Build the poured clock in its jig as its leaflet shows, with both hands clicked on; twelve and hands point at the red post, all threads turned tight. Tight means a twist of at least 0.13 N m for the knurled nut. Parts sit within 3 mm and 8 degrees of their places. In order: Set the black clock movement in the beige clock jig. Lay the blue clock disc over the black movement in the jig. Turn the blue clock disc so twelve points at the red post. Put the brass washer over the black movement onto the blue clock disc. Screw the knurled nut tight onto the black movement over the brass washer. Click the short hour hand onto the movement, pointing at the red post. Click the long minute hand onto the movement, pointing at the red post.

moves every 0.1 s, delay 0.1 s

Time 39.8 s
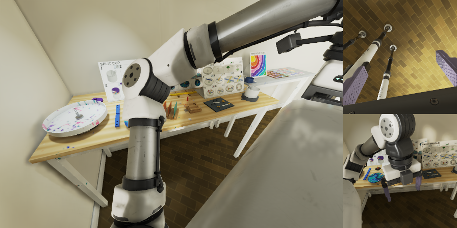C537 R559539291501600500577500563110e483524313 E461537

hold
B500499500
B501496500
B502492500
B503487500
B504483500
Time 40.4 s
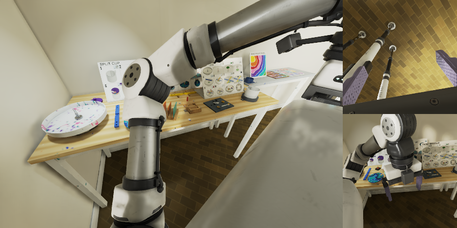C537 R559539291501600500577500563110e483524313 E461537

B506479500
B507475500
B507472500
B507469500
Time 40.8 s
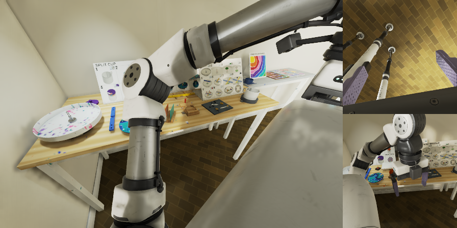C537 R559539291501600500577500563110e483524313 E461537

B508466499
B509463499
B510461500
B511459500
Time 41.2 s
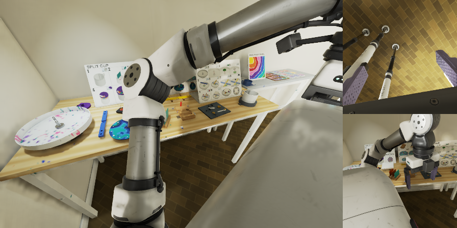C537 R559539291501600500577500563110e485524315 E461537

B511457500
B511456500
B511456500
B511456500
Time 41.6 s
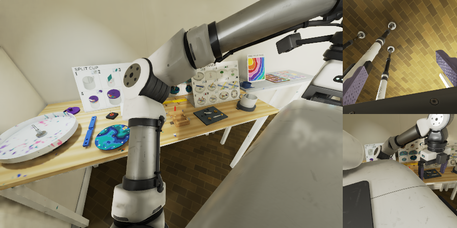C537 R559539291501600500577500563110e483524313 E461537

B511456500
B511456499
B510457499
B510458500
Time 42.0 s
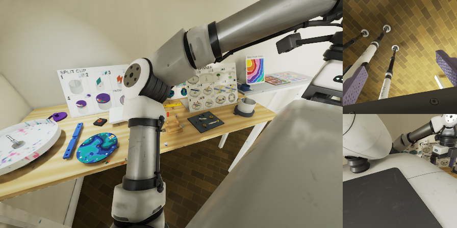C537 R559539291501600500577500563110e483524313 E461537

B510460500
B510462500
B509465500
B508468500
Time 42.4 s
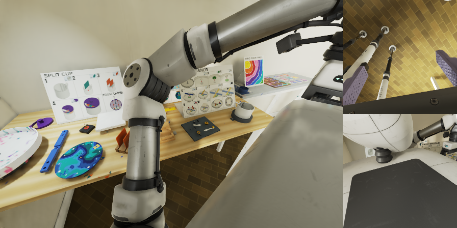C537 R559539291501600500577500563110e483524313 E461537

B507471500
B506474500
B506477500
B505481499
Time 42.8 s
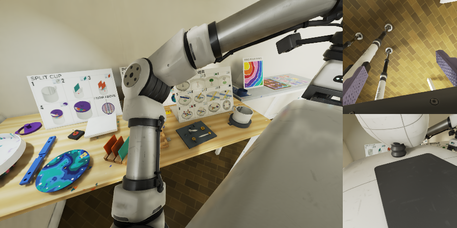C537 R559539291501600500577500563110e483524313 E461537

B504485500
B502490500
B501494500
hold
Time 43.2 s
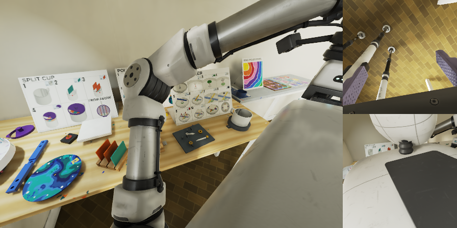C537 R559539291501600500577500563110e483524313 E461537

hold
hold
R485504504500499500462
R468508510500497500500e467508503
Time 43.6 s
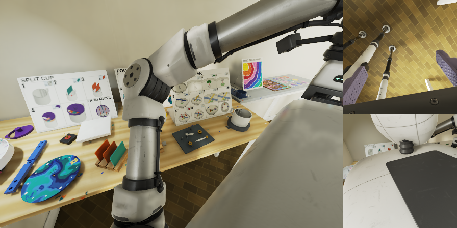C537 R559539291501600500577500563110e483524313 E461537

R454511514500495500500e452511500
R448513515500495500500e444513496
R445514516500495501500e441514491
R444514517500495501500e440514485
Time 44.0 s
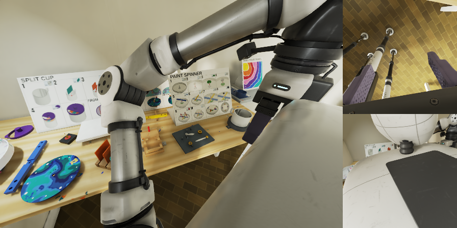C537 R538544297501600500573499568072e458531312 E461537

R444515516500495501500e440514478
R445514516499495500500e442514472
R445514516499494500500e445514467
R444514516500494501500e448513462
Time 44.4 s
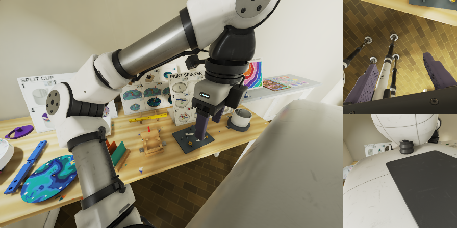C537 R517550303501600500568499573072e439535305 E461537

R444514516500495501500e454512459
R445514516500495501500e458512456
R445514517500495500500e464512455
R445514517500495501500e469510454
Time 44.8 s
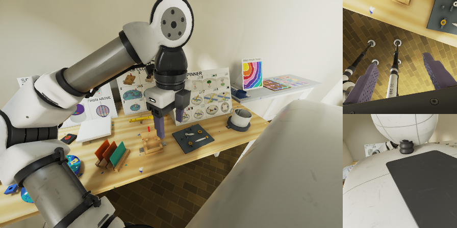C537 R493556310501600500562500579072e418542288 E461537

R445514516500494501500e475501447
R445514516500494501500e482489440
R445514516500495500500e487493449
R445514517500495500500e491499461
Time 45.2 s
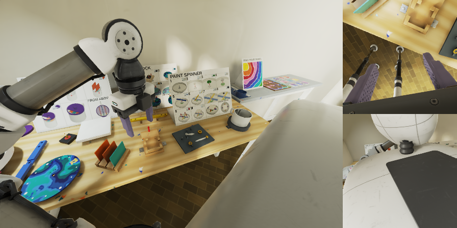C537 R470562317500600500555500583072e407542265 E461537

R445515517501495500500e494502470
R445514517501494501500e493508480
R445514517500494501500e497502484
R445515518500495501500e499499485
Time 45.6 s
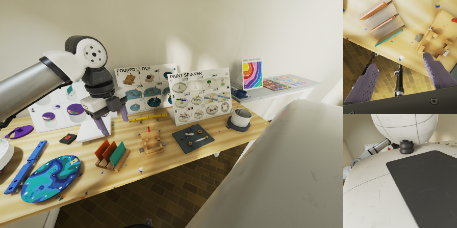C537 R443569324501600500548500588072e403544250 E461537

R445514517501495501500e498504492
R445514517501495500500
R445514518500494500500
R445514518500494501500
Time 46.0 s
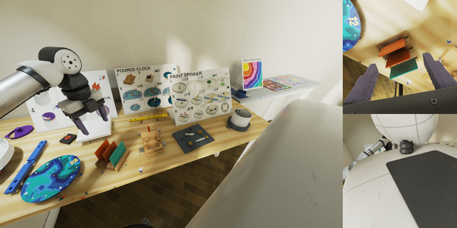C537 R419576331501600500541500591072e402547249 E461537

R445514518501495501500
R445515518501495501500
R445515519500494501500
R446514519500495501500
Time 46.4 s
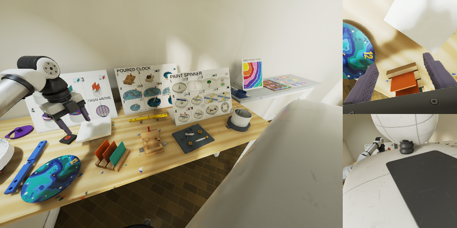C537 R395582338501600500533500594072e401552254 E461537

R446514519501495501500
R447516518501495501500
R452523517500495501500
R461531515500496501500
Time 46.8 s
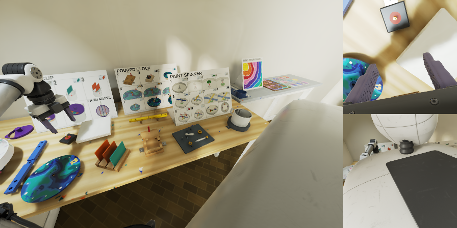C537 R374587343501600500527500596072e402554262 E461537

R477533510
R491528506501499501500
R499516504
R501506502
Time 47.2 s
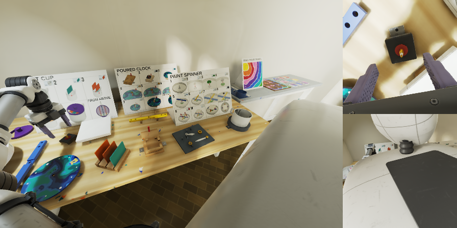C537 R362600347501600500523500597072e402560269 E461537

hold
hold
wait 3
R500500501
hold
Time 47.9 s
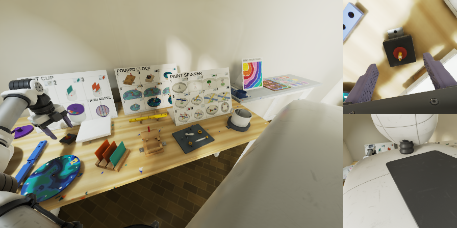C537 R363602347500600500523500597072e402561269 E461537

hold
hold
R500509500
R500518501500499500500
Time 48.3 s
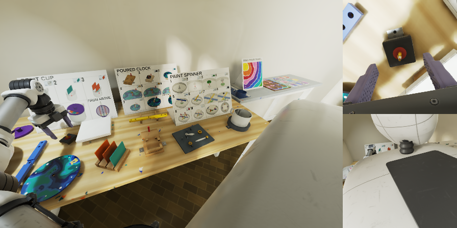C537 R363602348500600500523500597072e402561269 E461537

R499525501
R499526501
R500522500
R500514499
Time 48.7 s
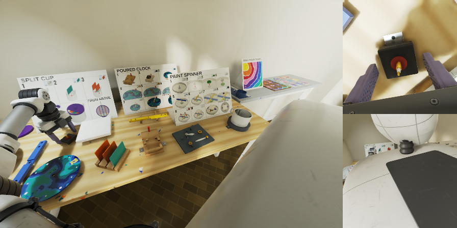C537 R362612348500600500522500598072e401566268 E461537

R500506500
R500502500
hold
R500500500500500500475
hold
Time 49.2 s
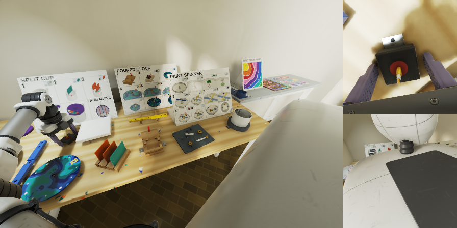C537 R362615348500600500522500598072e400568267 E461537

hold
hold
hold
hold
hold
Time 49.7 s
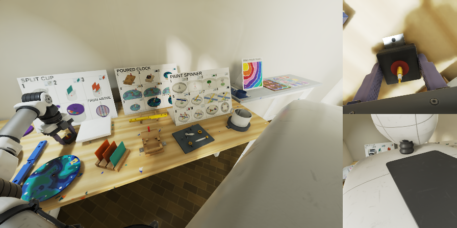C537 R362615348500600500522500598055e400568267 E461537

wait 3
R500488500
R500474500
R500458500
R502449499
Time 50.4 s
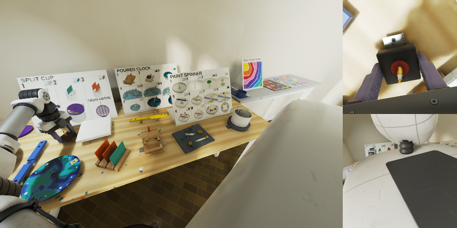C537 R362608348500600500522500598055e401563269 E461537

R514450499500504500500
R529458497500508500500
R543476495499511500500
R553491494499514500500
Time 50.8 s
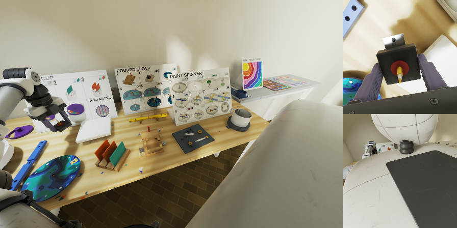C537 R368590347500600501528499596055e403555268 E461537

R558499494500515499500e497491477
R559500493500515499500e499488480
R559501492499515499500e500492486
R559501493500515499500
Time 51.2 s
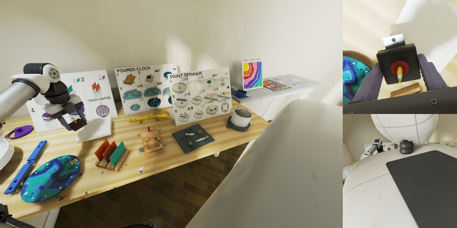C537 R395587345499600500550500587055e402550257 E461537

R559501494500516499500
R559500494500516499500
R559500494499515499500
R559501493499515499500
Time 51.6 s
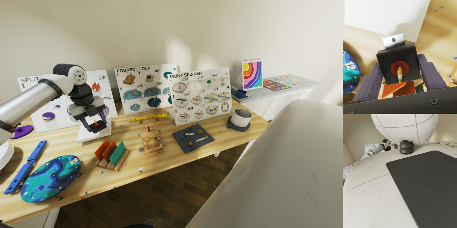C537 R417587342499600500566500575055e402549256 E461537

R559501493500516499500
R559501494500515499500
R559500494500515499500
R560500494500516499500
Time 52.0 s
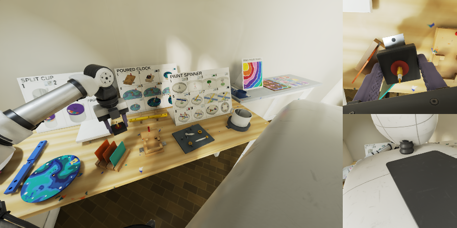C537 R442587340499600500581501558055e403548261 E461537

R559501494500515499500
R556505494500514499500
R541520496500511499500e507502521
R524534497500507500500
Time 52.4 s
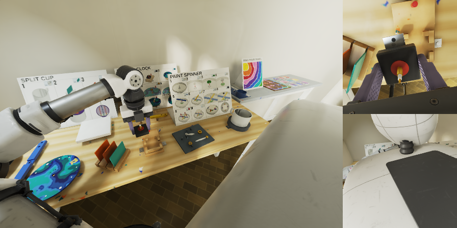C537 R467588337500600500592500539055e407547272 E461537

R510537499
R503529499
R500516500500500499500
R499505500
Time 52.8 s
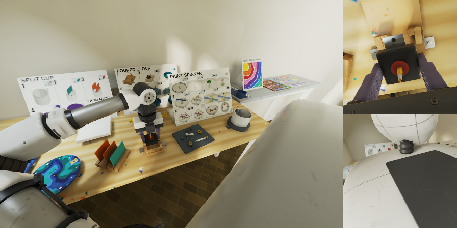C537 R473603336500600500594500533055e407552276 E461537

hold
hold
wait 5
R502504502
R504507504
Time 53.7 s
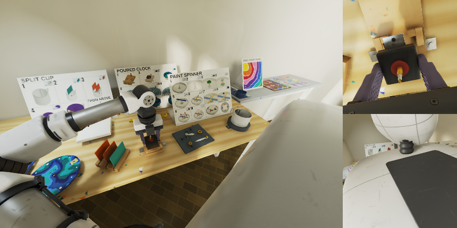C537 R473603336500600500594500533055e407552276 E461537

R503508503
R501508501500499500500
R500508500
R500507500
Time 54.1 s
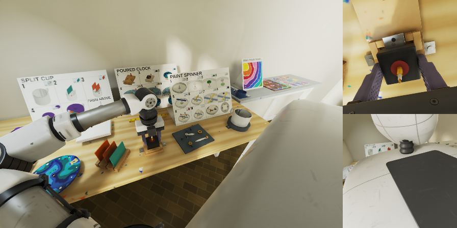C537 R474607337500600500594500534055e407554278 E461537

R500504500
hold
hold
R500503500
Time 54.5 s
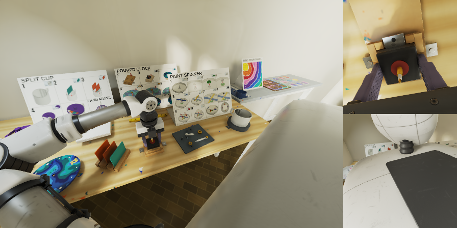C537 R474609337500600500594500534055e407554278 E461537

R500506500500500500514
R500505500
hold
hold
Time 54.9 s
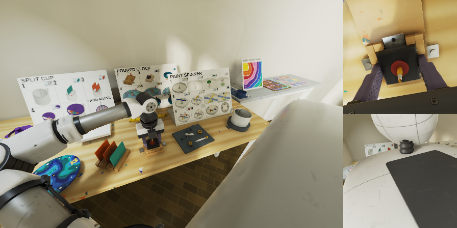C537 R474610337500600500594500534055e407555278 E461537

hold
hold
hold
hold
R500498500
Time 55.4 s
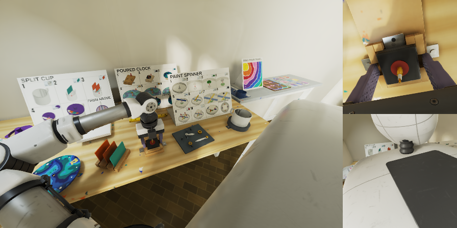C537 R474610337500600500594500534069e407555278 E461537

R500488500
R500475500
R500461500
R500453500
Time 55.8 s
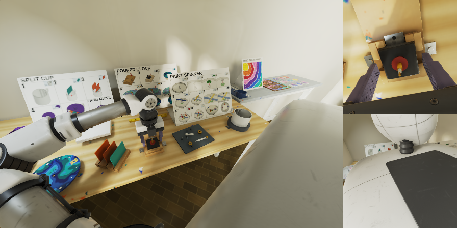C537 R474605337500600500594500534069e408553278 E461537

R500457500
R500468500
R500483500
hold
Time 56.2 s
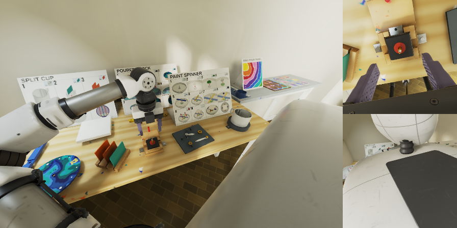C537 R474587337500600500594500534069e410545277 E461537

hold
hold
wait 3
R499501500
hold
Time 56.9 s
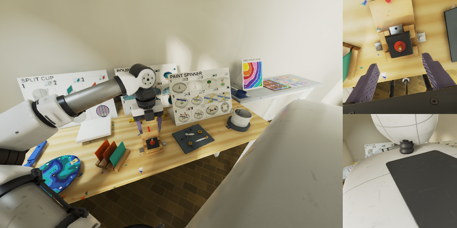C537 R474586337500600500594500534069e410545277 E461537

R500500500
hold
B499499500
B495496500
B486490500
B475483500
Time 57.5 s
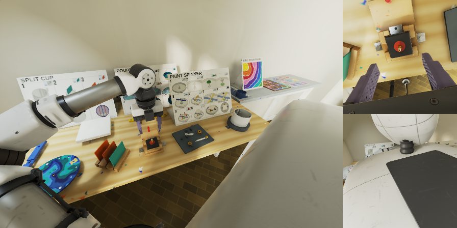C537 R474587337500600500594500534069e411545277 E461537

B465477500
B457472500
B451468501
B447465501
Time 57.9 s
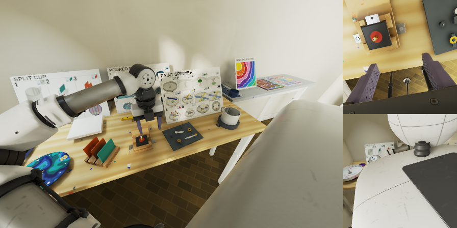C537 R474587337500600500594500534069e410545277 E461537

B446463501
B447464500
B451467500
B456470500
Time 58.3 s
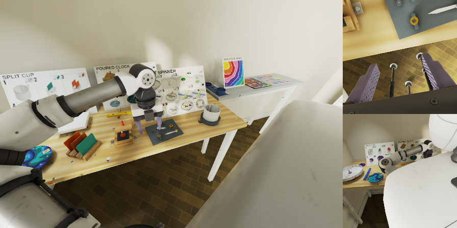C537 R474587337500600500594500534069e410545277 E461537

B462475501
B470481500
B481487500
B492494500
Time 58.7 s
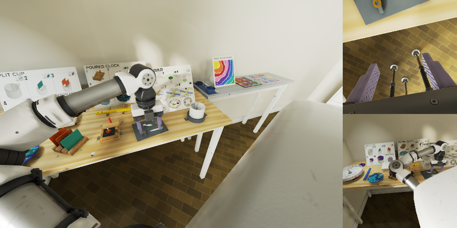C537 R474586337500600500594500534069e410545277 E461537

hold
hold
hold
hold
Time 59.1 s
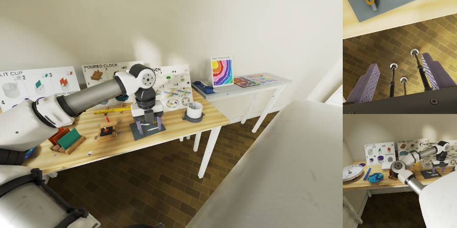C537 R474587337500600500594500534069e410545277 E461537

hold
hold
E505500
E525501
E557503
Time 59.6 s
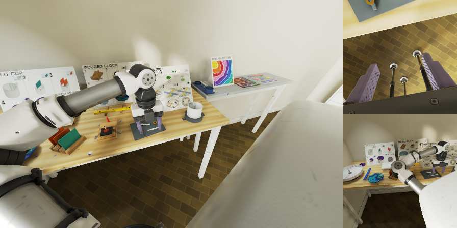C537 R474587337500600500594500534069e410545277 E461537

E591505
E618507
E630507
E625507
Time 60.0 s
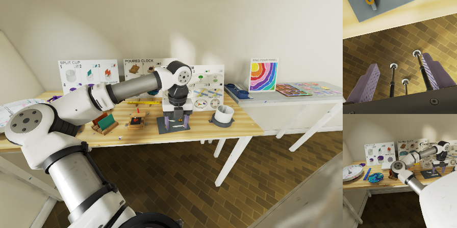C538 R510586339500600500600500502069e430545302 E479538

E603506
E569504
hold
hold
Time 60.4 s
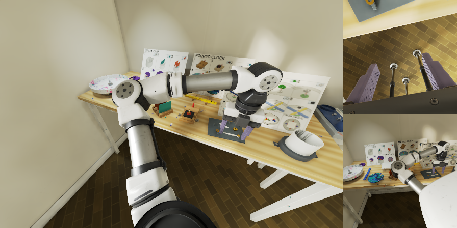C540 R559586322500600500590500457069e471544325 E506540

hold
hold
hold
hold
R487500508499497498469
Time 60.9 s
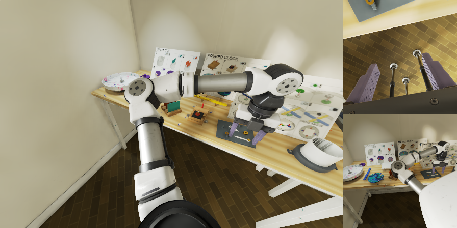C540 R564586318500600500588500452069e476544326 E509540

R472501517498493496500
R459501524497490495500
R454500528497488494500
R451501530498487493500
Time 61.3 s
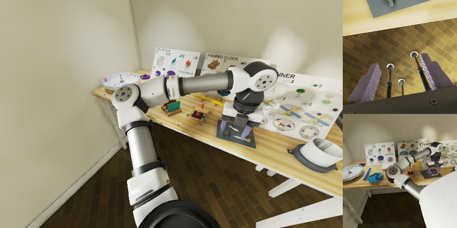C540 R554586324505600497591494460058e464549323 E509540

R450501531498487493500
R450501531498488493500
R450501532498488493500
R450501532499487493500e466516471
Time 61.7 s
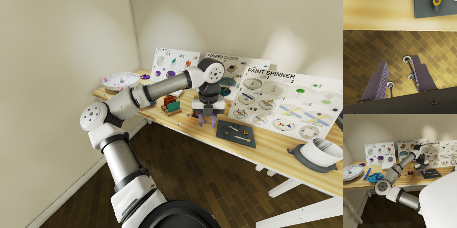C540 R532586337517598496596483478038e443559313 E509540

R450500532499487493500e470516472
R450500531500487493500
R450501532500487493500
R450501532500487493500
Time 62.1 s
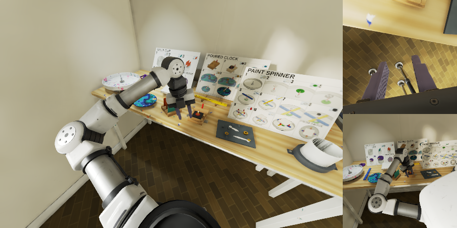C540 R510586351528596499596472497038e430567301 E509540

R450500533501488493500
R450500533501488493500
R450501533501487493500
R450501533502487494500
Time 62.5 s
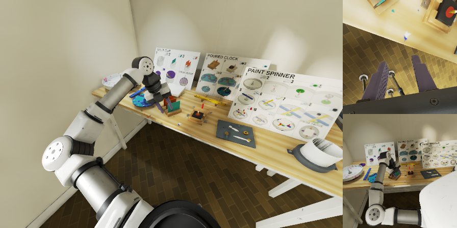C540 R486586366540592506590460516038e423575293 E509540

R450500533503487494500
R450499533503487493500
R449499534503487493500
R449500534503487494500
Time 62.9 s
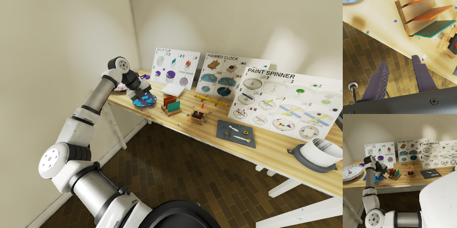C540 R464586380547587518581450531038e422577292 E509540

R450500534504487494500
R450500534504487494500
R451502535504487494500
R460512533504489495500
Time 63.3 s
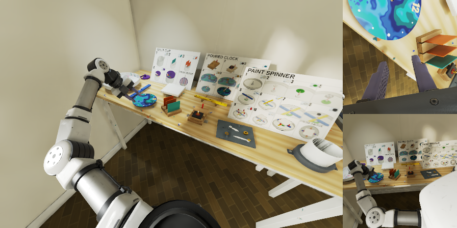C540 R444587393550581529570442542038e424576295 E509540

R472522528504491497500
R487527520503494498500
R499526512
R504516506
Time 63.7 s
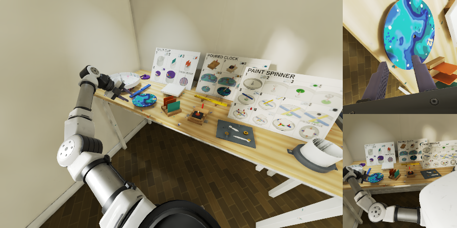C540 R431595404551577539560436548038e428578300 E509540

R502506502
hold
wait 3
R501499500
hold
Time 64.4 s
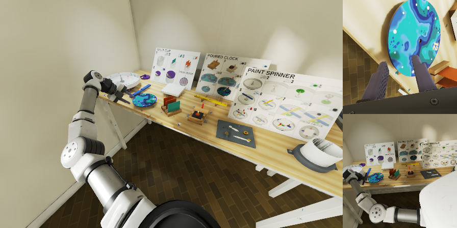C540 R432599405551577540560436547038e428580300 E509540

hold
hold
R503508504
R506515508
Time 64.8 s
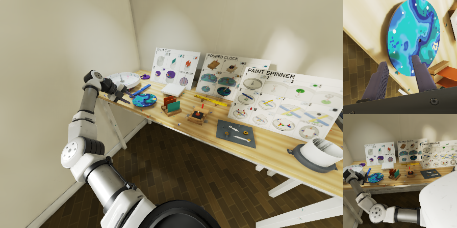C540 R432599405551576540560436547038e428580300 E509540

R508519509
R508517508
R508512507502500498500
R508505506504500494500
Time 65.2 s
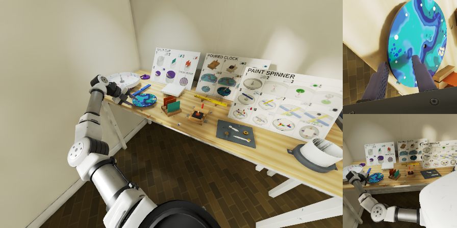C540 R435606409551576540560435547038e430584302 E509540

R505497504507500491500
R502491502509500489500
R501487500510500487500
R501488500509500488500
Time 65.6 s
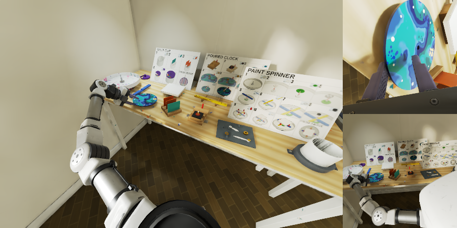C540 R437605411560564548550423539038e429589300 E509540

R500493500506500493500
hold
hold
R500500500500500499462
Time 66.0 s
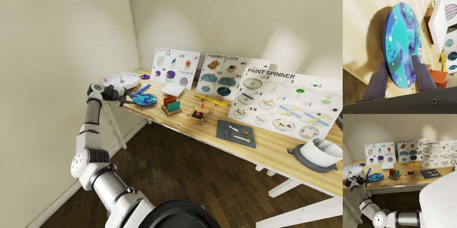C540 R437602411566555552543416534038e428593298 E509540

hold
hold
hold
hold
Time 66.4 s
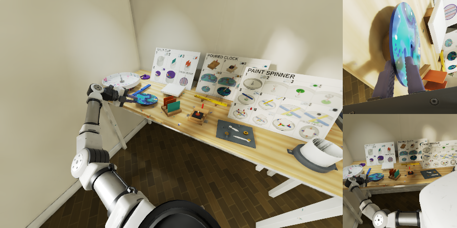C540 R437602411566554552542416533011e428593298 E509540

hold
R500502500
hold
hold
R502491500503500496500
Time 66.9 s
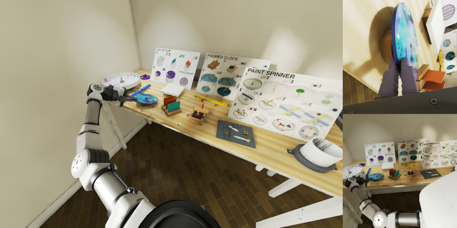C540 R437601411567553553542415533007e428594298 E509540

R504478499508500490500
R508468494509500488500
R513462488508500489500
R521459483507500491500
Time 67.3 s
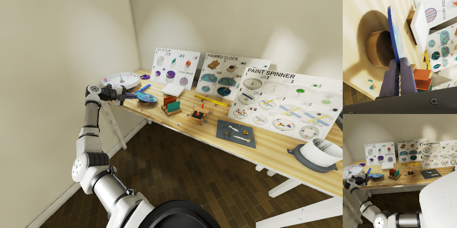C540 R439593410572539557531408525004e428597296 E509540

R527464480506500492500
R535474478505501493500
R542485476504501495500
R547493475503501497500e498523480
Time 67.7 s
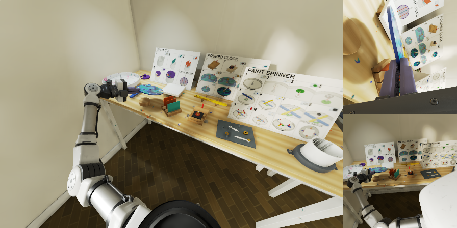C540 R451578402576526560520403516004e425604289 E509540

R549497475502501497500
R549499475
R549500476501501498500
R549500476
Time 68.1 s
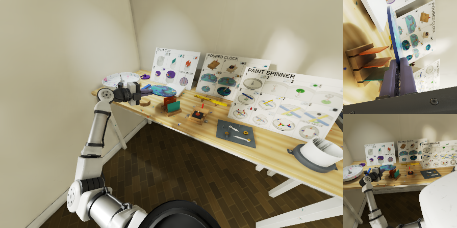C540 R471576391577521561516402513004e425613281 E509540

R548500476502500498500
R548500475502500498500
R548499475501501498500
R549499476501501498500
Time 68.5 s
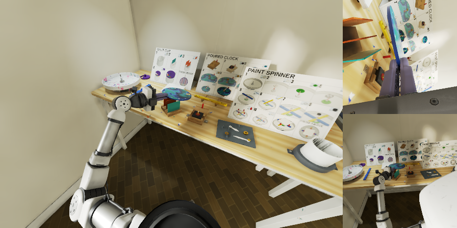C540 R492576381577518561514402511004e426620277 E509540

R548500476e502504499
R545505477501501498500e503506499
R539511480502501498500
R527519486
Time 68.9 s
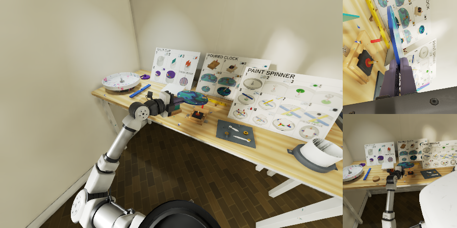C540 R513577371578516561512401510004e427622276 E509540

R515525492
R506527497
R502525499
R500515500
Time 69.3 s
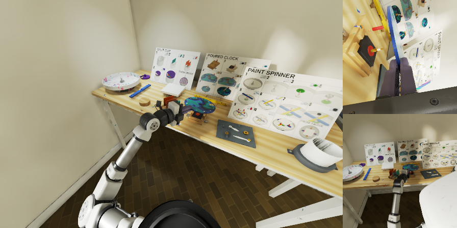C540 R521587367578514561511401508004e431630272 E509540

hold
hold
hold
R500500500
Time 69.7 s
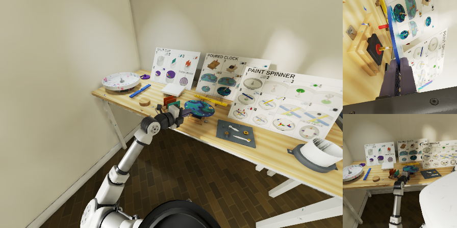C540 R521591367578514561511401509004e432633271 E509540

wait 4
R499505501
R499510502
R499511502
R500509501
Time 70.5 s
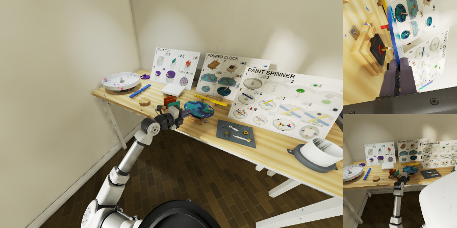C540 R521593368578514561511401509004e433634270 E509540

R500509500
R500509500
R500509500
R500509500
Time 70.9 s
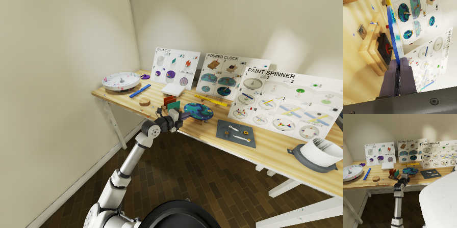C540 R521597368578514561511401508004e435636268 E509540

R499509500
R500509500
R500508501
hold
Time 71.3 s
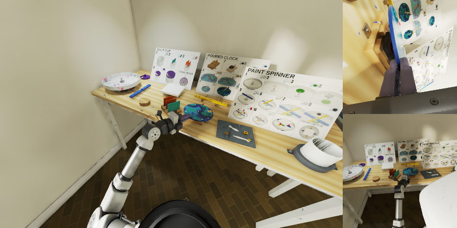C540 R521600368578512561509401507004e437640265 E509540

hold
hold
R500498500
R500494500
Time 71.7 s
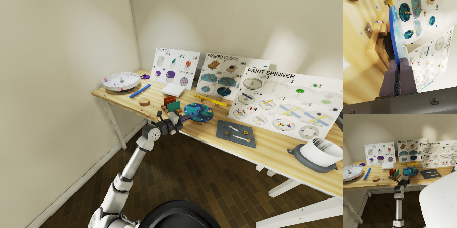C540 R521600368579512561509401507004e437639265 E509540

R500493500
R499494499
R499499499
R500504500
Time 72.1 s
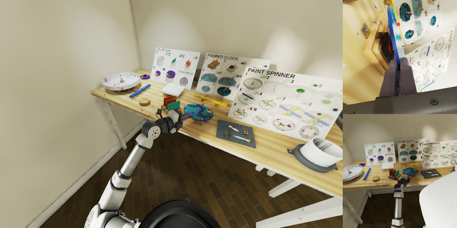C540 R520598368578514561511401509004e435637267 E509540

R500508500
R500509500
R500508500
hold
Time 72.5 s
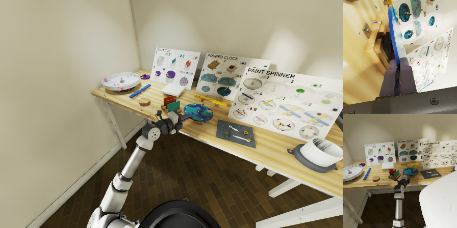C540 R520600368578512561510401507004e437640265 E509540

hold
hold
R500498500
R501493500
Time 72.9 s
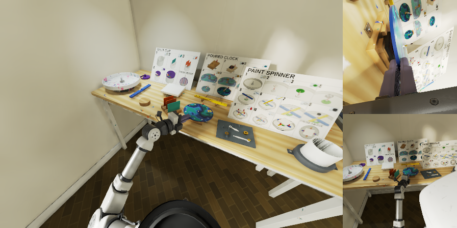C540 R520600368578512561509401507004e437640265 E509540

R501492501
R501494502
R500500502
R500505501
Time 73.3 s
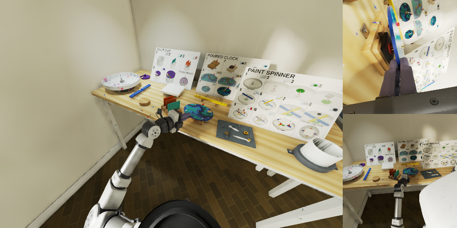C540 R521598368578514561512401509004e435637267 E509540

R500508500
R500508500
R500505500
R501502500
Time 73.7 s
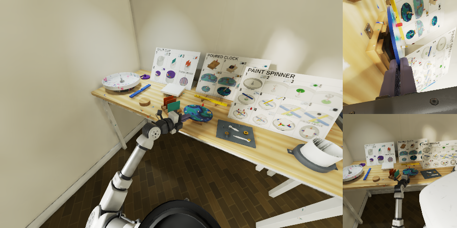C540 R521600368578514561511401509004e436638266 E509540

hold
hold
R500500500500500500538
hold
hold
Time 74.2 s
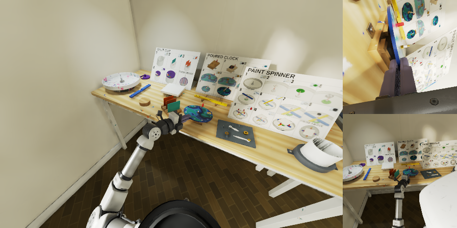C540 R521601368578515561512401509004e436639266 E509540

hold
hold
hold
hold
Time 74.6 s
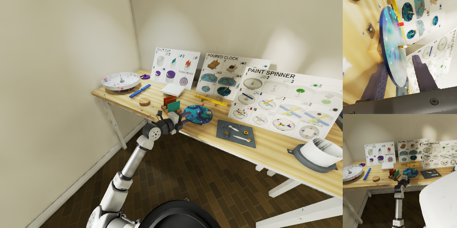C540 R521601368578514561511401509042e436639266 E509540

hold
R499499499
R493498494
R487497490
R485491490496500505500
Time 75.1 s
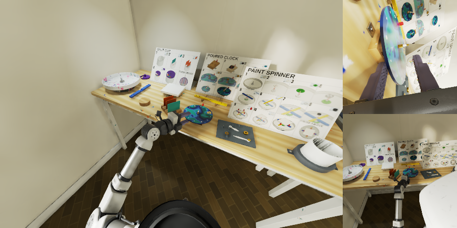C540 R519601367578514561511401509042e436639265 E509540

R488484491491500511500e473462513
R493479495486500518500e468441533
R497476498483500523500e469421546
R501477501480500526500
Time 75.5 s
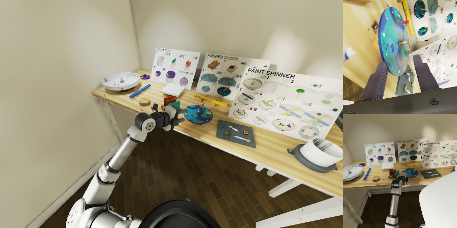C540 R515593364573538557530408524042e426625269 E509540

R504481504478500529500
R507485506477500531500
R509488507476500532500
R511490509475500533508
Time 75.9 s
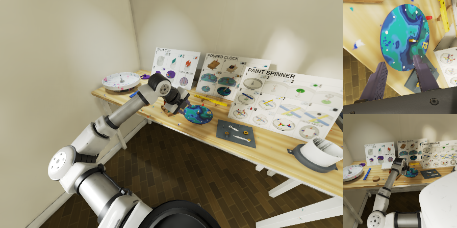C540 R517586365547581536564441550042e423582293 E509540

R515493512475500534500
R521499515478500530500
R528512520486500520500
R531523522493500510500
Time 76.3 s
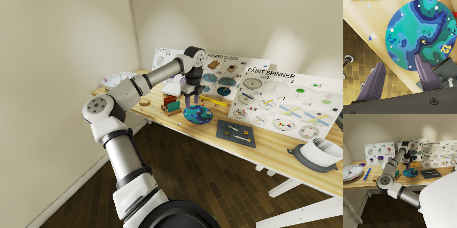C540 R525584371506600504579493561050e449552315 E509540

R526525519
R518519514500500501500
R508511507
hold
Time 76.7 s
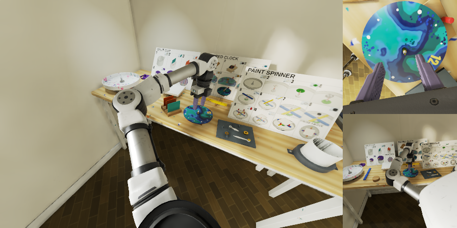C540 R535592378500600500579501561050e465552325 E509540

hold
hold
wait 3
R499501501
hold
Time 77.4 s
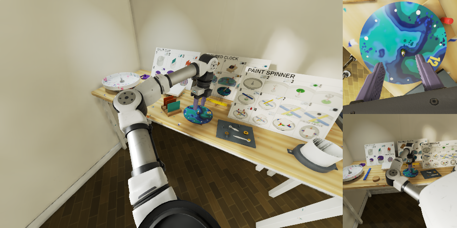C540 R535593378500600500579500561050e465553325 E509540

hold
hold
R502508501
R503517503
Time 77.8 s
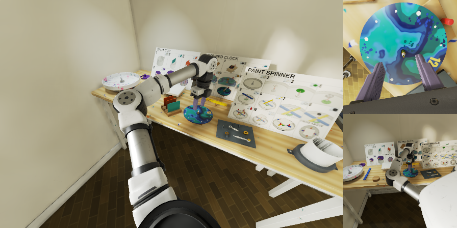C540 R534593378500600500579500561050e465553325 E509540

R503523503
R502524502
R501519501
R500512500
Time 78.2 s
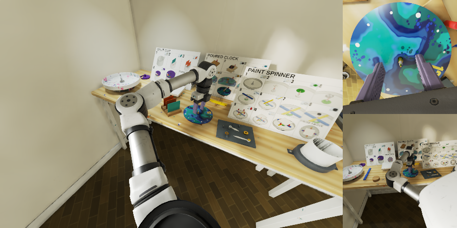C540 R535602379500600500579500561050e465557326 E509540

R500506500
R500502500500498500500
R500502500500490500500
R500502500500481500500
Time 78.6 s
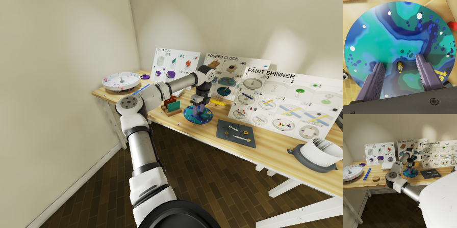C540 R536604379500600500578500562050e464559326 E509540

R499502500500475500500
R500503500500472500500
R500503500500470500500
R500503501500470500500
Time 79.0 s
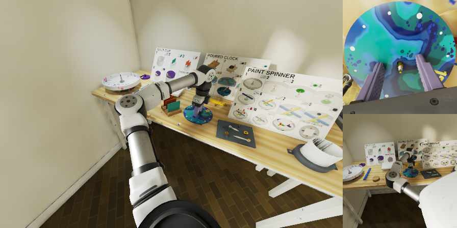C540 R536604379500600501554499584050e464557326 E509540

R499503501500470500500
R500503500500471500500
R500503500500473501500
R500503500500476501500
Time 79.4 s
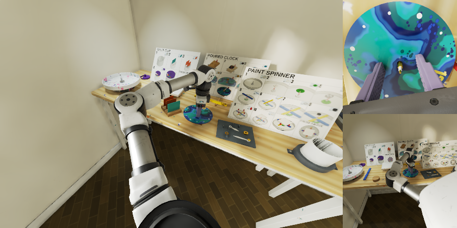C540 R536604379500600500508500600050e465555326 E509540

R499503500500485500500
hold
hold
R500491501
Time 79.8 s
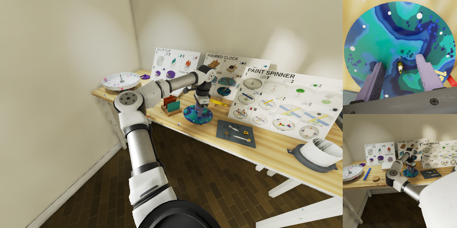C540 R536604379500600500491500600050e464554325 E509540

R501478499500499500474
R506465493500493500500
R512462484500486500500
R523477472500475500500
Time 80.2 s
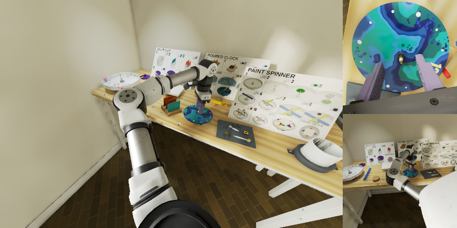C540 R536596378500600500486500599050e466550324 E509540

R532497462500466501500
R536509457500461501500e510494502
R536511457500460500500e511503506
R535511457500461499500e514500505
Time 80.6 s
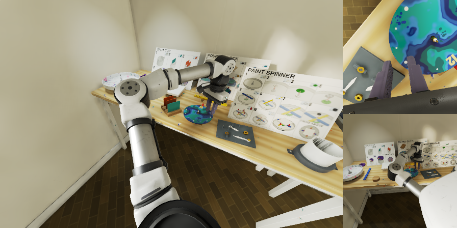C540 R549592364499600501444499583024e470544323 E509540

R533511459500462499500e516505507
R528509466500469500500e516507508
R521507476499477500500e513501505
R511503487500487500500
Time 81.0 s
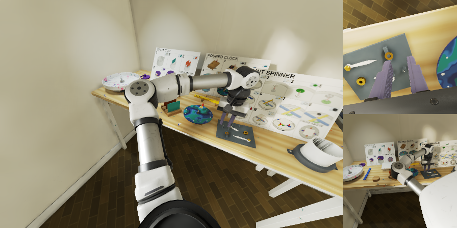C540 R564597345500600500408500540024e477545327 E509540

hold
hold
hold
R504506505
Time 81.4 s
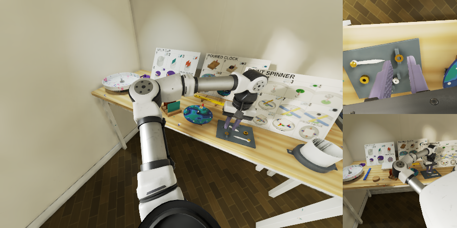C540 R566597343500600501406499533024e478544327 E509540

R507512510
R507521509
R504525504
R501522501
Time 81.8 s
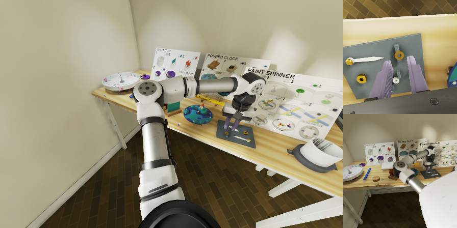C540 R568602346500600500406500533024e480547328 E509540

R500516501
R500512500
R500510500
R500506500
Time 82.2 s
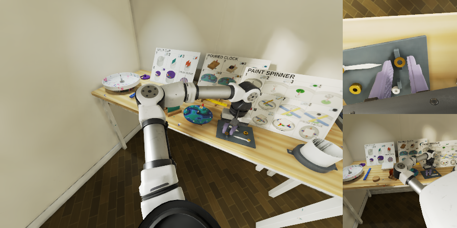C540 R568610347500600500406500533024e480550329 E509540

hold
hold
R500500500500500500497
hold
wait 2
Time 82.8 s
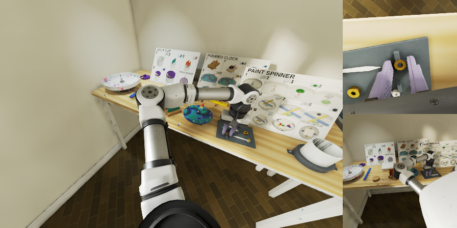C540 R568612347500600500406500533024e480551330 E509540

R500500500500500500497
hold
R500500500500500500497
hold
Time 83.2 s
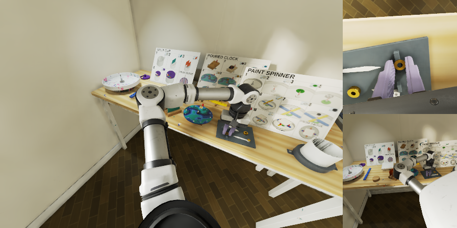C540 R568612347500600500406500533018e480551330 E509540

hold
hold
R500488500
R499474501
R496459504
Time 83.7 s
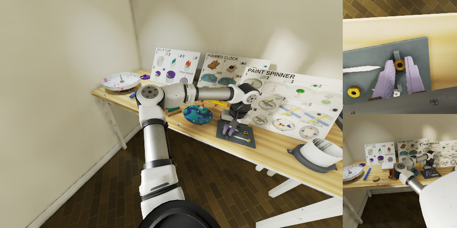C540 R568608347500600500406500533017e480549329 E509540

R491453509
R479463521
R467479533
R460494541499500500500
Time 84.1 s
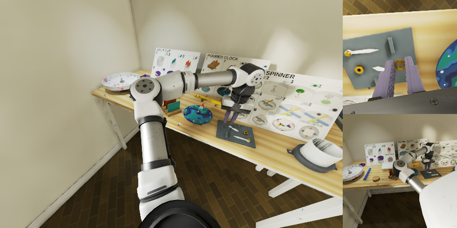C540 R564593351500600501406500533017e478543326 E509540

R459502542
R459506541
R461506540
R467505533
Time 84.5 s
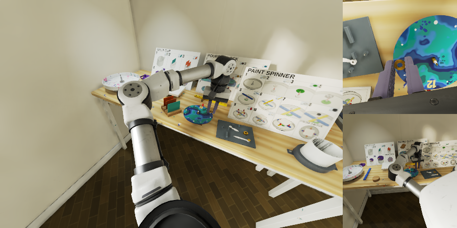C540 R544592371500600500406500533017e468547324 E509540

R476504524
R487502513
hold
hold
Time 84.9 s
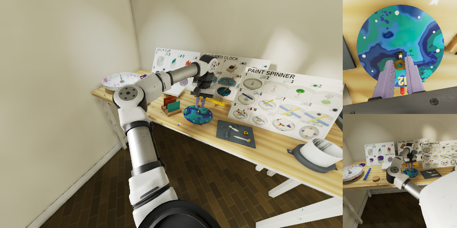C540 R535594379500600500406500533017e466548324 E509540

hold
hold
hold
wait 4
R500507500
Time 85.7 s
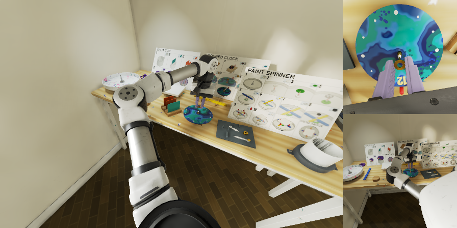C540 R535594379500600500406500533017e466548324 E509540

R500514500
R500516500
R500514500
R500511500
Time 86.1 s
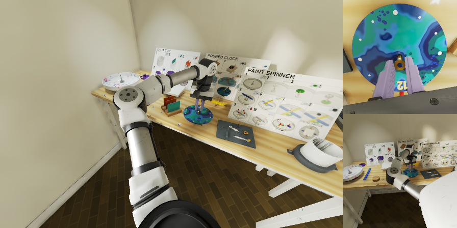C540 R535598379500600500406500533017e466550324 E509540

R500509500
R500508500
R500507500
R500504500
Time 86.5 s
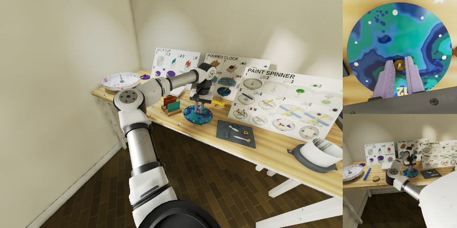C540 R535603379500600500406500533017e465552325 E509540

hold
R500500500
hold
R500501500
R500503500
R500505500500500500508
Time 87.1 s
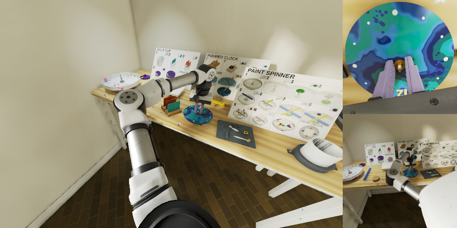C540 R535604379500600500406500533017e465553325 E509540

hold
R500502500
hold
hold
hold
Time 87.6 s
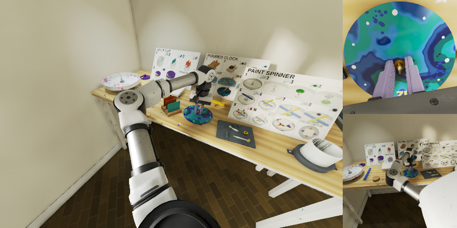C540 R535605379500600500406500533017e465553325 E509540

hold
hold
R500500500
R500489500
R502475499500499500508
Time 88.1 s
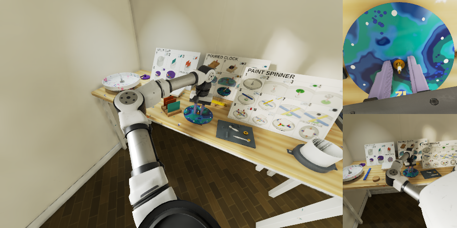C540 R535605379500600500406500533025e465553325 E509540

R510462495500496500500e510485499
R521460489500493500500
R537477481500488500500
R548496474500483500500
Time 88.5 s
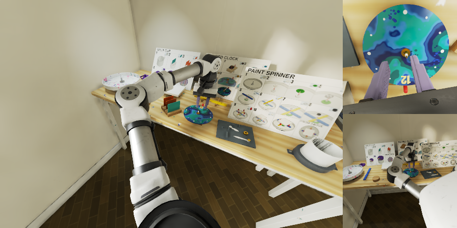C540 R540591377500600500404500528033e469547325 E509540

R553508471500482500500
R554509471500482500500
R554509470500481500500
R553509471500481500500e538499506
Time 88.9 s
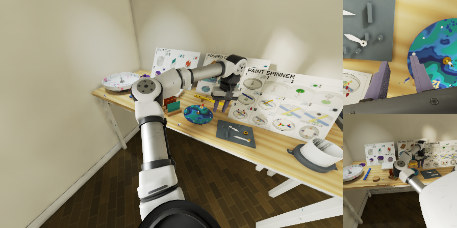C540 R562592365500600500400500502033e481544327 E509540

R553509471500481500500e540509508
R552508472500482500500e541511507
R544507477501485500500e535506503
R532505482501489499500e527501500
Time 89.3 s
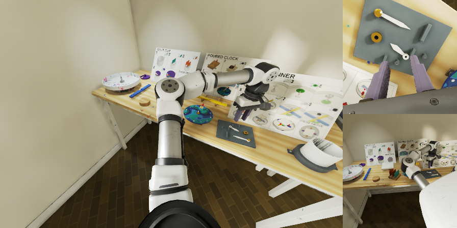C540 R584595353500600500403499475033e499546330 E509540

R517503490500494499500
hold
hold
R500500500500500500500
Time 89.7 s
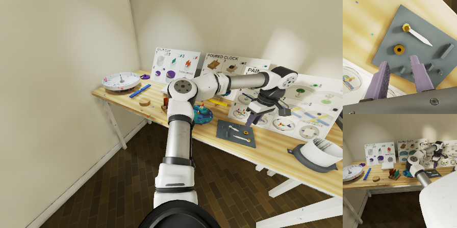C540 R593597348500600500407500465033e506546330 E509540

R500502500
R500511500
R500521500
R500530500
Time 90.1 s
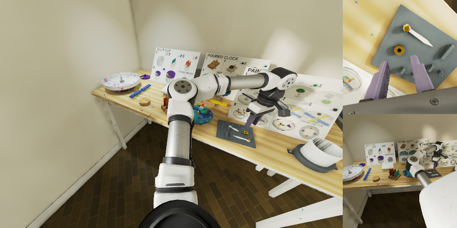C540 R593598348500600500407500464033e506547330 E509540

R500533500
R500526500
R500516500
R500508499
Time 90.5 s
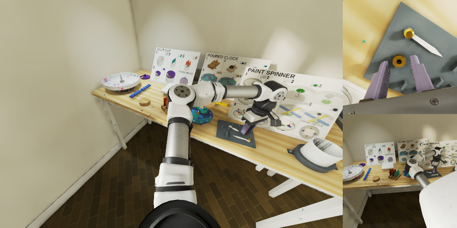C540 R593611348500600500407500464033e505552332 E509540

hold
hold
R500499500500500500480
hold
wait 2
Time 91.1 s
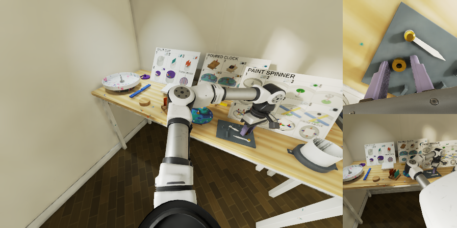C540 R593613348500600500407500464033e505553332 E509540

hold
hold
hold
hold
R500489500
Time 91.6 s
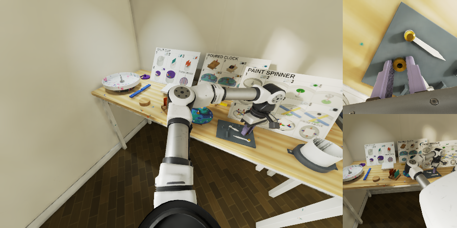C540 R593613348500600500407500464021e505553332 E509540

R500476501
R498462502500498500500
R493455504500495500500
R479459511500486500500
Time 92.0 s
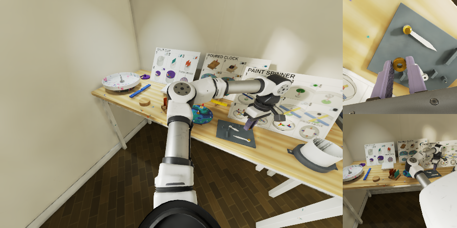C540 R593601349500600500407500463021e505549331 E509540

R465470519500477500500
R455485525500471500500e465497498
R452496526500468500500e462508501
R451502527500467500500e463506498
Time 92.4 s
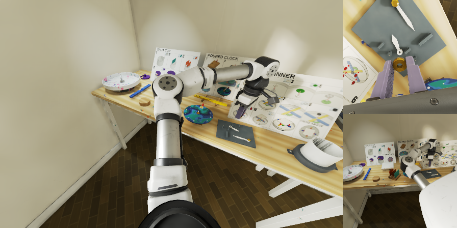C540 R577590357500600500426501433021e495542328 E509540

R451502527500468501500
R451501526500468501500
R451501526500467500500
R451501526500468500500
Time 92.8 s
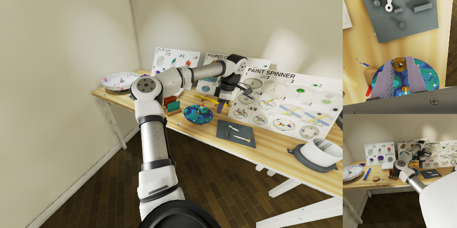C540 R553591370500600500472500404021e476542325 E509540

R453501526500470500500
R462501521500475500500
R472501516500481500500
R485501508500489501500
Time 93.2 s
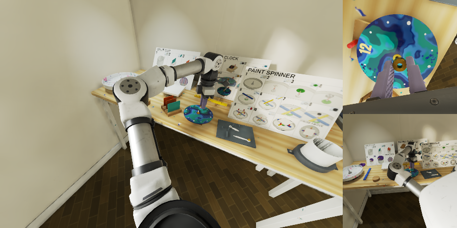C540 R538591378501600500507500400021e469542322 E509540

hold
R500500500
hold
hold
hold
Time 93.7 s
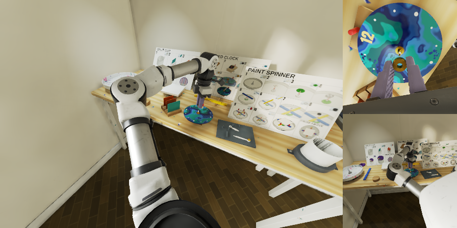C540 R535591379500600500513500401021e468541322 E509540

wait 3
R500507500
R500515500
R500518500
R500517500
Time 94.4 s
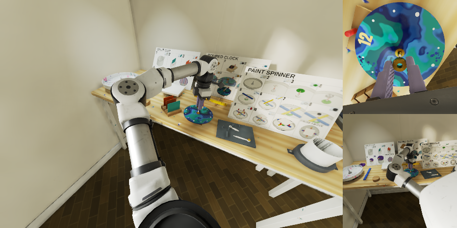C540 R535596379500600500513500401021e467543322 E509540

R500513500
R500510500
R500509500
R500508500
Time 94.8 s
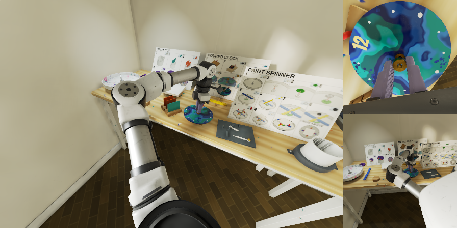C540 R535601379500600500513500401021e466545323 E509540

R500505500
hold
hold
R500501500500525500500e498509503
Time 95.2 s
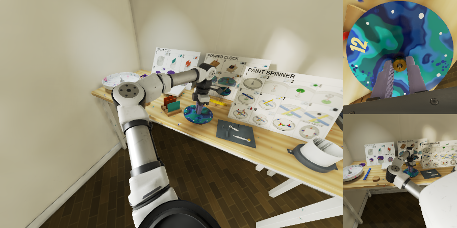C540 R535602379500600500513500401021e466546323 E509540

R500501500500550500500
R500501500500560500500
R500501500499561500500
R501501500499561500500
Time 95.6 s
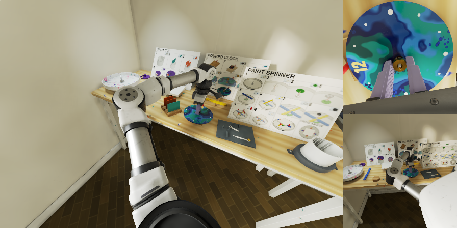C540 R535603379500600500447500415021e465550324 E509540

R501501500499561500500
R501501500499561500500
R501501500499561499500
R501501500500561499500
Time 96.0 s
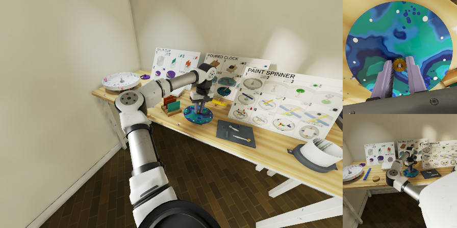C540 R536603380500600500401500489021e465554326 E509540

R500501500500560500500
R500501500500560500500
R500501500499561500500
R500501499499561500500
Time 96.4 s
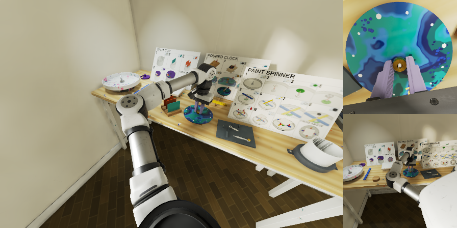C540 R536603380500600500429500571021e465558326 E509540

R500501499500561500500
R500501499499561500500
R500501499499561500500e500499500
R500501499499560500500
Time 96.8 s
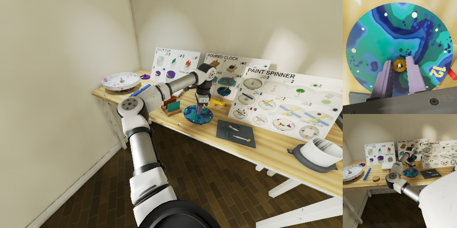C540 R536603379500600500512500599021e465561327 E509540

R500501500499560500500
R500501500499561500500
R500501500499561500500
R500501500499561500500e500497499
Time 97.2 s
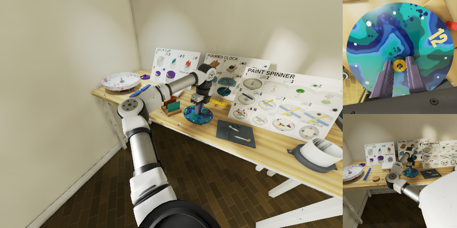C540 R536603379500600500590500543021e465562327 E509540

R500501500500561500500e498491497
R499501500500561500500
R500501500500556500510
R500501500500535500500
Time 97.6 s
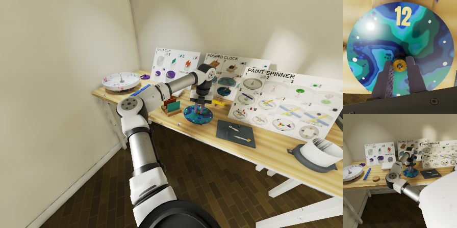C540 R535603379500600500594500467021e464560327 E509540

R500501500500513500500
hold
R500499500500496500500
R500499500500475501500
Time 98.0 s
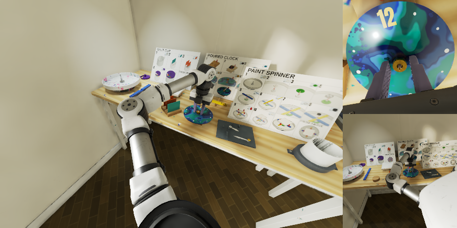C540 R535603379500600500585500448031e464562327 E509540

R500499500500453501500
R500500500500442500500
R500500500500439500500
R500500500500439500500
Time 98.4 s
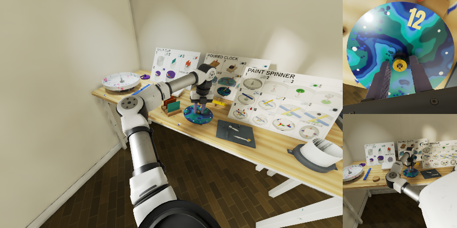C540 R535603379500600500599500514031e465559327 E509540

R500500500501439500500
R500500500501439500500
R500500500500439500500
R500499500500440500500
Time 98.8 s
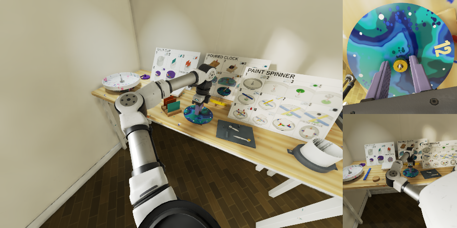C540 R536603379500600500551500586031e465556326 E509540

R500500500500440500500
R500500500501439500500
R500500501501439500500
R500499500500439500500
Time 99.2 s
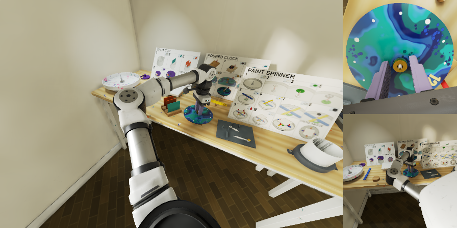C540 R536603379500600500454500589031e465550324 E509540

R500500500500439500500
R500500500500440500500e501496499
R500500500501440500500e500500500
R500500500501439500500
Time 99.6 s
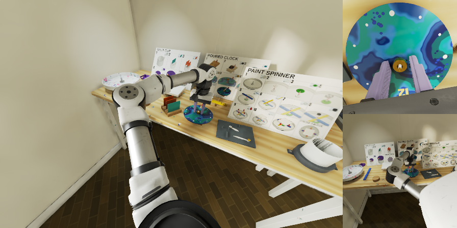C540 R536603379500600500405500530031e466547323 E509540

R500500500500439500500e500502501
R500499500500439500500
R500501500500439500500e501499500
R500500500500440501500e500503501
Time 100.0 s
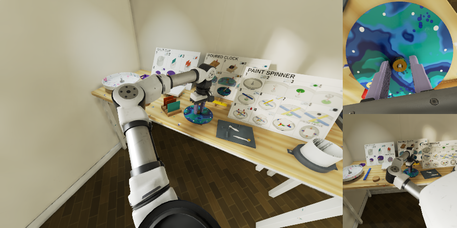C540 R536603379500600500424500435031e466547323 E509540

R500500500500440500500
R500500500500439500500
R499500500500443501482
R500499500500464501500
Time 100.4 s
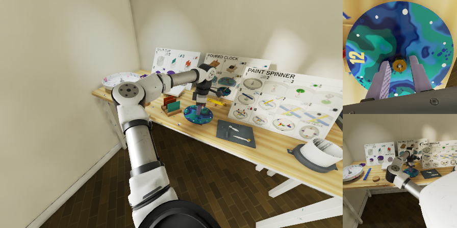C540 R536603379500600500492500400031e466545323 E509540

R500500500500487500500
hold
hold
hold
R500500500500504500500
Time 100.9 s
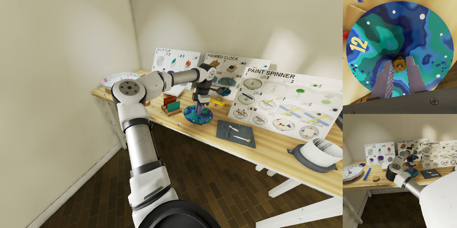C540 R536603379500600500513500401021e467543322 E509540

R500500500500525500500
R500500500500548500500e496514504
R500500500500558500500
R500500500500560500500
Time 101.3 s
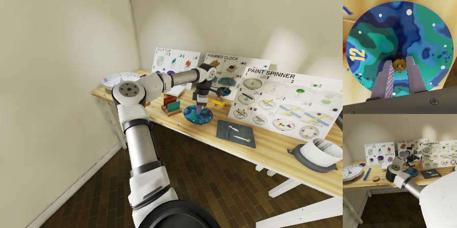C540 R536603379500600500477500403021e466546323 E509540

R500500500499561499500
R500500500499561500500
R500501500500561500500
R500501499500561500500
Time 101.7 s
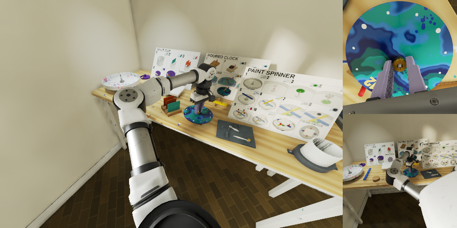C540 R536603379500600500410500457021e465551325 E509540

R500500500499560500500
R500500500499560500500
R500500500499561500500
R500501499499561500500
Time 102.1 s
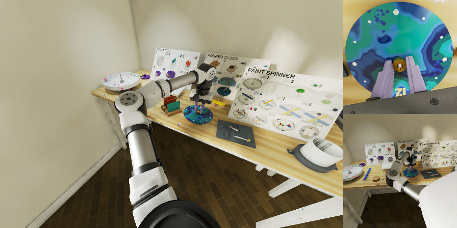C540 R535603379500600500410500543021e465555326 E509540

R500500499499561500500
R500500500499561500500
R500500500499561500500
R500500500500561500500
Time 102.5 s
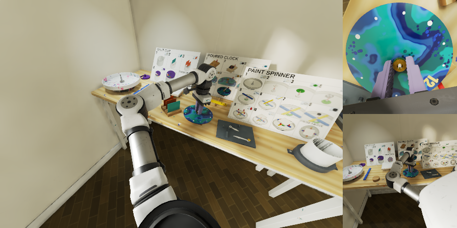C540 R535603379500600500478500598021e465559327 E509540

R500500500500560500500
R500500500499560500500e500501500
R500500500499561500500e500496499
R500500500499561500500
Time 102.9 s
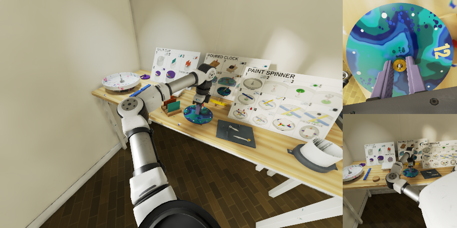C540 R536603379500600500563500578021e465561327 E509540

R500501500500561500500
R500501500500561500500
R500500500499561500500
R500500500499556501510
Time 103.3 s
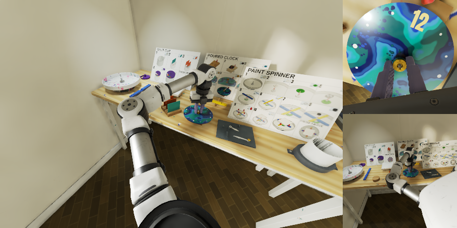C540 R536603379500600501600500499021e465562327 E509540

R500501500500536500500
hold
R500500500
hold
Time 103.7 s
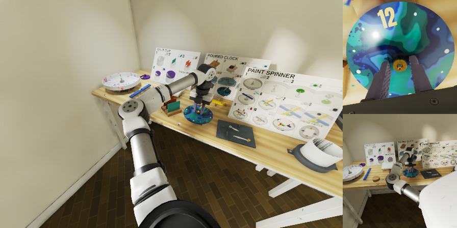C540 R535603379500600500585500447031e465563328 E509540

hold
hold
R500500500500475500500
R500500500500450500500
R500500500500440501500
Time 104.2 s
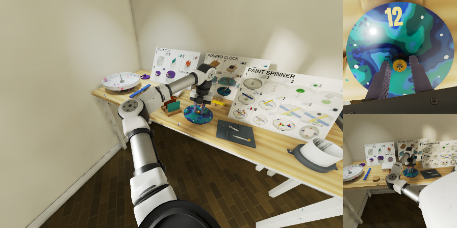C540 R536603379500600500595500470031e465563327 E509540

R500500500500440501500
R500500500501440500500
R499500500501439500500
R500500500500439500500
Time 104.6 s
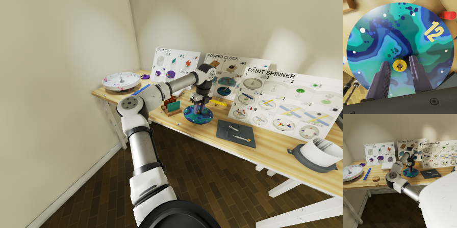C540 R536603379500600500583500555031e465560327 E509540

R500500500500439500500
R500500500500439500500
R500500500501439500500
R500500500501440500500
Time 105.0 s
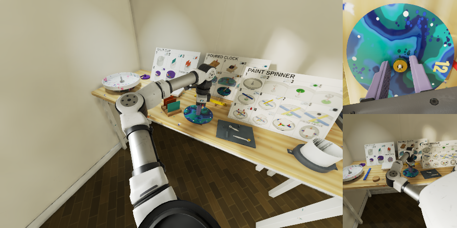C540 R535603379500600500508500600031e465556326 E509540

R500500500500440500500
R500500500500439500500
R500500500501439500500
R500500500501440500500
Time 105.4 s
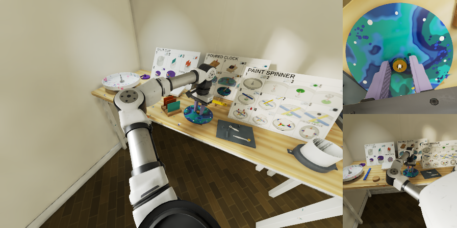C540 R536603379500600500427500568031e465552325 E509540

R500499500500440500500
R500500500500439500500
R500500500501439500500e501494498
R500500500501439500500e499504501
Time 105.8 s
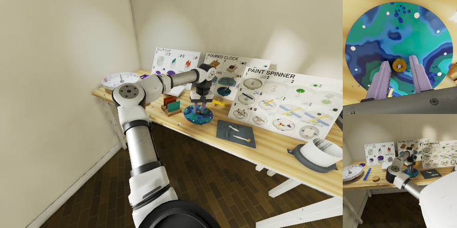C540 R536603379500600500401500486031e466547323 E509540

R500500500500439500500
R500500500500439500500e500502501
R500499500500440500500e500502501
R500500500500440500500
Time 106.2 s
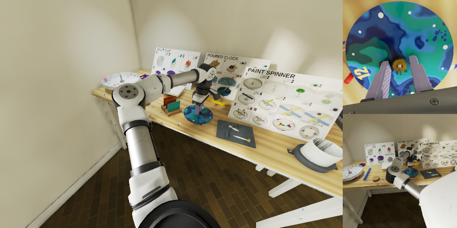C540 R536603379500600500450500414031e466547323 E509540

R499500500500443500482
R500500499500464500500
R500500500500487500500
hold
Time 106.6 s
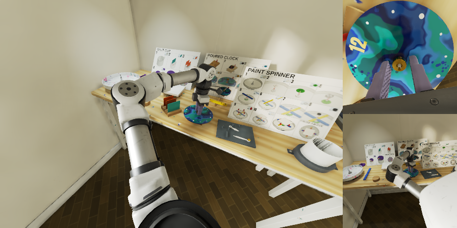C540 R536603379500600500513500401021e466544322 E509540

R500500500
hold
R500500500500504500500
R500500500500525500504
R500500500500547500500
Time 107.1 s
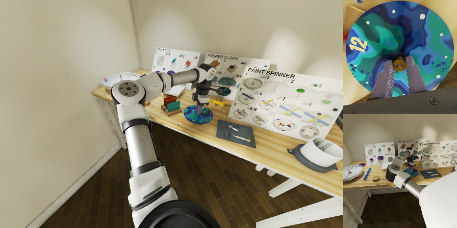C540 R536603379500600500506500400020e466545323 E509540

R500500500500558500500
R500500500500561500500
R500500500500561500500
R500500500499561500500e499515505
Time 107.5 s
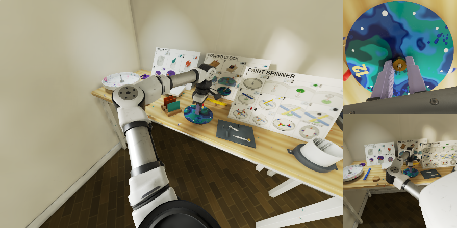C540 R536603379500600500437500422020e465549324 E509540

R500500500499561500500
R500500499500560500500
R500500499500560500500
R500500500500561500500
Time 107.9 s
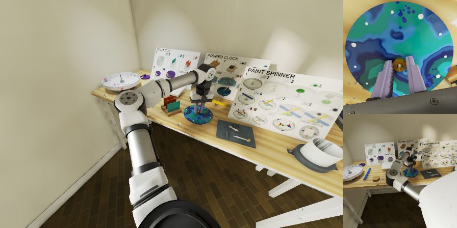C540 R535603379500600500400500500020e465554325 E509540

R500500500499561500500
R500500500499561500500
R500500500500561500500
R500500499500561500500
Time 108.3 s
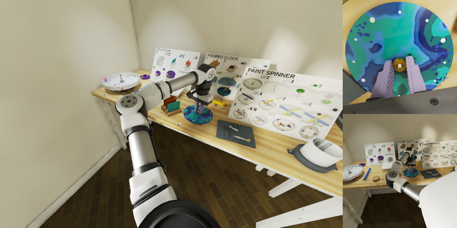C540 R535603379500600500438500579021e465558326 E509540

R500500500499560500500
R500500500499560500500
R500500500500561500500
R500500500500561500500e499498499
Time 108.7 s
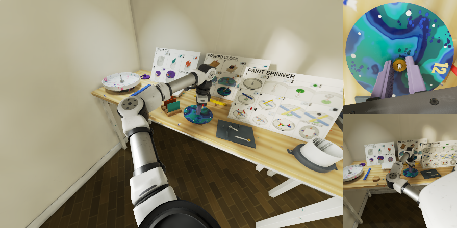C540 R535603379500600500522500597021e465561327 E509540

R500500500499561500500
R500500500499561500500
R500500500500561500500
R500500500500561500500
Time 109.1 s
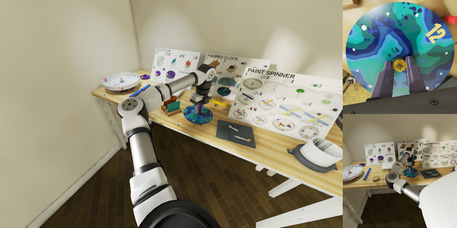C540 R535603379500600500590500543021e465562327 E509540

R500500500500560500500
R500500500499556500510
R500500500500536500500
R500500500500514500500
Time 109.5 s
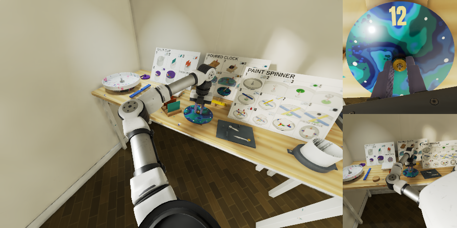C540 R536603379500600500591500458021e465564328 E509540

hold
hold
hold
R500500500500495500500
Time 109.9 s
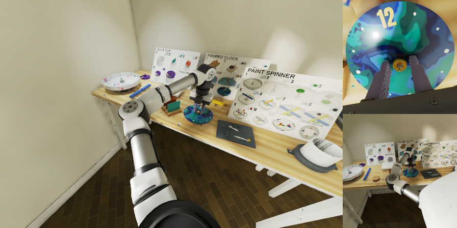C540 R536603379500600500585500447031e465564328 E509540

R500500500500475500500e500488498
R500500500500453501500e499478495
R500499500501441501500
R500500500501439500500
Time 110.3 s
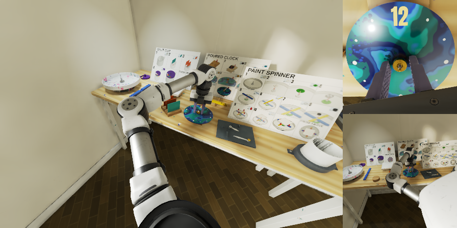C540 R536603379500600500598500480031e465560327 E509540

R500501500500439499500
R500500500500440500500
R500499500500440500500
R500500500500439500500
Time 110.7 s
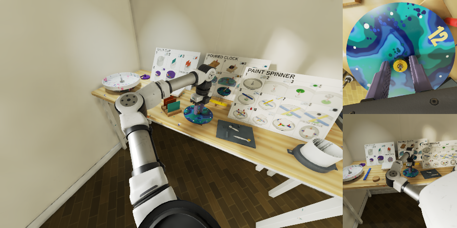C540 R536603379500600500569500572031e465554325 E509540

R499500500500439500500e500494498
R500500500501439500500
R500500500501439500500
R500500500500440500500
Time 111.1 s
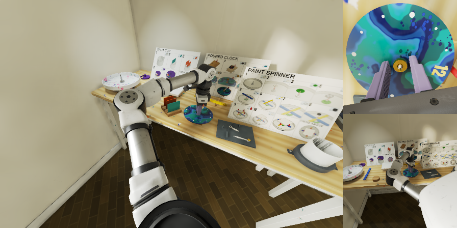C540 R536603379500600500486500599031e465551324 E509540

R500500500500440500500
R500500500500439500500
R500500500501439500500e501494498
R500500500500439500500e500500500
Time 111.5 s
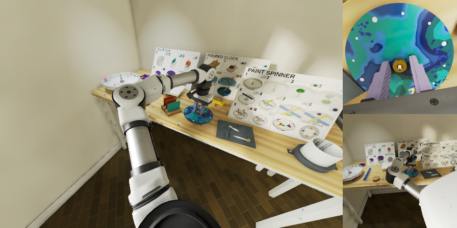C540 R536603379500600500414500550031e466546323 E509540

R500500500500440500500e499505502
R500499500500440500500
R500500500500439501500e500501500
R500500500500439501500e500503501
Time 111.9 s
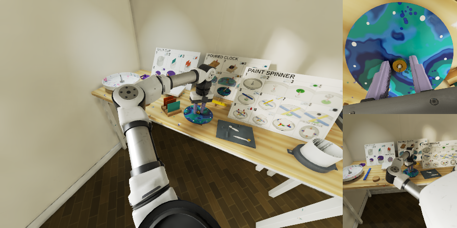C540 R536603379500600500403500475031e466547323 E509540

R500501500500439500500
R500500500501439500500e499501500
R500499500501440501500
R500500500500444500483e501496499
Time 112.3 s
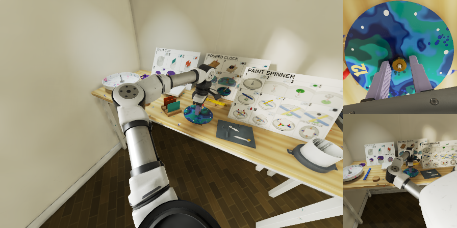C540 R536603379500600500460500408031e466547323 E509540

R500500500500464500500
R500500500500486500500
R500500500
hold
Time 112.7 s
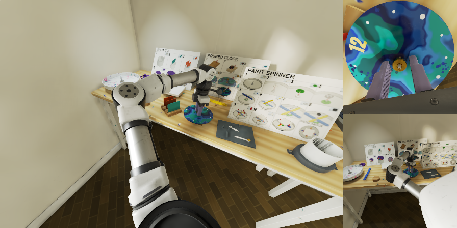C540 R536603379500600500513500401031e466546323 E509540

hold
hold
hold
R500500500500525500500
R500500500500550500500
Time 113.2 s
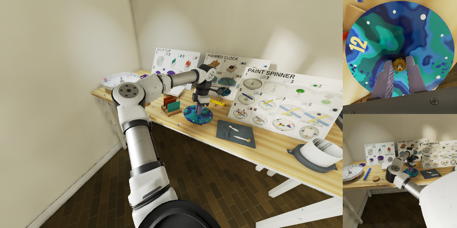C540 R536603379500600500509500400020e466546323 E509540

R500500500499560500500
R500500500499561500500
R500500499500561500500
R500500499500561500500
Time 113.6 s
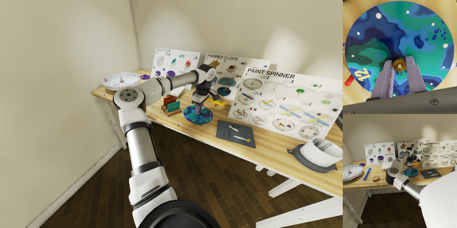C540 R536603379500600500429500430020e465550324 E509540

R500500500499561500500
R500500500499561500500
R500500500500560500500
R500500500500560500500
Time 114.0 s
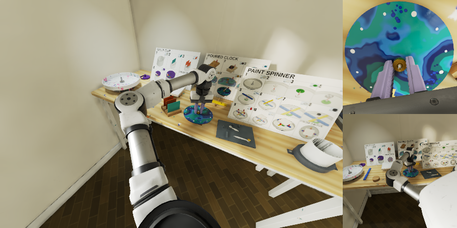C540 R536604379500600500403500523020e465556326 E509540

R500500500499561500500
R500500500499561500500e501512503
R500500499499561500500
R500500500500561500500
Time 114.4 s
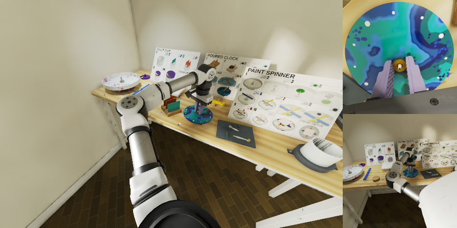C540 R535603379500600500447500585020e465558327 E509540

R500500500500561500500
R500500500499560500500
R500500500499560500500e500501500
R500500500499561500500e499493498
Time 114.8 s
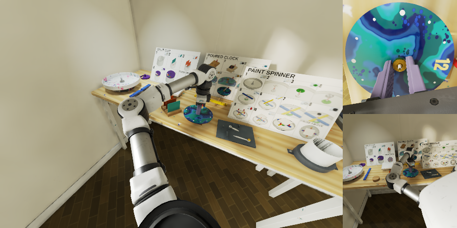C540 R536603379500600500533500594020e465562327 E509540

R500500500500561500500
R500500500500561500500
R500500500499561500500
R500500500499561500500
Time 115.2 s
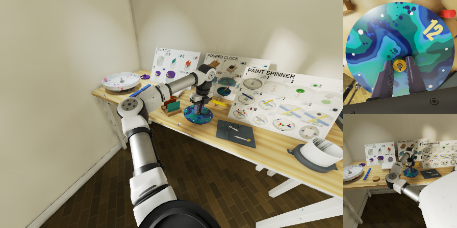C540 R536604379500600500598500521020e465562327 E509540

R500500500500561500500
R500500500500556500510
R500500500500535500500
R500500500500513500500
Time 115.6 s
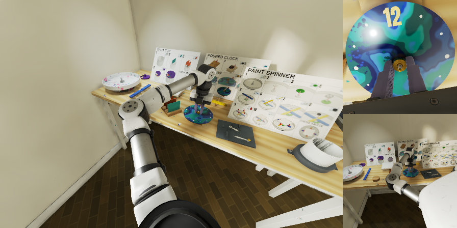C540 R536604379500600500588500452020e465564328 E509540

hold
hold
hold
R500500500500496500500
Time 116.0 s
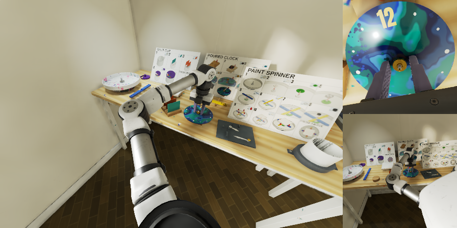C540 R536604379500600500585500448030e465564328 E509540

R500500500500475500500e499487497
R500500500500453500500e500479496
R499500500500442500500
R500500500500440500500
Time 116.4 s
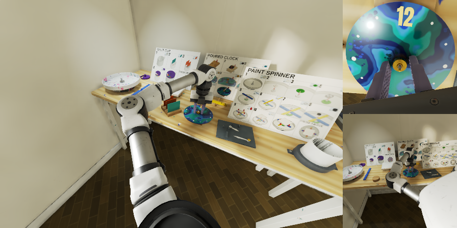C540 R536604379500600500600500491030e465559327 E509540

R500500500500439500500
R500500500500439500500
R500500500500439500500
R500500500500439500500
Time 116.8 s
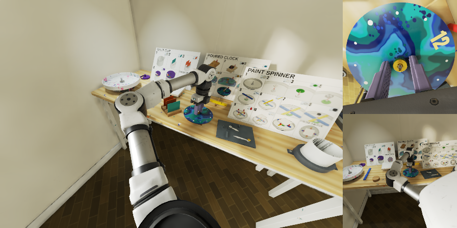C540 R536604379500600500569500573030e465555326 E509540

R500500500501439500500e500496499
R500500500501440500500
R500500500500440500500
R500500500500439500500
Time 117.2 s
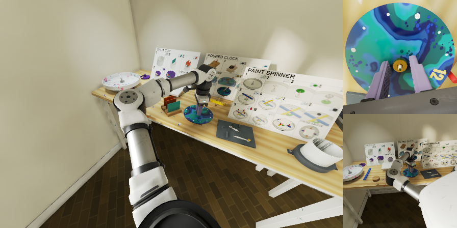C540 R536604379500600500475500597030e465551325 E509540

R500500500500439500500
R500500500500439500500
R500500500500439500500
R500500500501440500500e500495498
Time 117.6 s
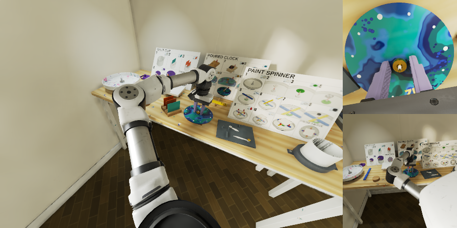C540 R536604379500600500414500550030e466548324 E509540

R500500500501440500500e498507502
R500500500500439500500
R500500500500439500500e501497499
R500499500500439501500e500501500
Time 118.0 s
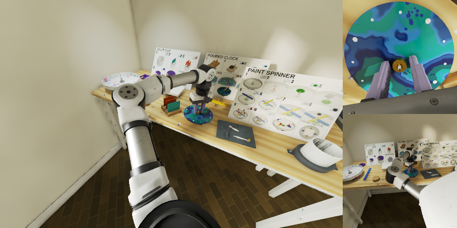C540 R536604379500600500407500464030e466547323 E509540

R500500500500440500500
R500500500500440500500e500502501
R500500499500439500500e499504501
R500500500500443500483
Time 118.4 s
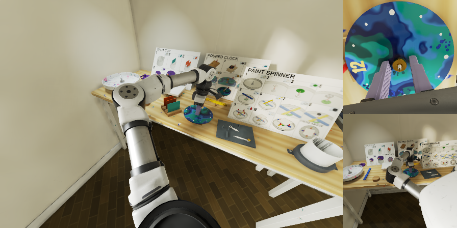C540 R536603379500600500470500405030e466547323 E509540

R499500500500464501500
hold
R500500500500498500500
hold
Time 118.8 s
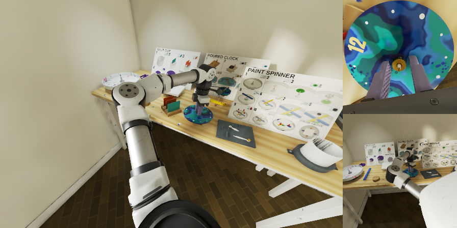C540 R535603379500600500513500401024e466546323 E509540

hold
R500500500500504500500
R500500500500525500500
R501500500500548500500
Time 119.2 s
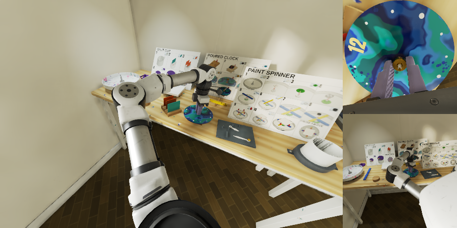C540 R535603379500600500507500400021e466546323 E509540

R501500500500559500500
R501500500499560499500
R500500500499560499500
R500500500500561500500e498515504
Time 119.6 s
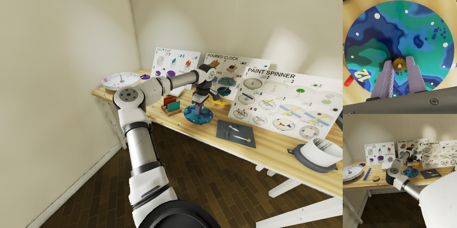C540 R536603379500600500429500429021e465550324 E509540

R500500500500561500500
R500500500499561500500
R500500499499561500500
R500500499500561500500
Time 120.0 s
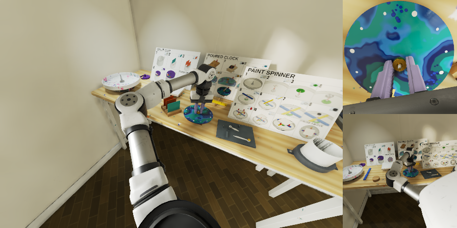C540 R536603379500600500401500512021e465556326 E509540

R500500499500561500500
R500500500499560500500
R500500500499560500500
R499500500499561500500
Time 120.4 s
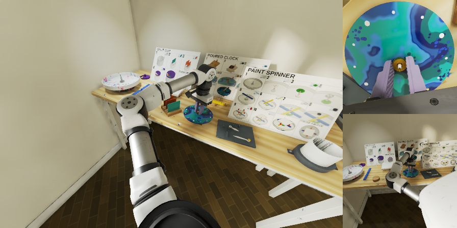C540 R536604379500600500447500585021e465559327 E509540

R499500499500561500500
R500500499500561500500
R500500500499561500500e500501500
R500500500499561500500e502494500
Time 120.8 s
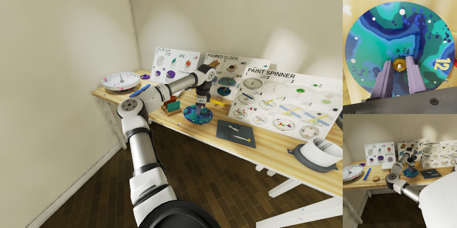C540 R536604379500600500534500594021e465562327 E509540

R499500500500561500500
R500500500500561500500
R500500500500561500500
R500500499500561500500
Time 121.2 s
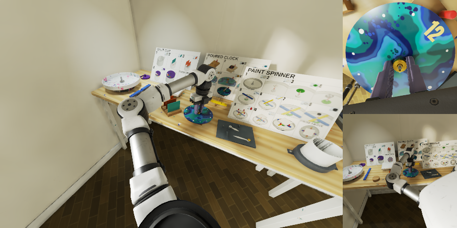C540 R536604379500600500598500522021e465562327 E509540

R500500500500561500500
R500500500500559501500
R500500500500545501500
R500500500500528500500
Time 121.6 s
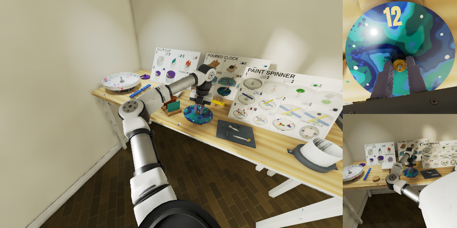C540 R536604379500600500587500450021e465564328 E509540

R500500500500516500500
R500500500500510500500
hold
hold
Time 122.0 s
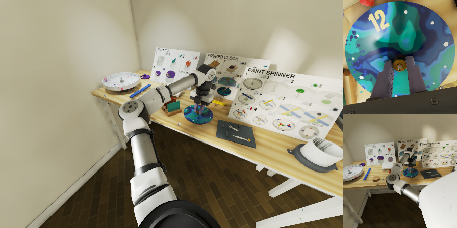C540 R536604379500600500574500433021e465564328 E509540

hold
R500500500500500500510
hold
hold
hold
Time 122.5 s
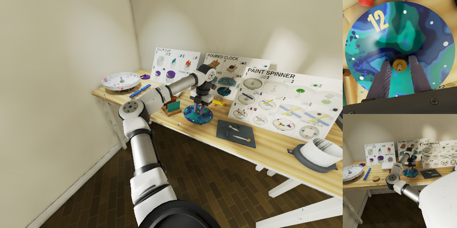C540 R536604379500600500574500433031e465564328 E509540

R500494500
R500484500e501482497
R505473497500501500493e506472497
R515465493
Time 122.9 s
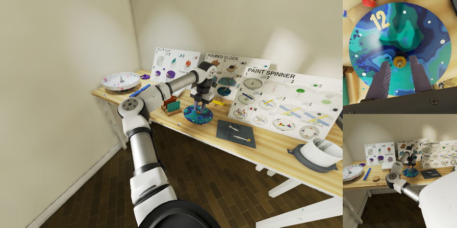C540 R536599379500600500574500433031e465561327 E509540

R529472487500503500500
R541491481500504500500
R548506477500504500500
R551511477499504500500
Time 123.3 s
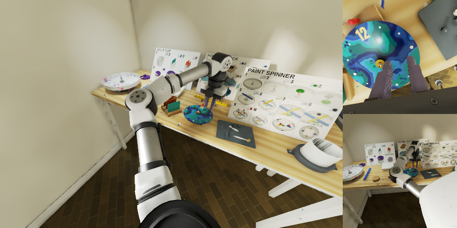C540 R549591373500600501571500429024e473554328 E509540

R551511477499504500500
R550511477500504500500
R543510479500504499500
R534508484500503499500
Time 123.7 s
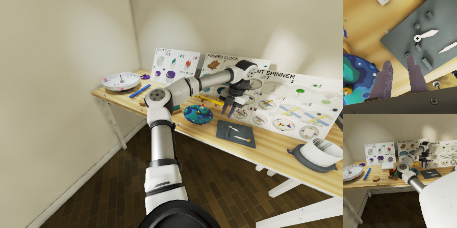C540 R573596362500600500566500425024e491555333 E509540

R521505490500502500500
R510502496
hold
hold
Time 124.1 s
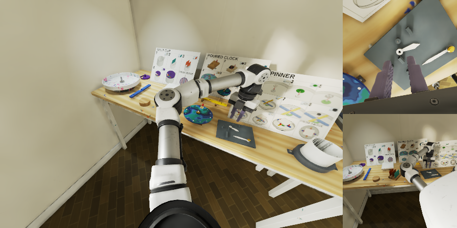C540 R579598360500600500564500423024e495556333 E509540

hold
R499509500500501500500
R499519500500502500500
R499527501
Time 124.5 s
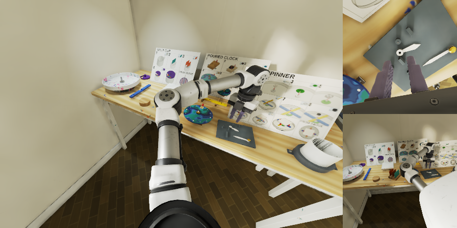C540 R579602360500600500563500423024e495558333 E509540

R499529500500501500500
R500523500
R500515500
R500507500
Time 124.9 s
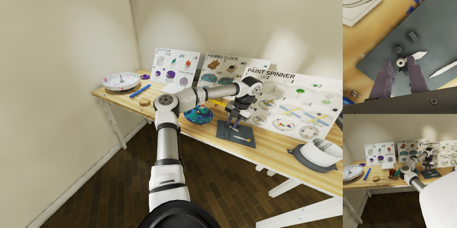C540 R578611360500600500563500422024e494562334 E509540

hold
hold
R500500500500500500476
hold
hold
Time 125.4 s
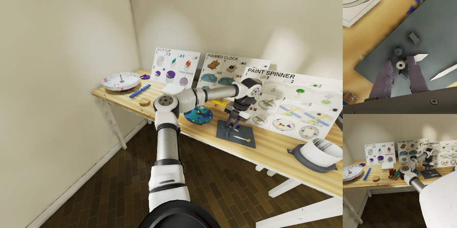C540 R578612360500600500563500422023e493563334 E509540

hold
hold
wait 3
R500488500
R499474500500499500500
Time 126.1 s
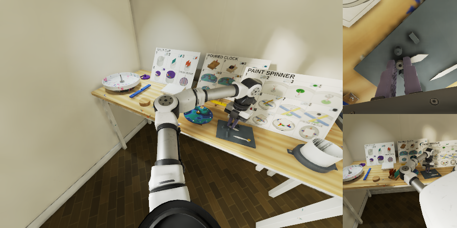C540 R578612360500600500563500422012e493563334 E509540

R495459502500494500500
R488453506500485500500
R476462512500471500500
R465479517500460500500
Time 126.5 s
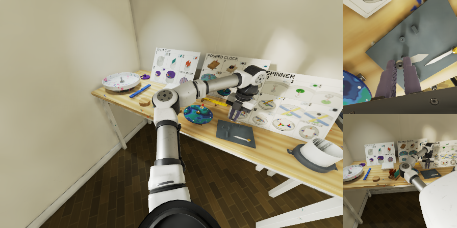C540 R575594362500600500574500433012e491553332 E509540

R460492519500455500500
R460499519500453500500
R461503518500453500500
R460503519500453500500
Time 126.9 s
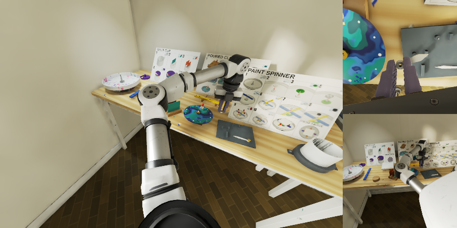C540 R560591368500600500599500485012e481551330 E509540

R460503519500453501500
R461502518500455501500
R466502516501460500500
R472502514501466500500
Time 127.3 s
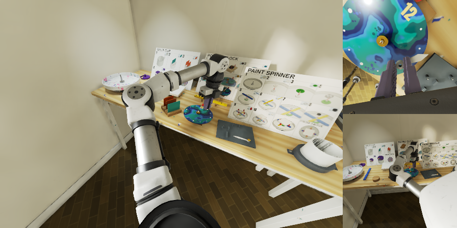C540 R543592376500600499586500552012e471549326 E509540

R484501508500480500500
R494500503
hold
hold
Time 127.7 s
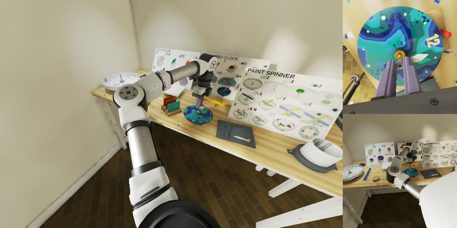C540 R535593380500600500565500576012e467548324 E509540

hold
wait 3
R500500500500499500500
R500501500
R500506500
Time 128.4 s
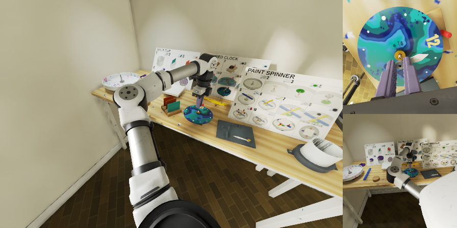C540 R535593380500600500565500576012e467548324 E509540

R500512499
R499513500
R500511500
R500509500
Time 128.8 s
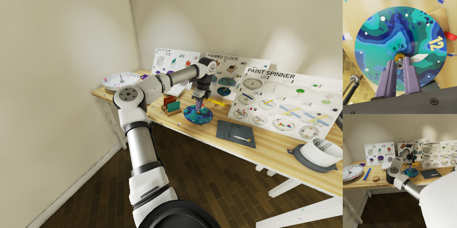C540 R535597380500600500564500576012e466549324 E509540

R500508500
R500505500
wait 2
R500502500
R500499500500501500500
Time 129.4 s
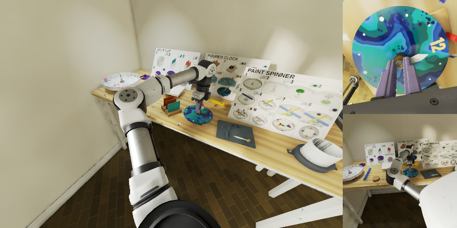C540 R535599380500600500565500576012e466551325 E509540

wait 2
R500500500
R500502500
R500502499
hold
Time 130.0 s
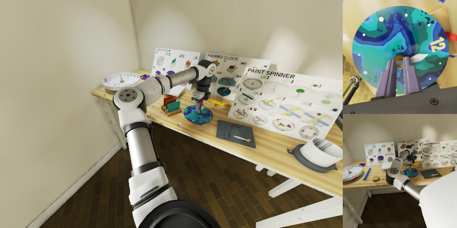C540 R535599380500600500565500576012e465551324 E509540

R501501499
hold
R500500500
R499500501
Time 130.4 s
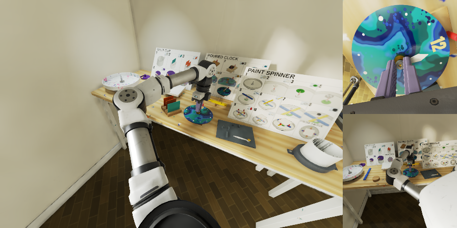C540 R535599380500600500565500576012e465551324 E509540

R499501501
R500502501
hold
hold
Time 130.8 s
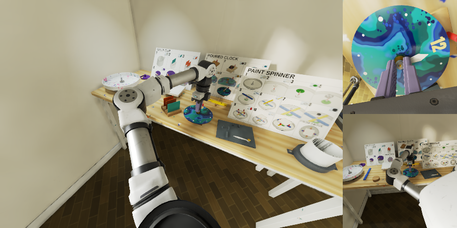C540 R535600380500600500565500576012e465551325 E509540

hold
R500502500
R500505500
R500506500
R500506500
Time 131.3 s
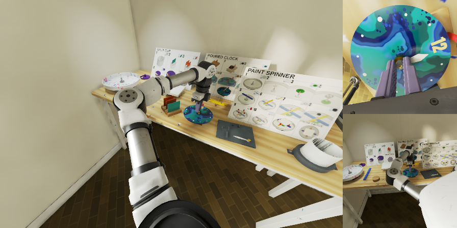C540 R535601380500600500565500576012e465551325 E509540

R500509500
R500511500
hold
hold
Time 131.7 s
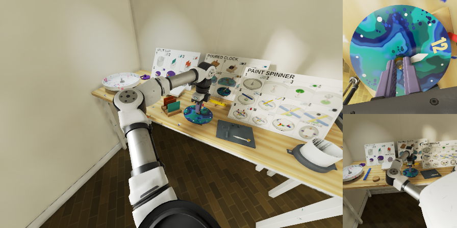C540 R535601380501600501565499576012e465552325 E509540

R500507500
R500504500
R500500500
R500498500
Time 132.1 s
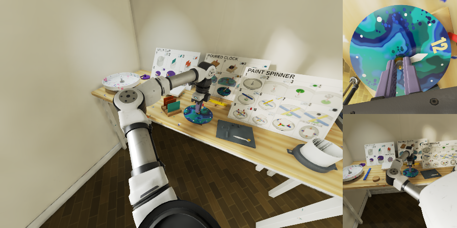C540 R535601380500600500565500576012e465552325 E509540

R500497500
hold
hold
hold
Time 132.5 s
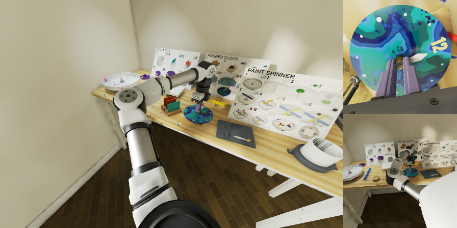C540 R535600380500600500565500576012e465551325 E509540

R500501500
R500502500500500500512
R500502500
hold
hold
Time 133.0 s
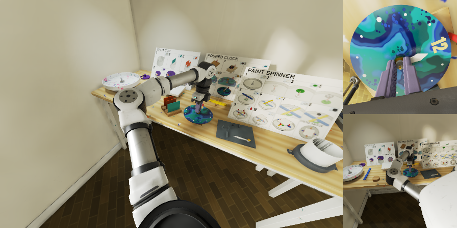C540 R535601380500600500565500576012e465552325 E509540

hold
hold
R500498500
R500488499
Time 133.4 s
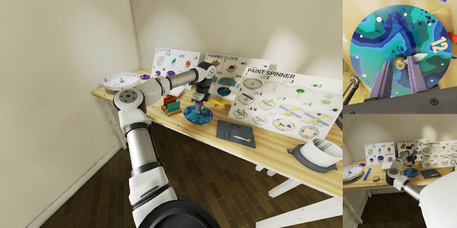C540 R535601380500600500565500576024e465552325 E509540

R503476497
R517472487500498500500e512481498
R532478476500496500500
R543491467500495501500
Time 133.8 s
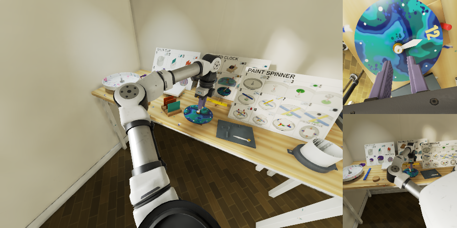C540 R542591375500600500563500578024e469545324 E509540

R547502464500494500500
R548508463500494500500
R548509462500494500500e527504509
R549508462500494500500e531511512
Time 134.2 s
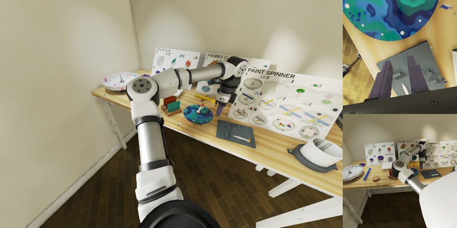C540 R563592359500600500556500583024e480543327 E509540

R549508462500494499500
R548508462500494499500
R547508463500494500500
R540506469499495500500
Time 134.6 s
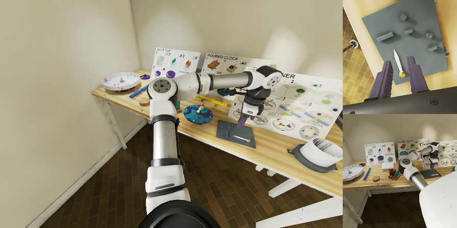C540 R581596345500600501549500587024e491545329 E509540

R530505477499496500500
R516503488500498499500
hold
hold
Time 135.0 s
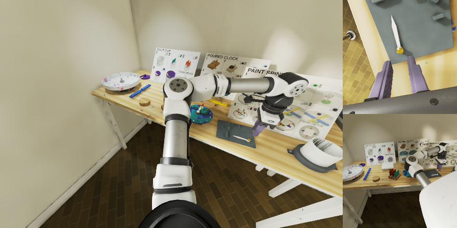C540 R592597336500600500545500589024e503545330 E509540

hold
R500510500
R500521500
R499529501
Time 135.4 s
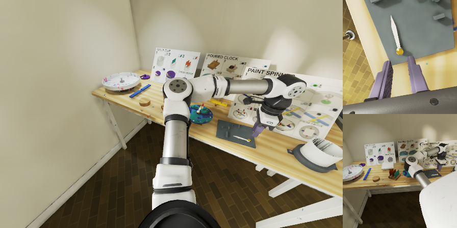C540 R592600337500600500545500589024e503545330 E509540

R500530500
R500524500
R500516500
R499508500
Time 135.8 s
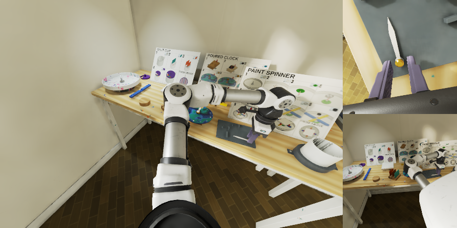C540 R592611337500600500545500589024e502551332 E509540

R500503500500499500500
hold
R500499500500500500476
hold
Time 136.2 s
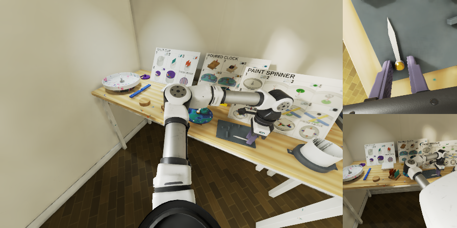C540 R592613337500600500544500590024e502552332 E509540

hold
hold
hold
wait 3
R500489500
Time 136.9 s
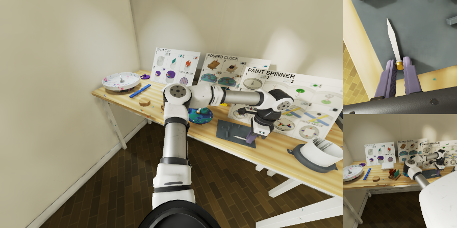C540 R592613337500600500545500589013e502551332 E509540

R500475500
R497460503500503500500
R491453507500508500500
R477460517500518500500
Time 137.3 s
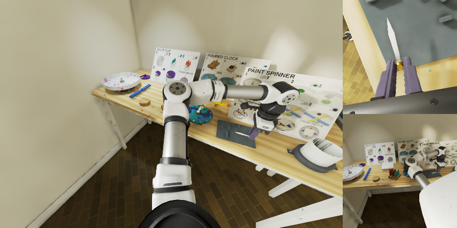C540 R591603337500600500546500589013e502547331 E509540

R464475527500529501500
R457490534499536501500
R455499536499538501500
R454503536500539500500
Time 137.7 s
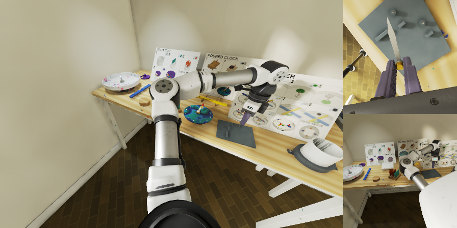C540 R578591347500600500576500565013e491546330 E509540

R454503536500539500500
R453503536500539500500
R454503536500539500500
R454503535500539501500e476500492
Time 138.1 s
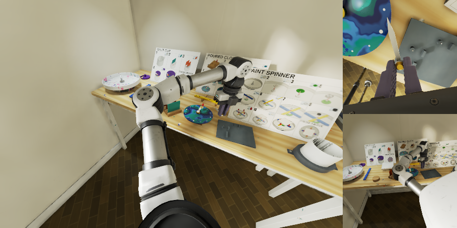C540 R558592363501600499599499513013e477553329 E509540

R456503534500538501500e479495491
R463501529501531500500
R473502521501523500500
R486502511500513500500
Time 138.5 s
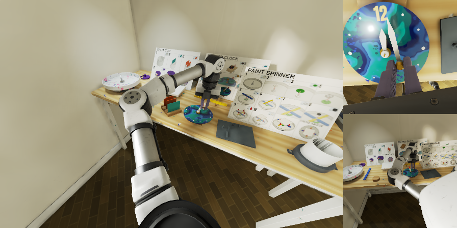C540 R538593378500600500591500458013e467555326 E509540

R496500504500505500500
hold
hold
hold
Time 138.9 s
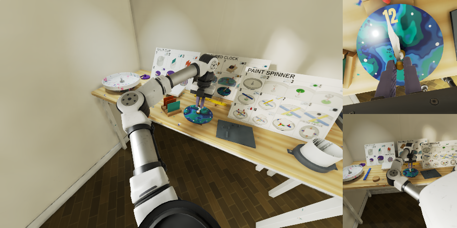C540 R536593380500600500587500451013e467555326 E509540

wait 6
R500505500500497500500
R500509501500494500500
R500510501500495500500
R500509500
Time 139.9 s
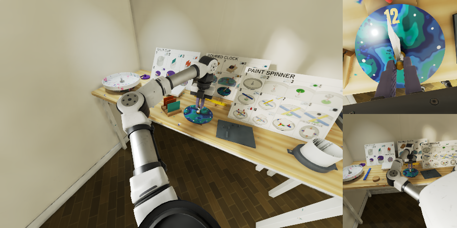C540 R536596380500600500590500456013e466556326 E509540

R500508500
R500508500
hold
hold
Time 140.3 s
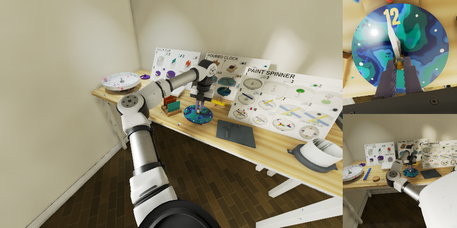C540 R536599380500600500590500456013e466557327 E509540

hold
R500500500
hold
R500503500
R500506500
R500508500
R500511500
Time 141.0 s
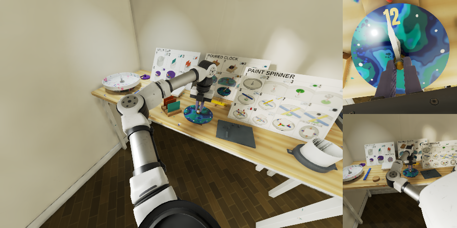C540 R536599380500600501590500456013e466558327 E509540

hold
hold
R500507500
R500504500
R500500500
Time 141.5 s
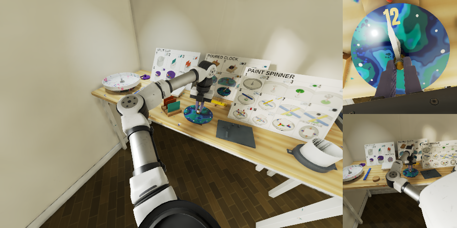C540 R536600380500600501590500456013e465558327 E509540

R500498500
R500497500
hold
hold
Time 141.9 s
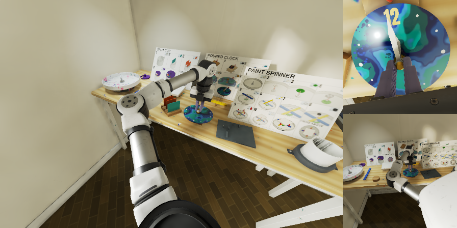C540 R536599380500600500590500456013e466557327 E509540

hold
R500501500
R500502500500500500511
R500502500
hold
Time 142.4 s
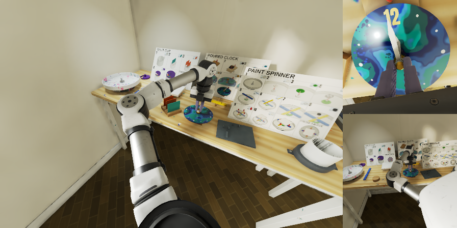C540 R536599380500600500590500456013e466558327 E509540

hold
R500499500
R500492500
R500482499500500500536
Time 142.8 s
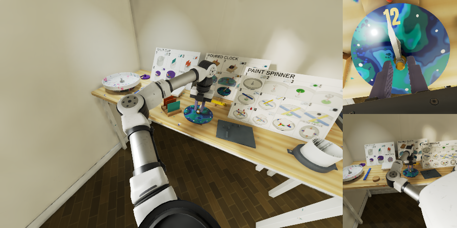C540 R536599380500600500590500456024e466557327 E509540

R499469496
R498460493
R496457489
R495460486
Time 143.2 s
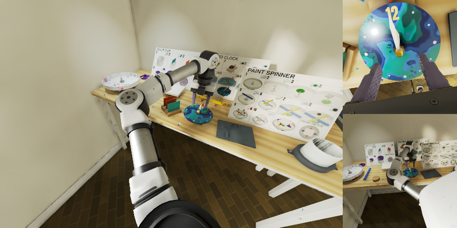C540 R535585378500600500590500456060e467550325 E509540

R496468486
R497478489
R499489495
hold
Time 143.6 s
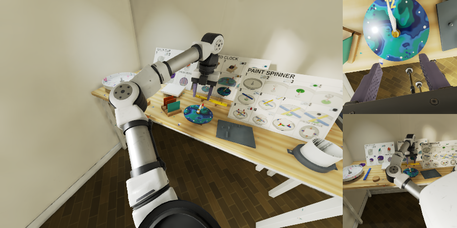C540 R534573373500600500590500456060e466545322 E509540

R500500500
hold
hold
hold
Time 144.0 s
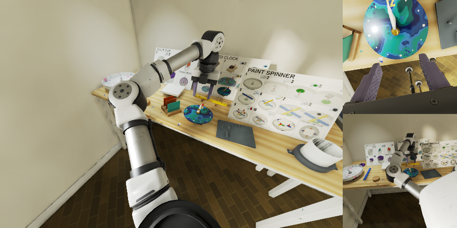C540 R533572372500600500590500456060e466544322 E509540

hold
hold
hold
hold
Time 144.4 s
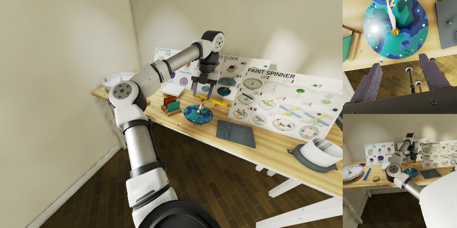C540 R533572372500600500590500456060e466544322 E509540

done
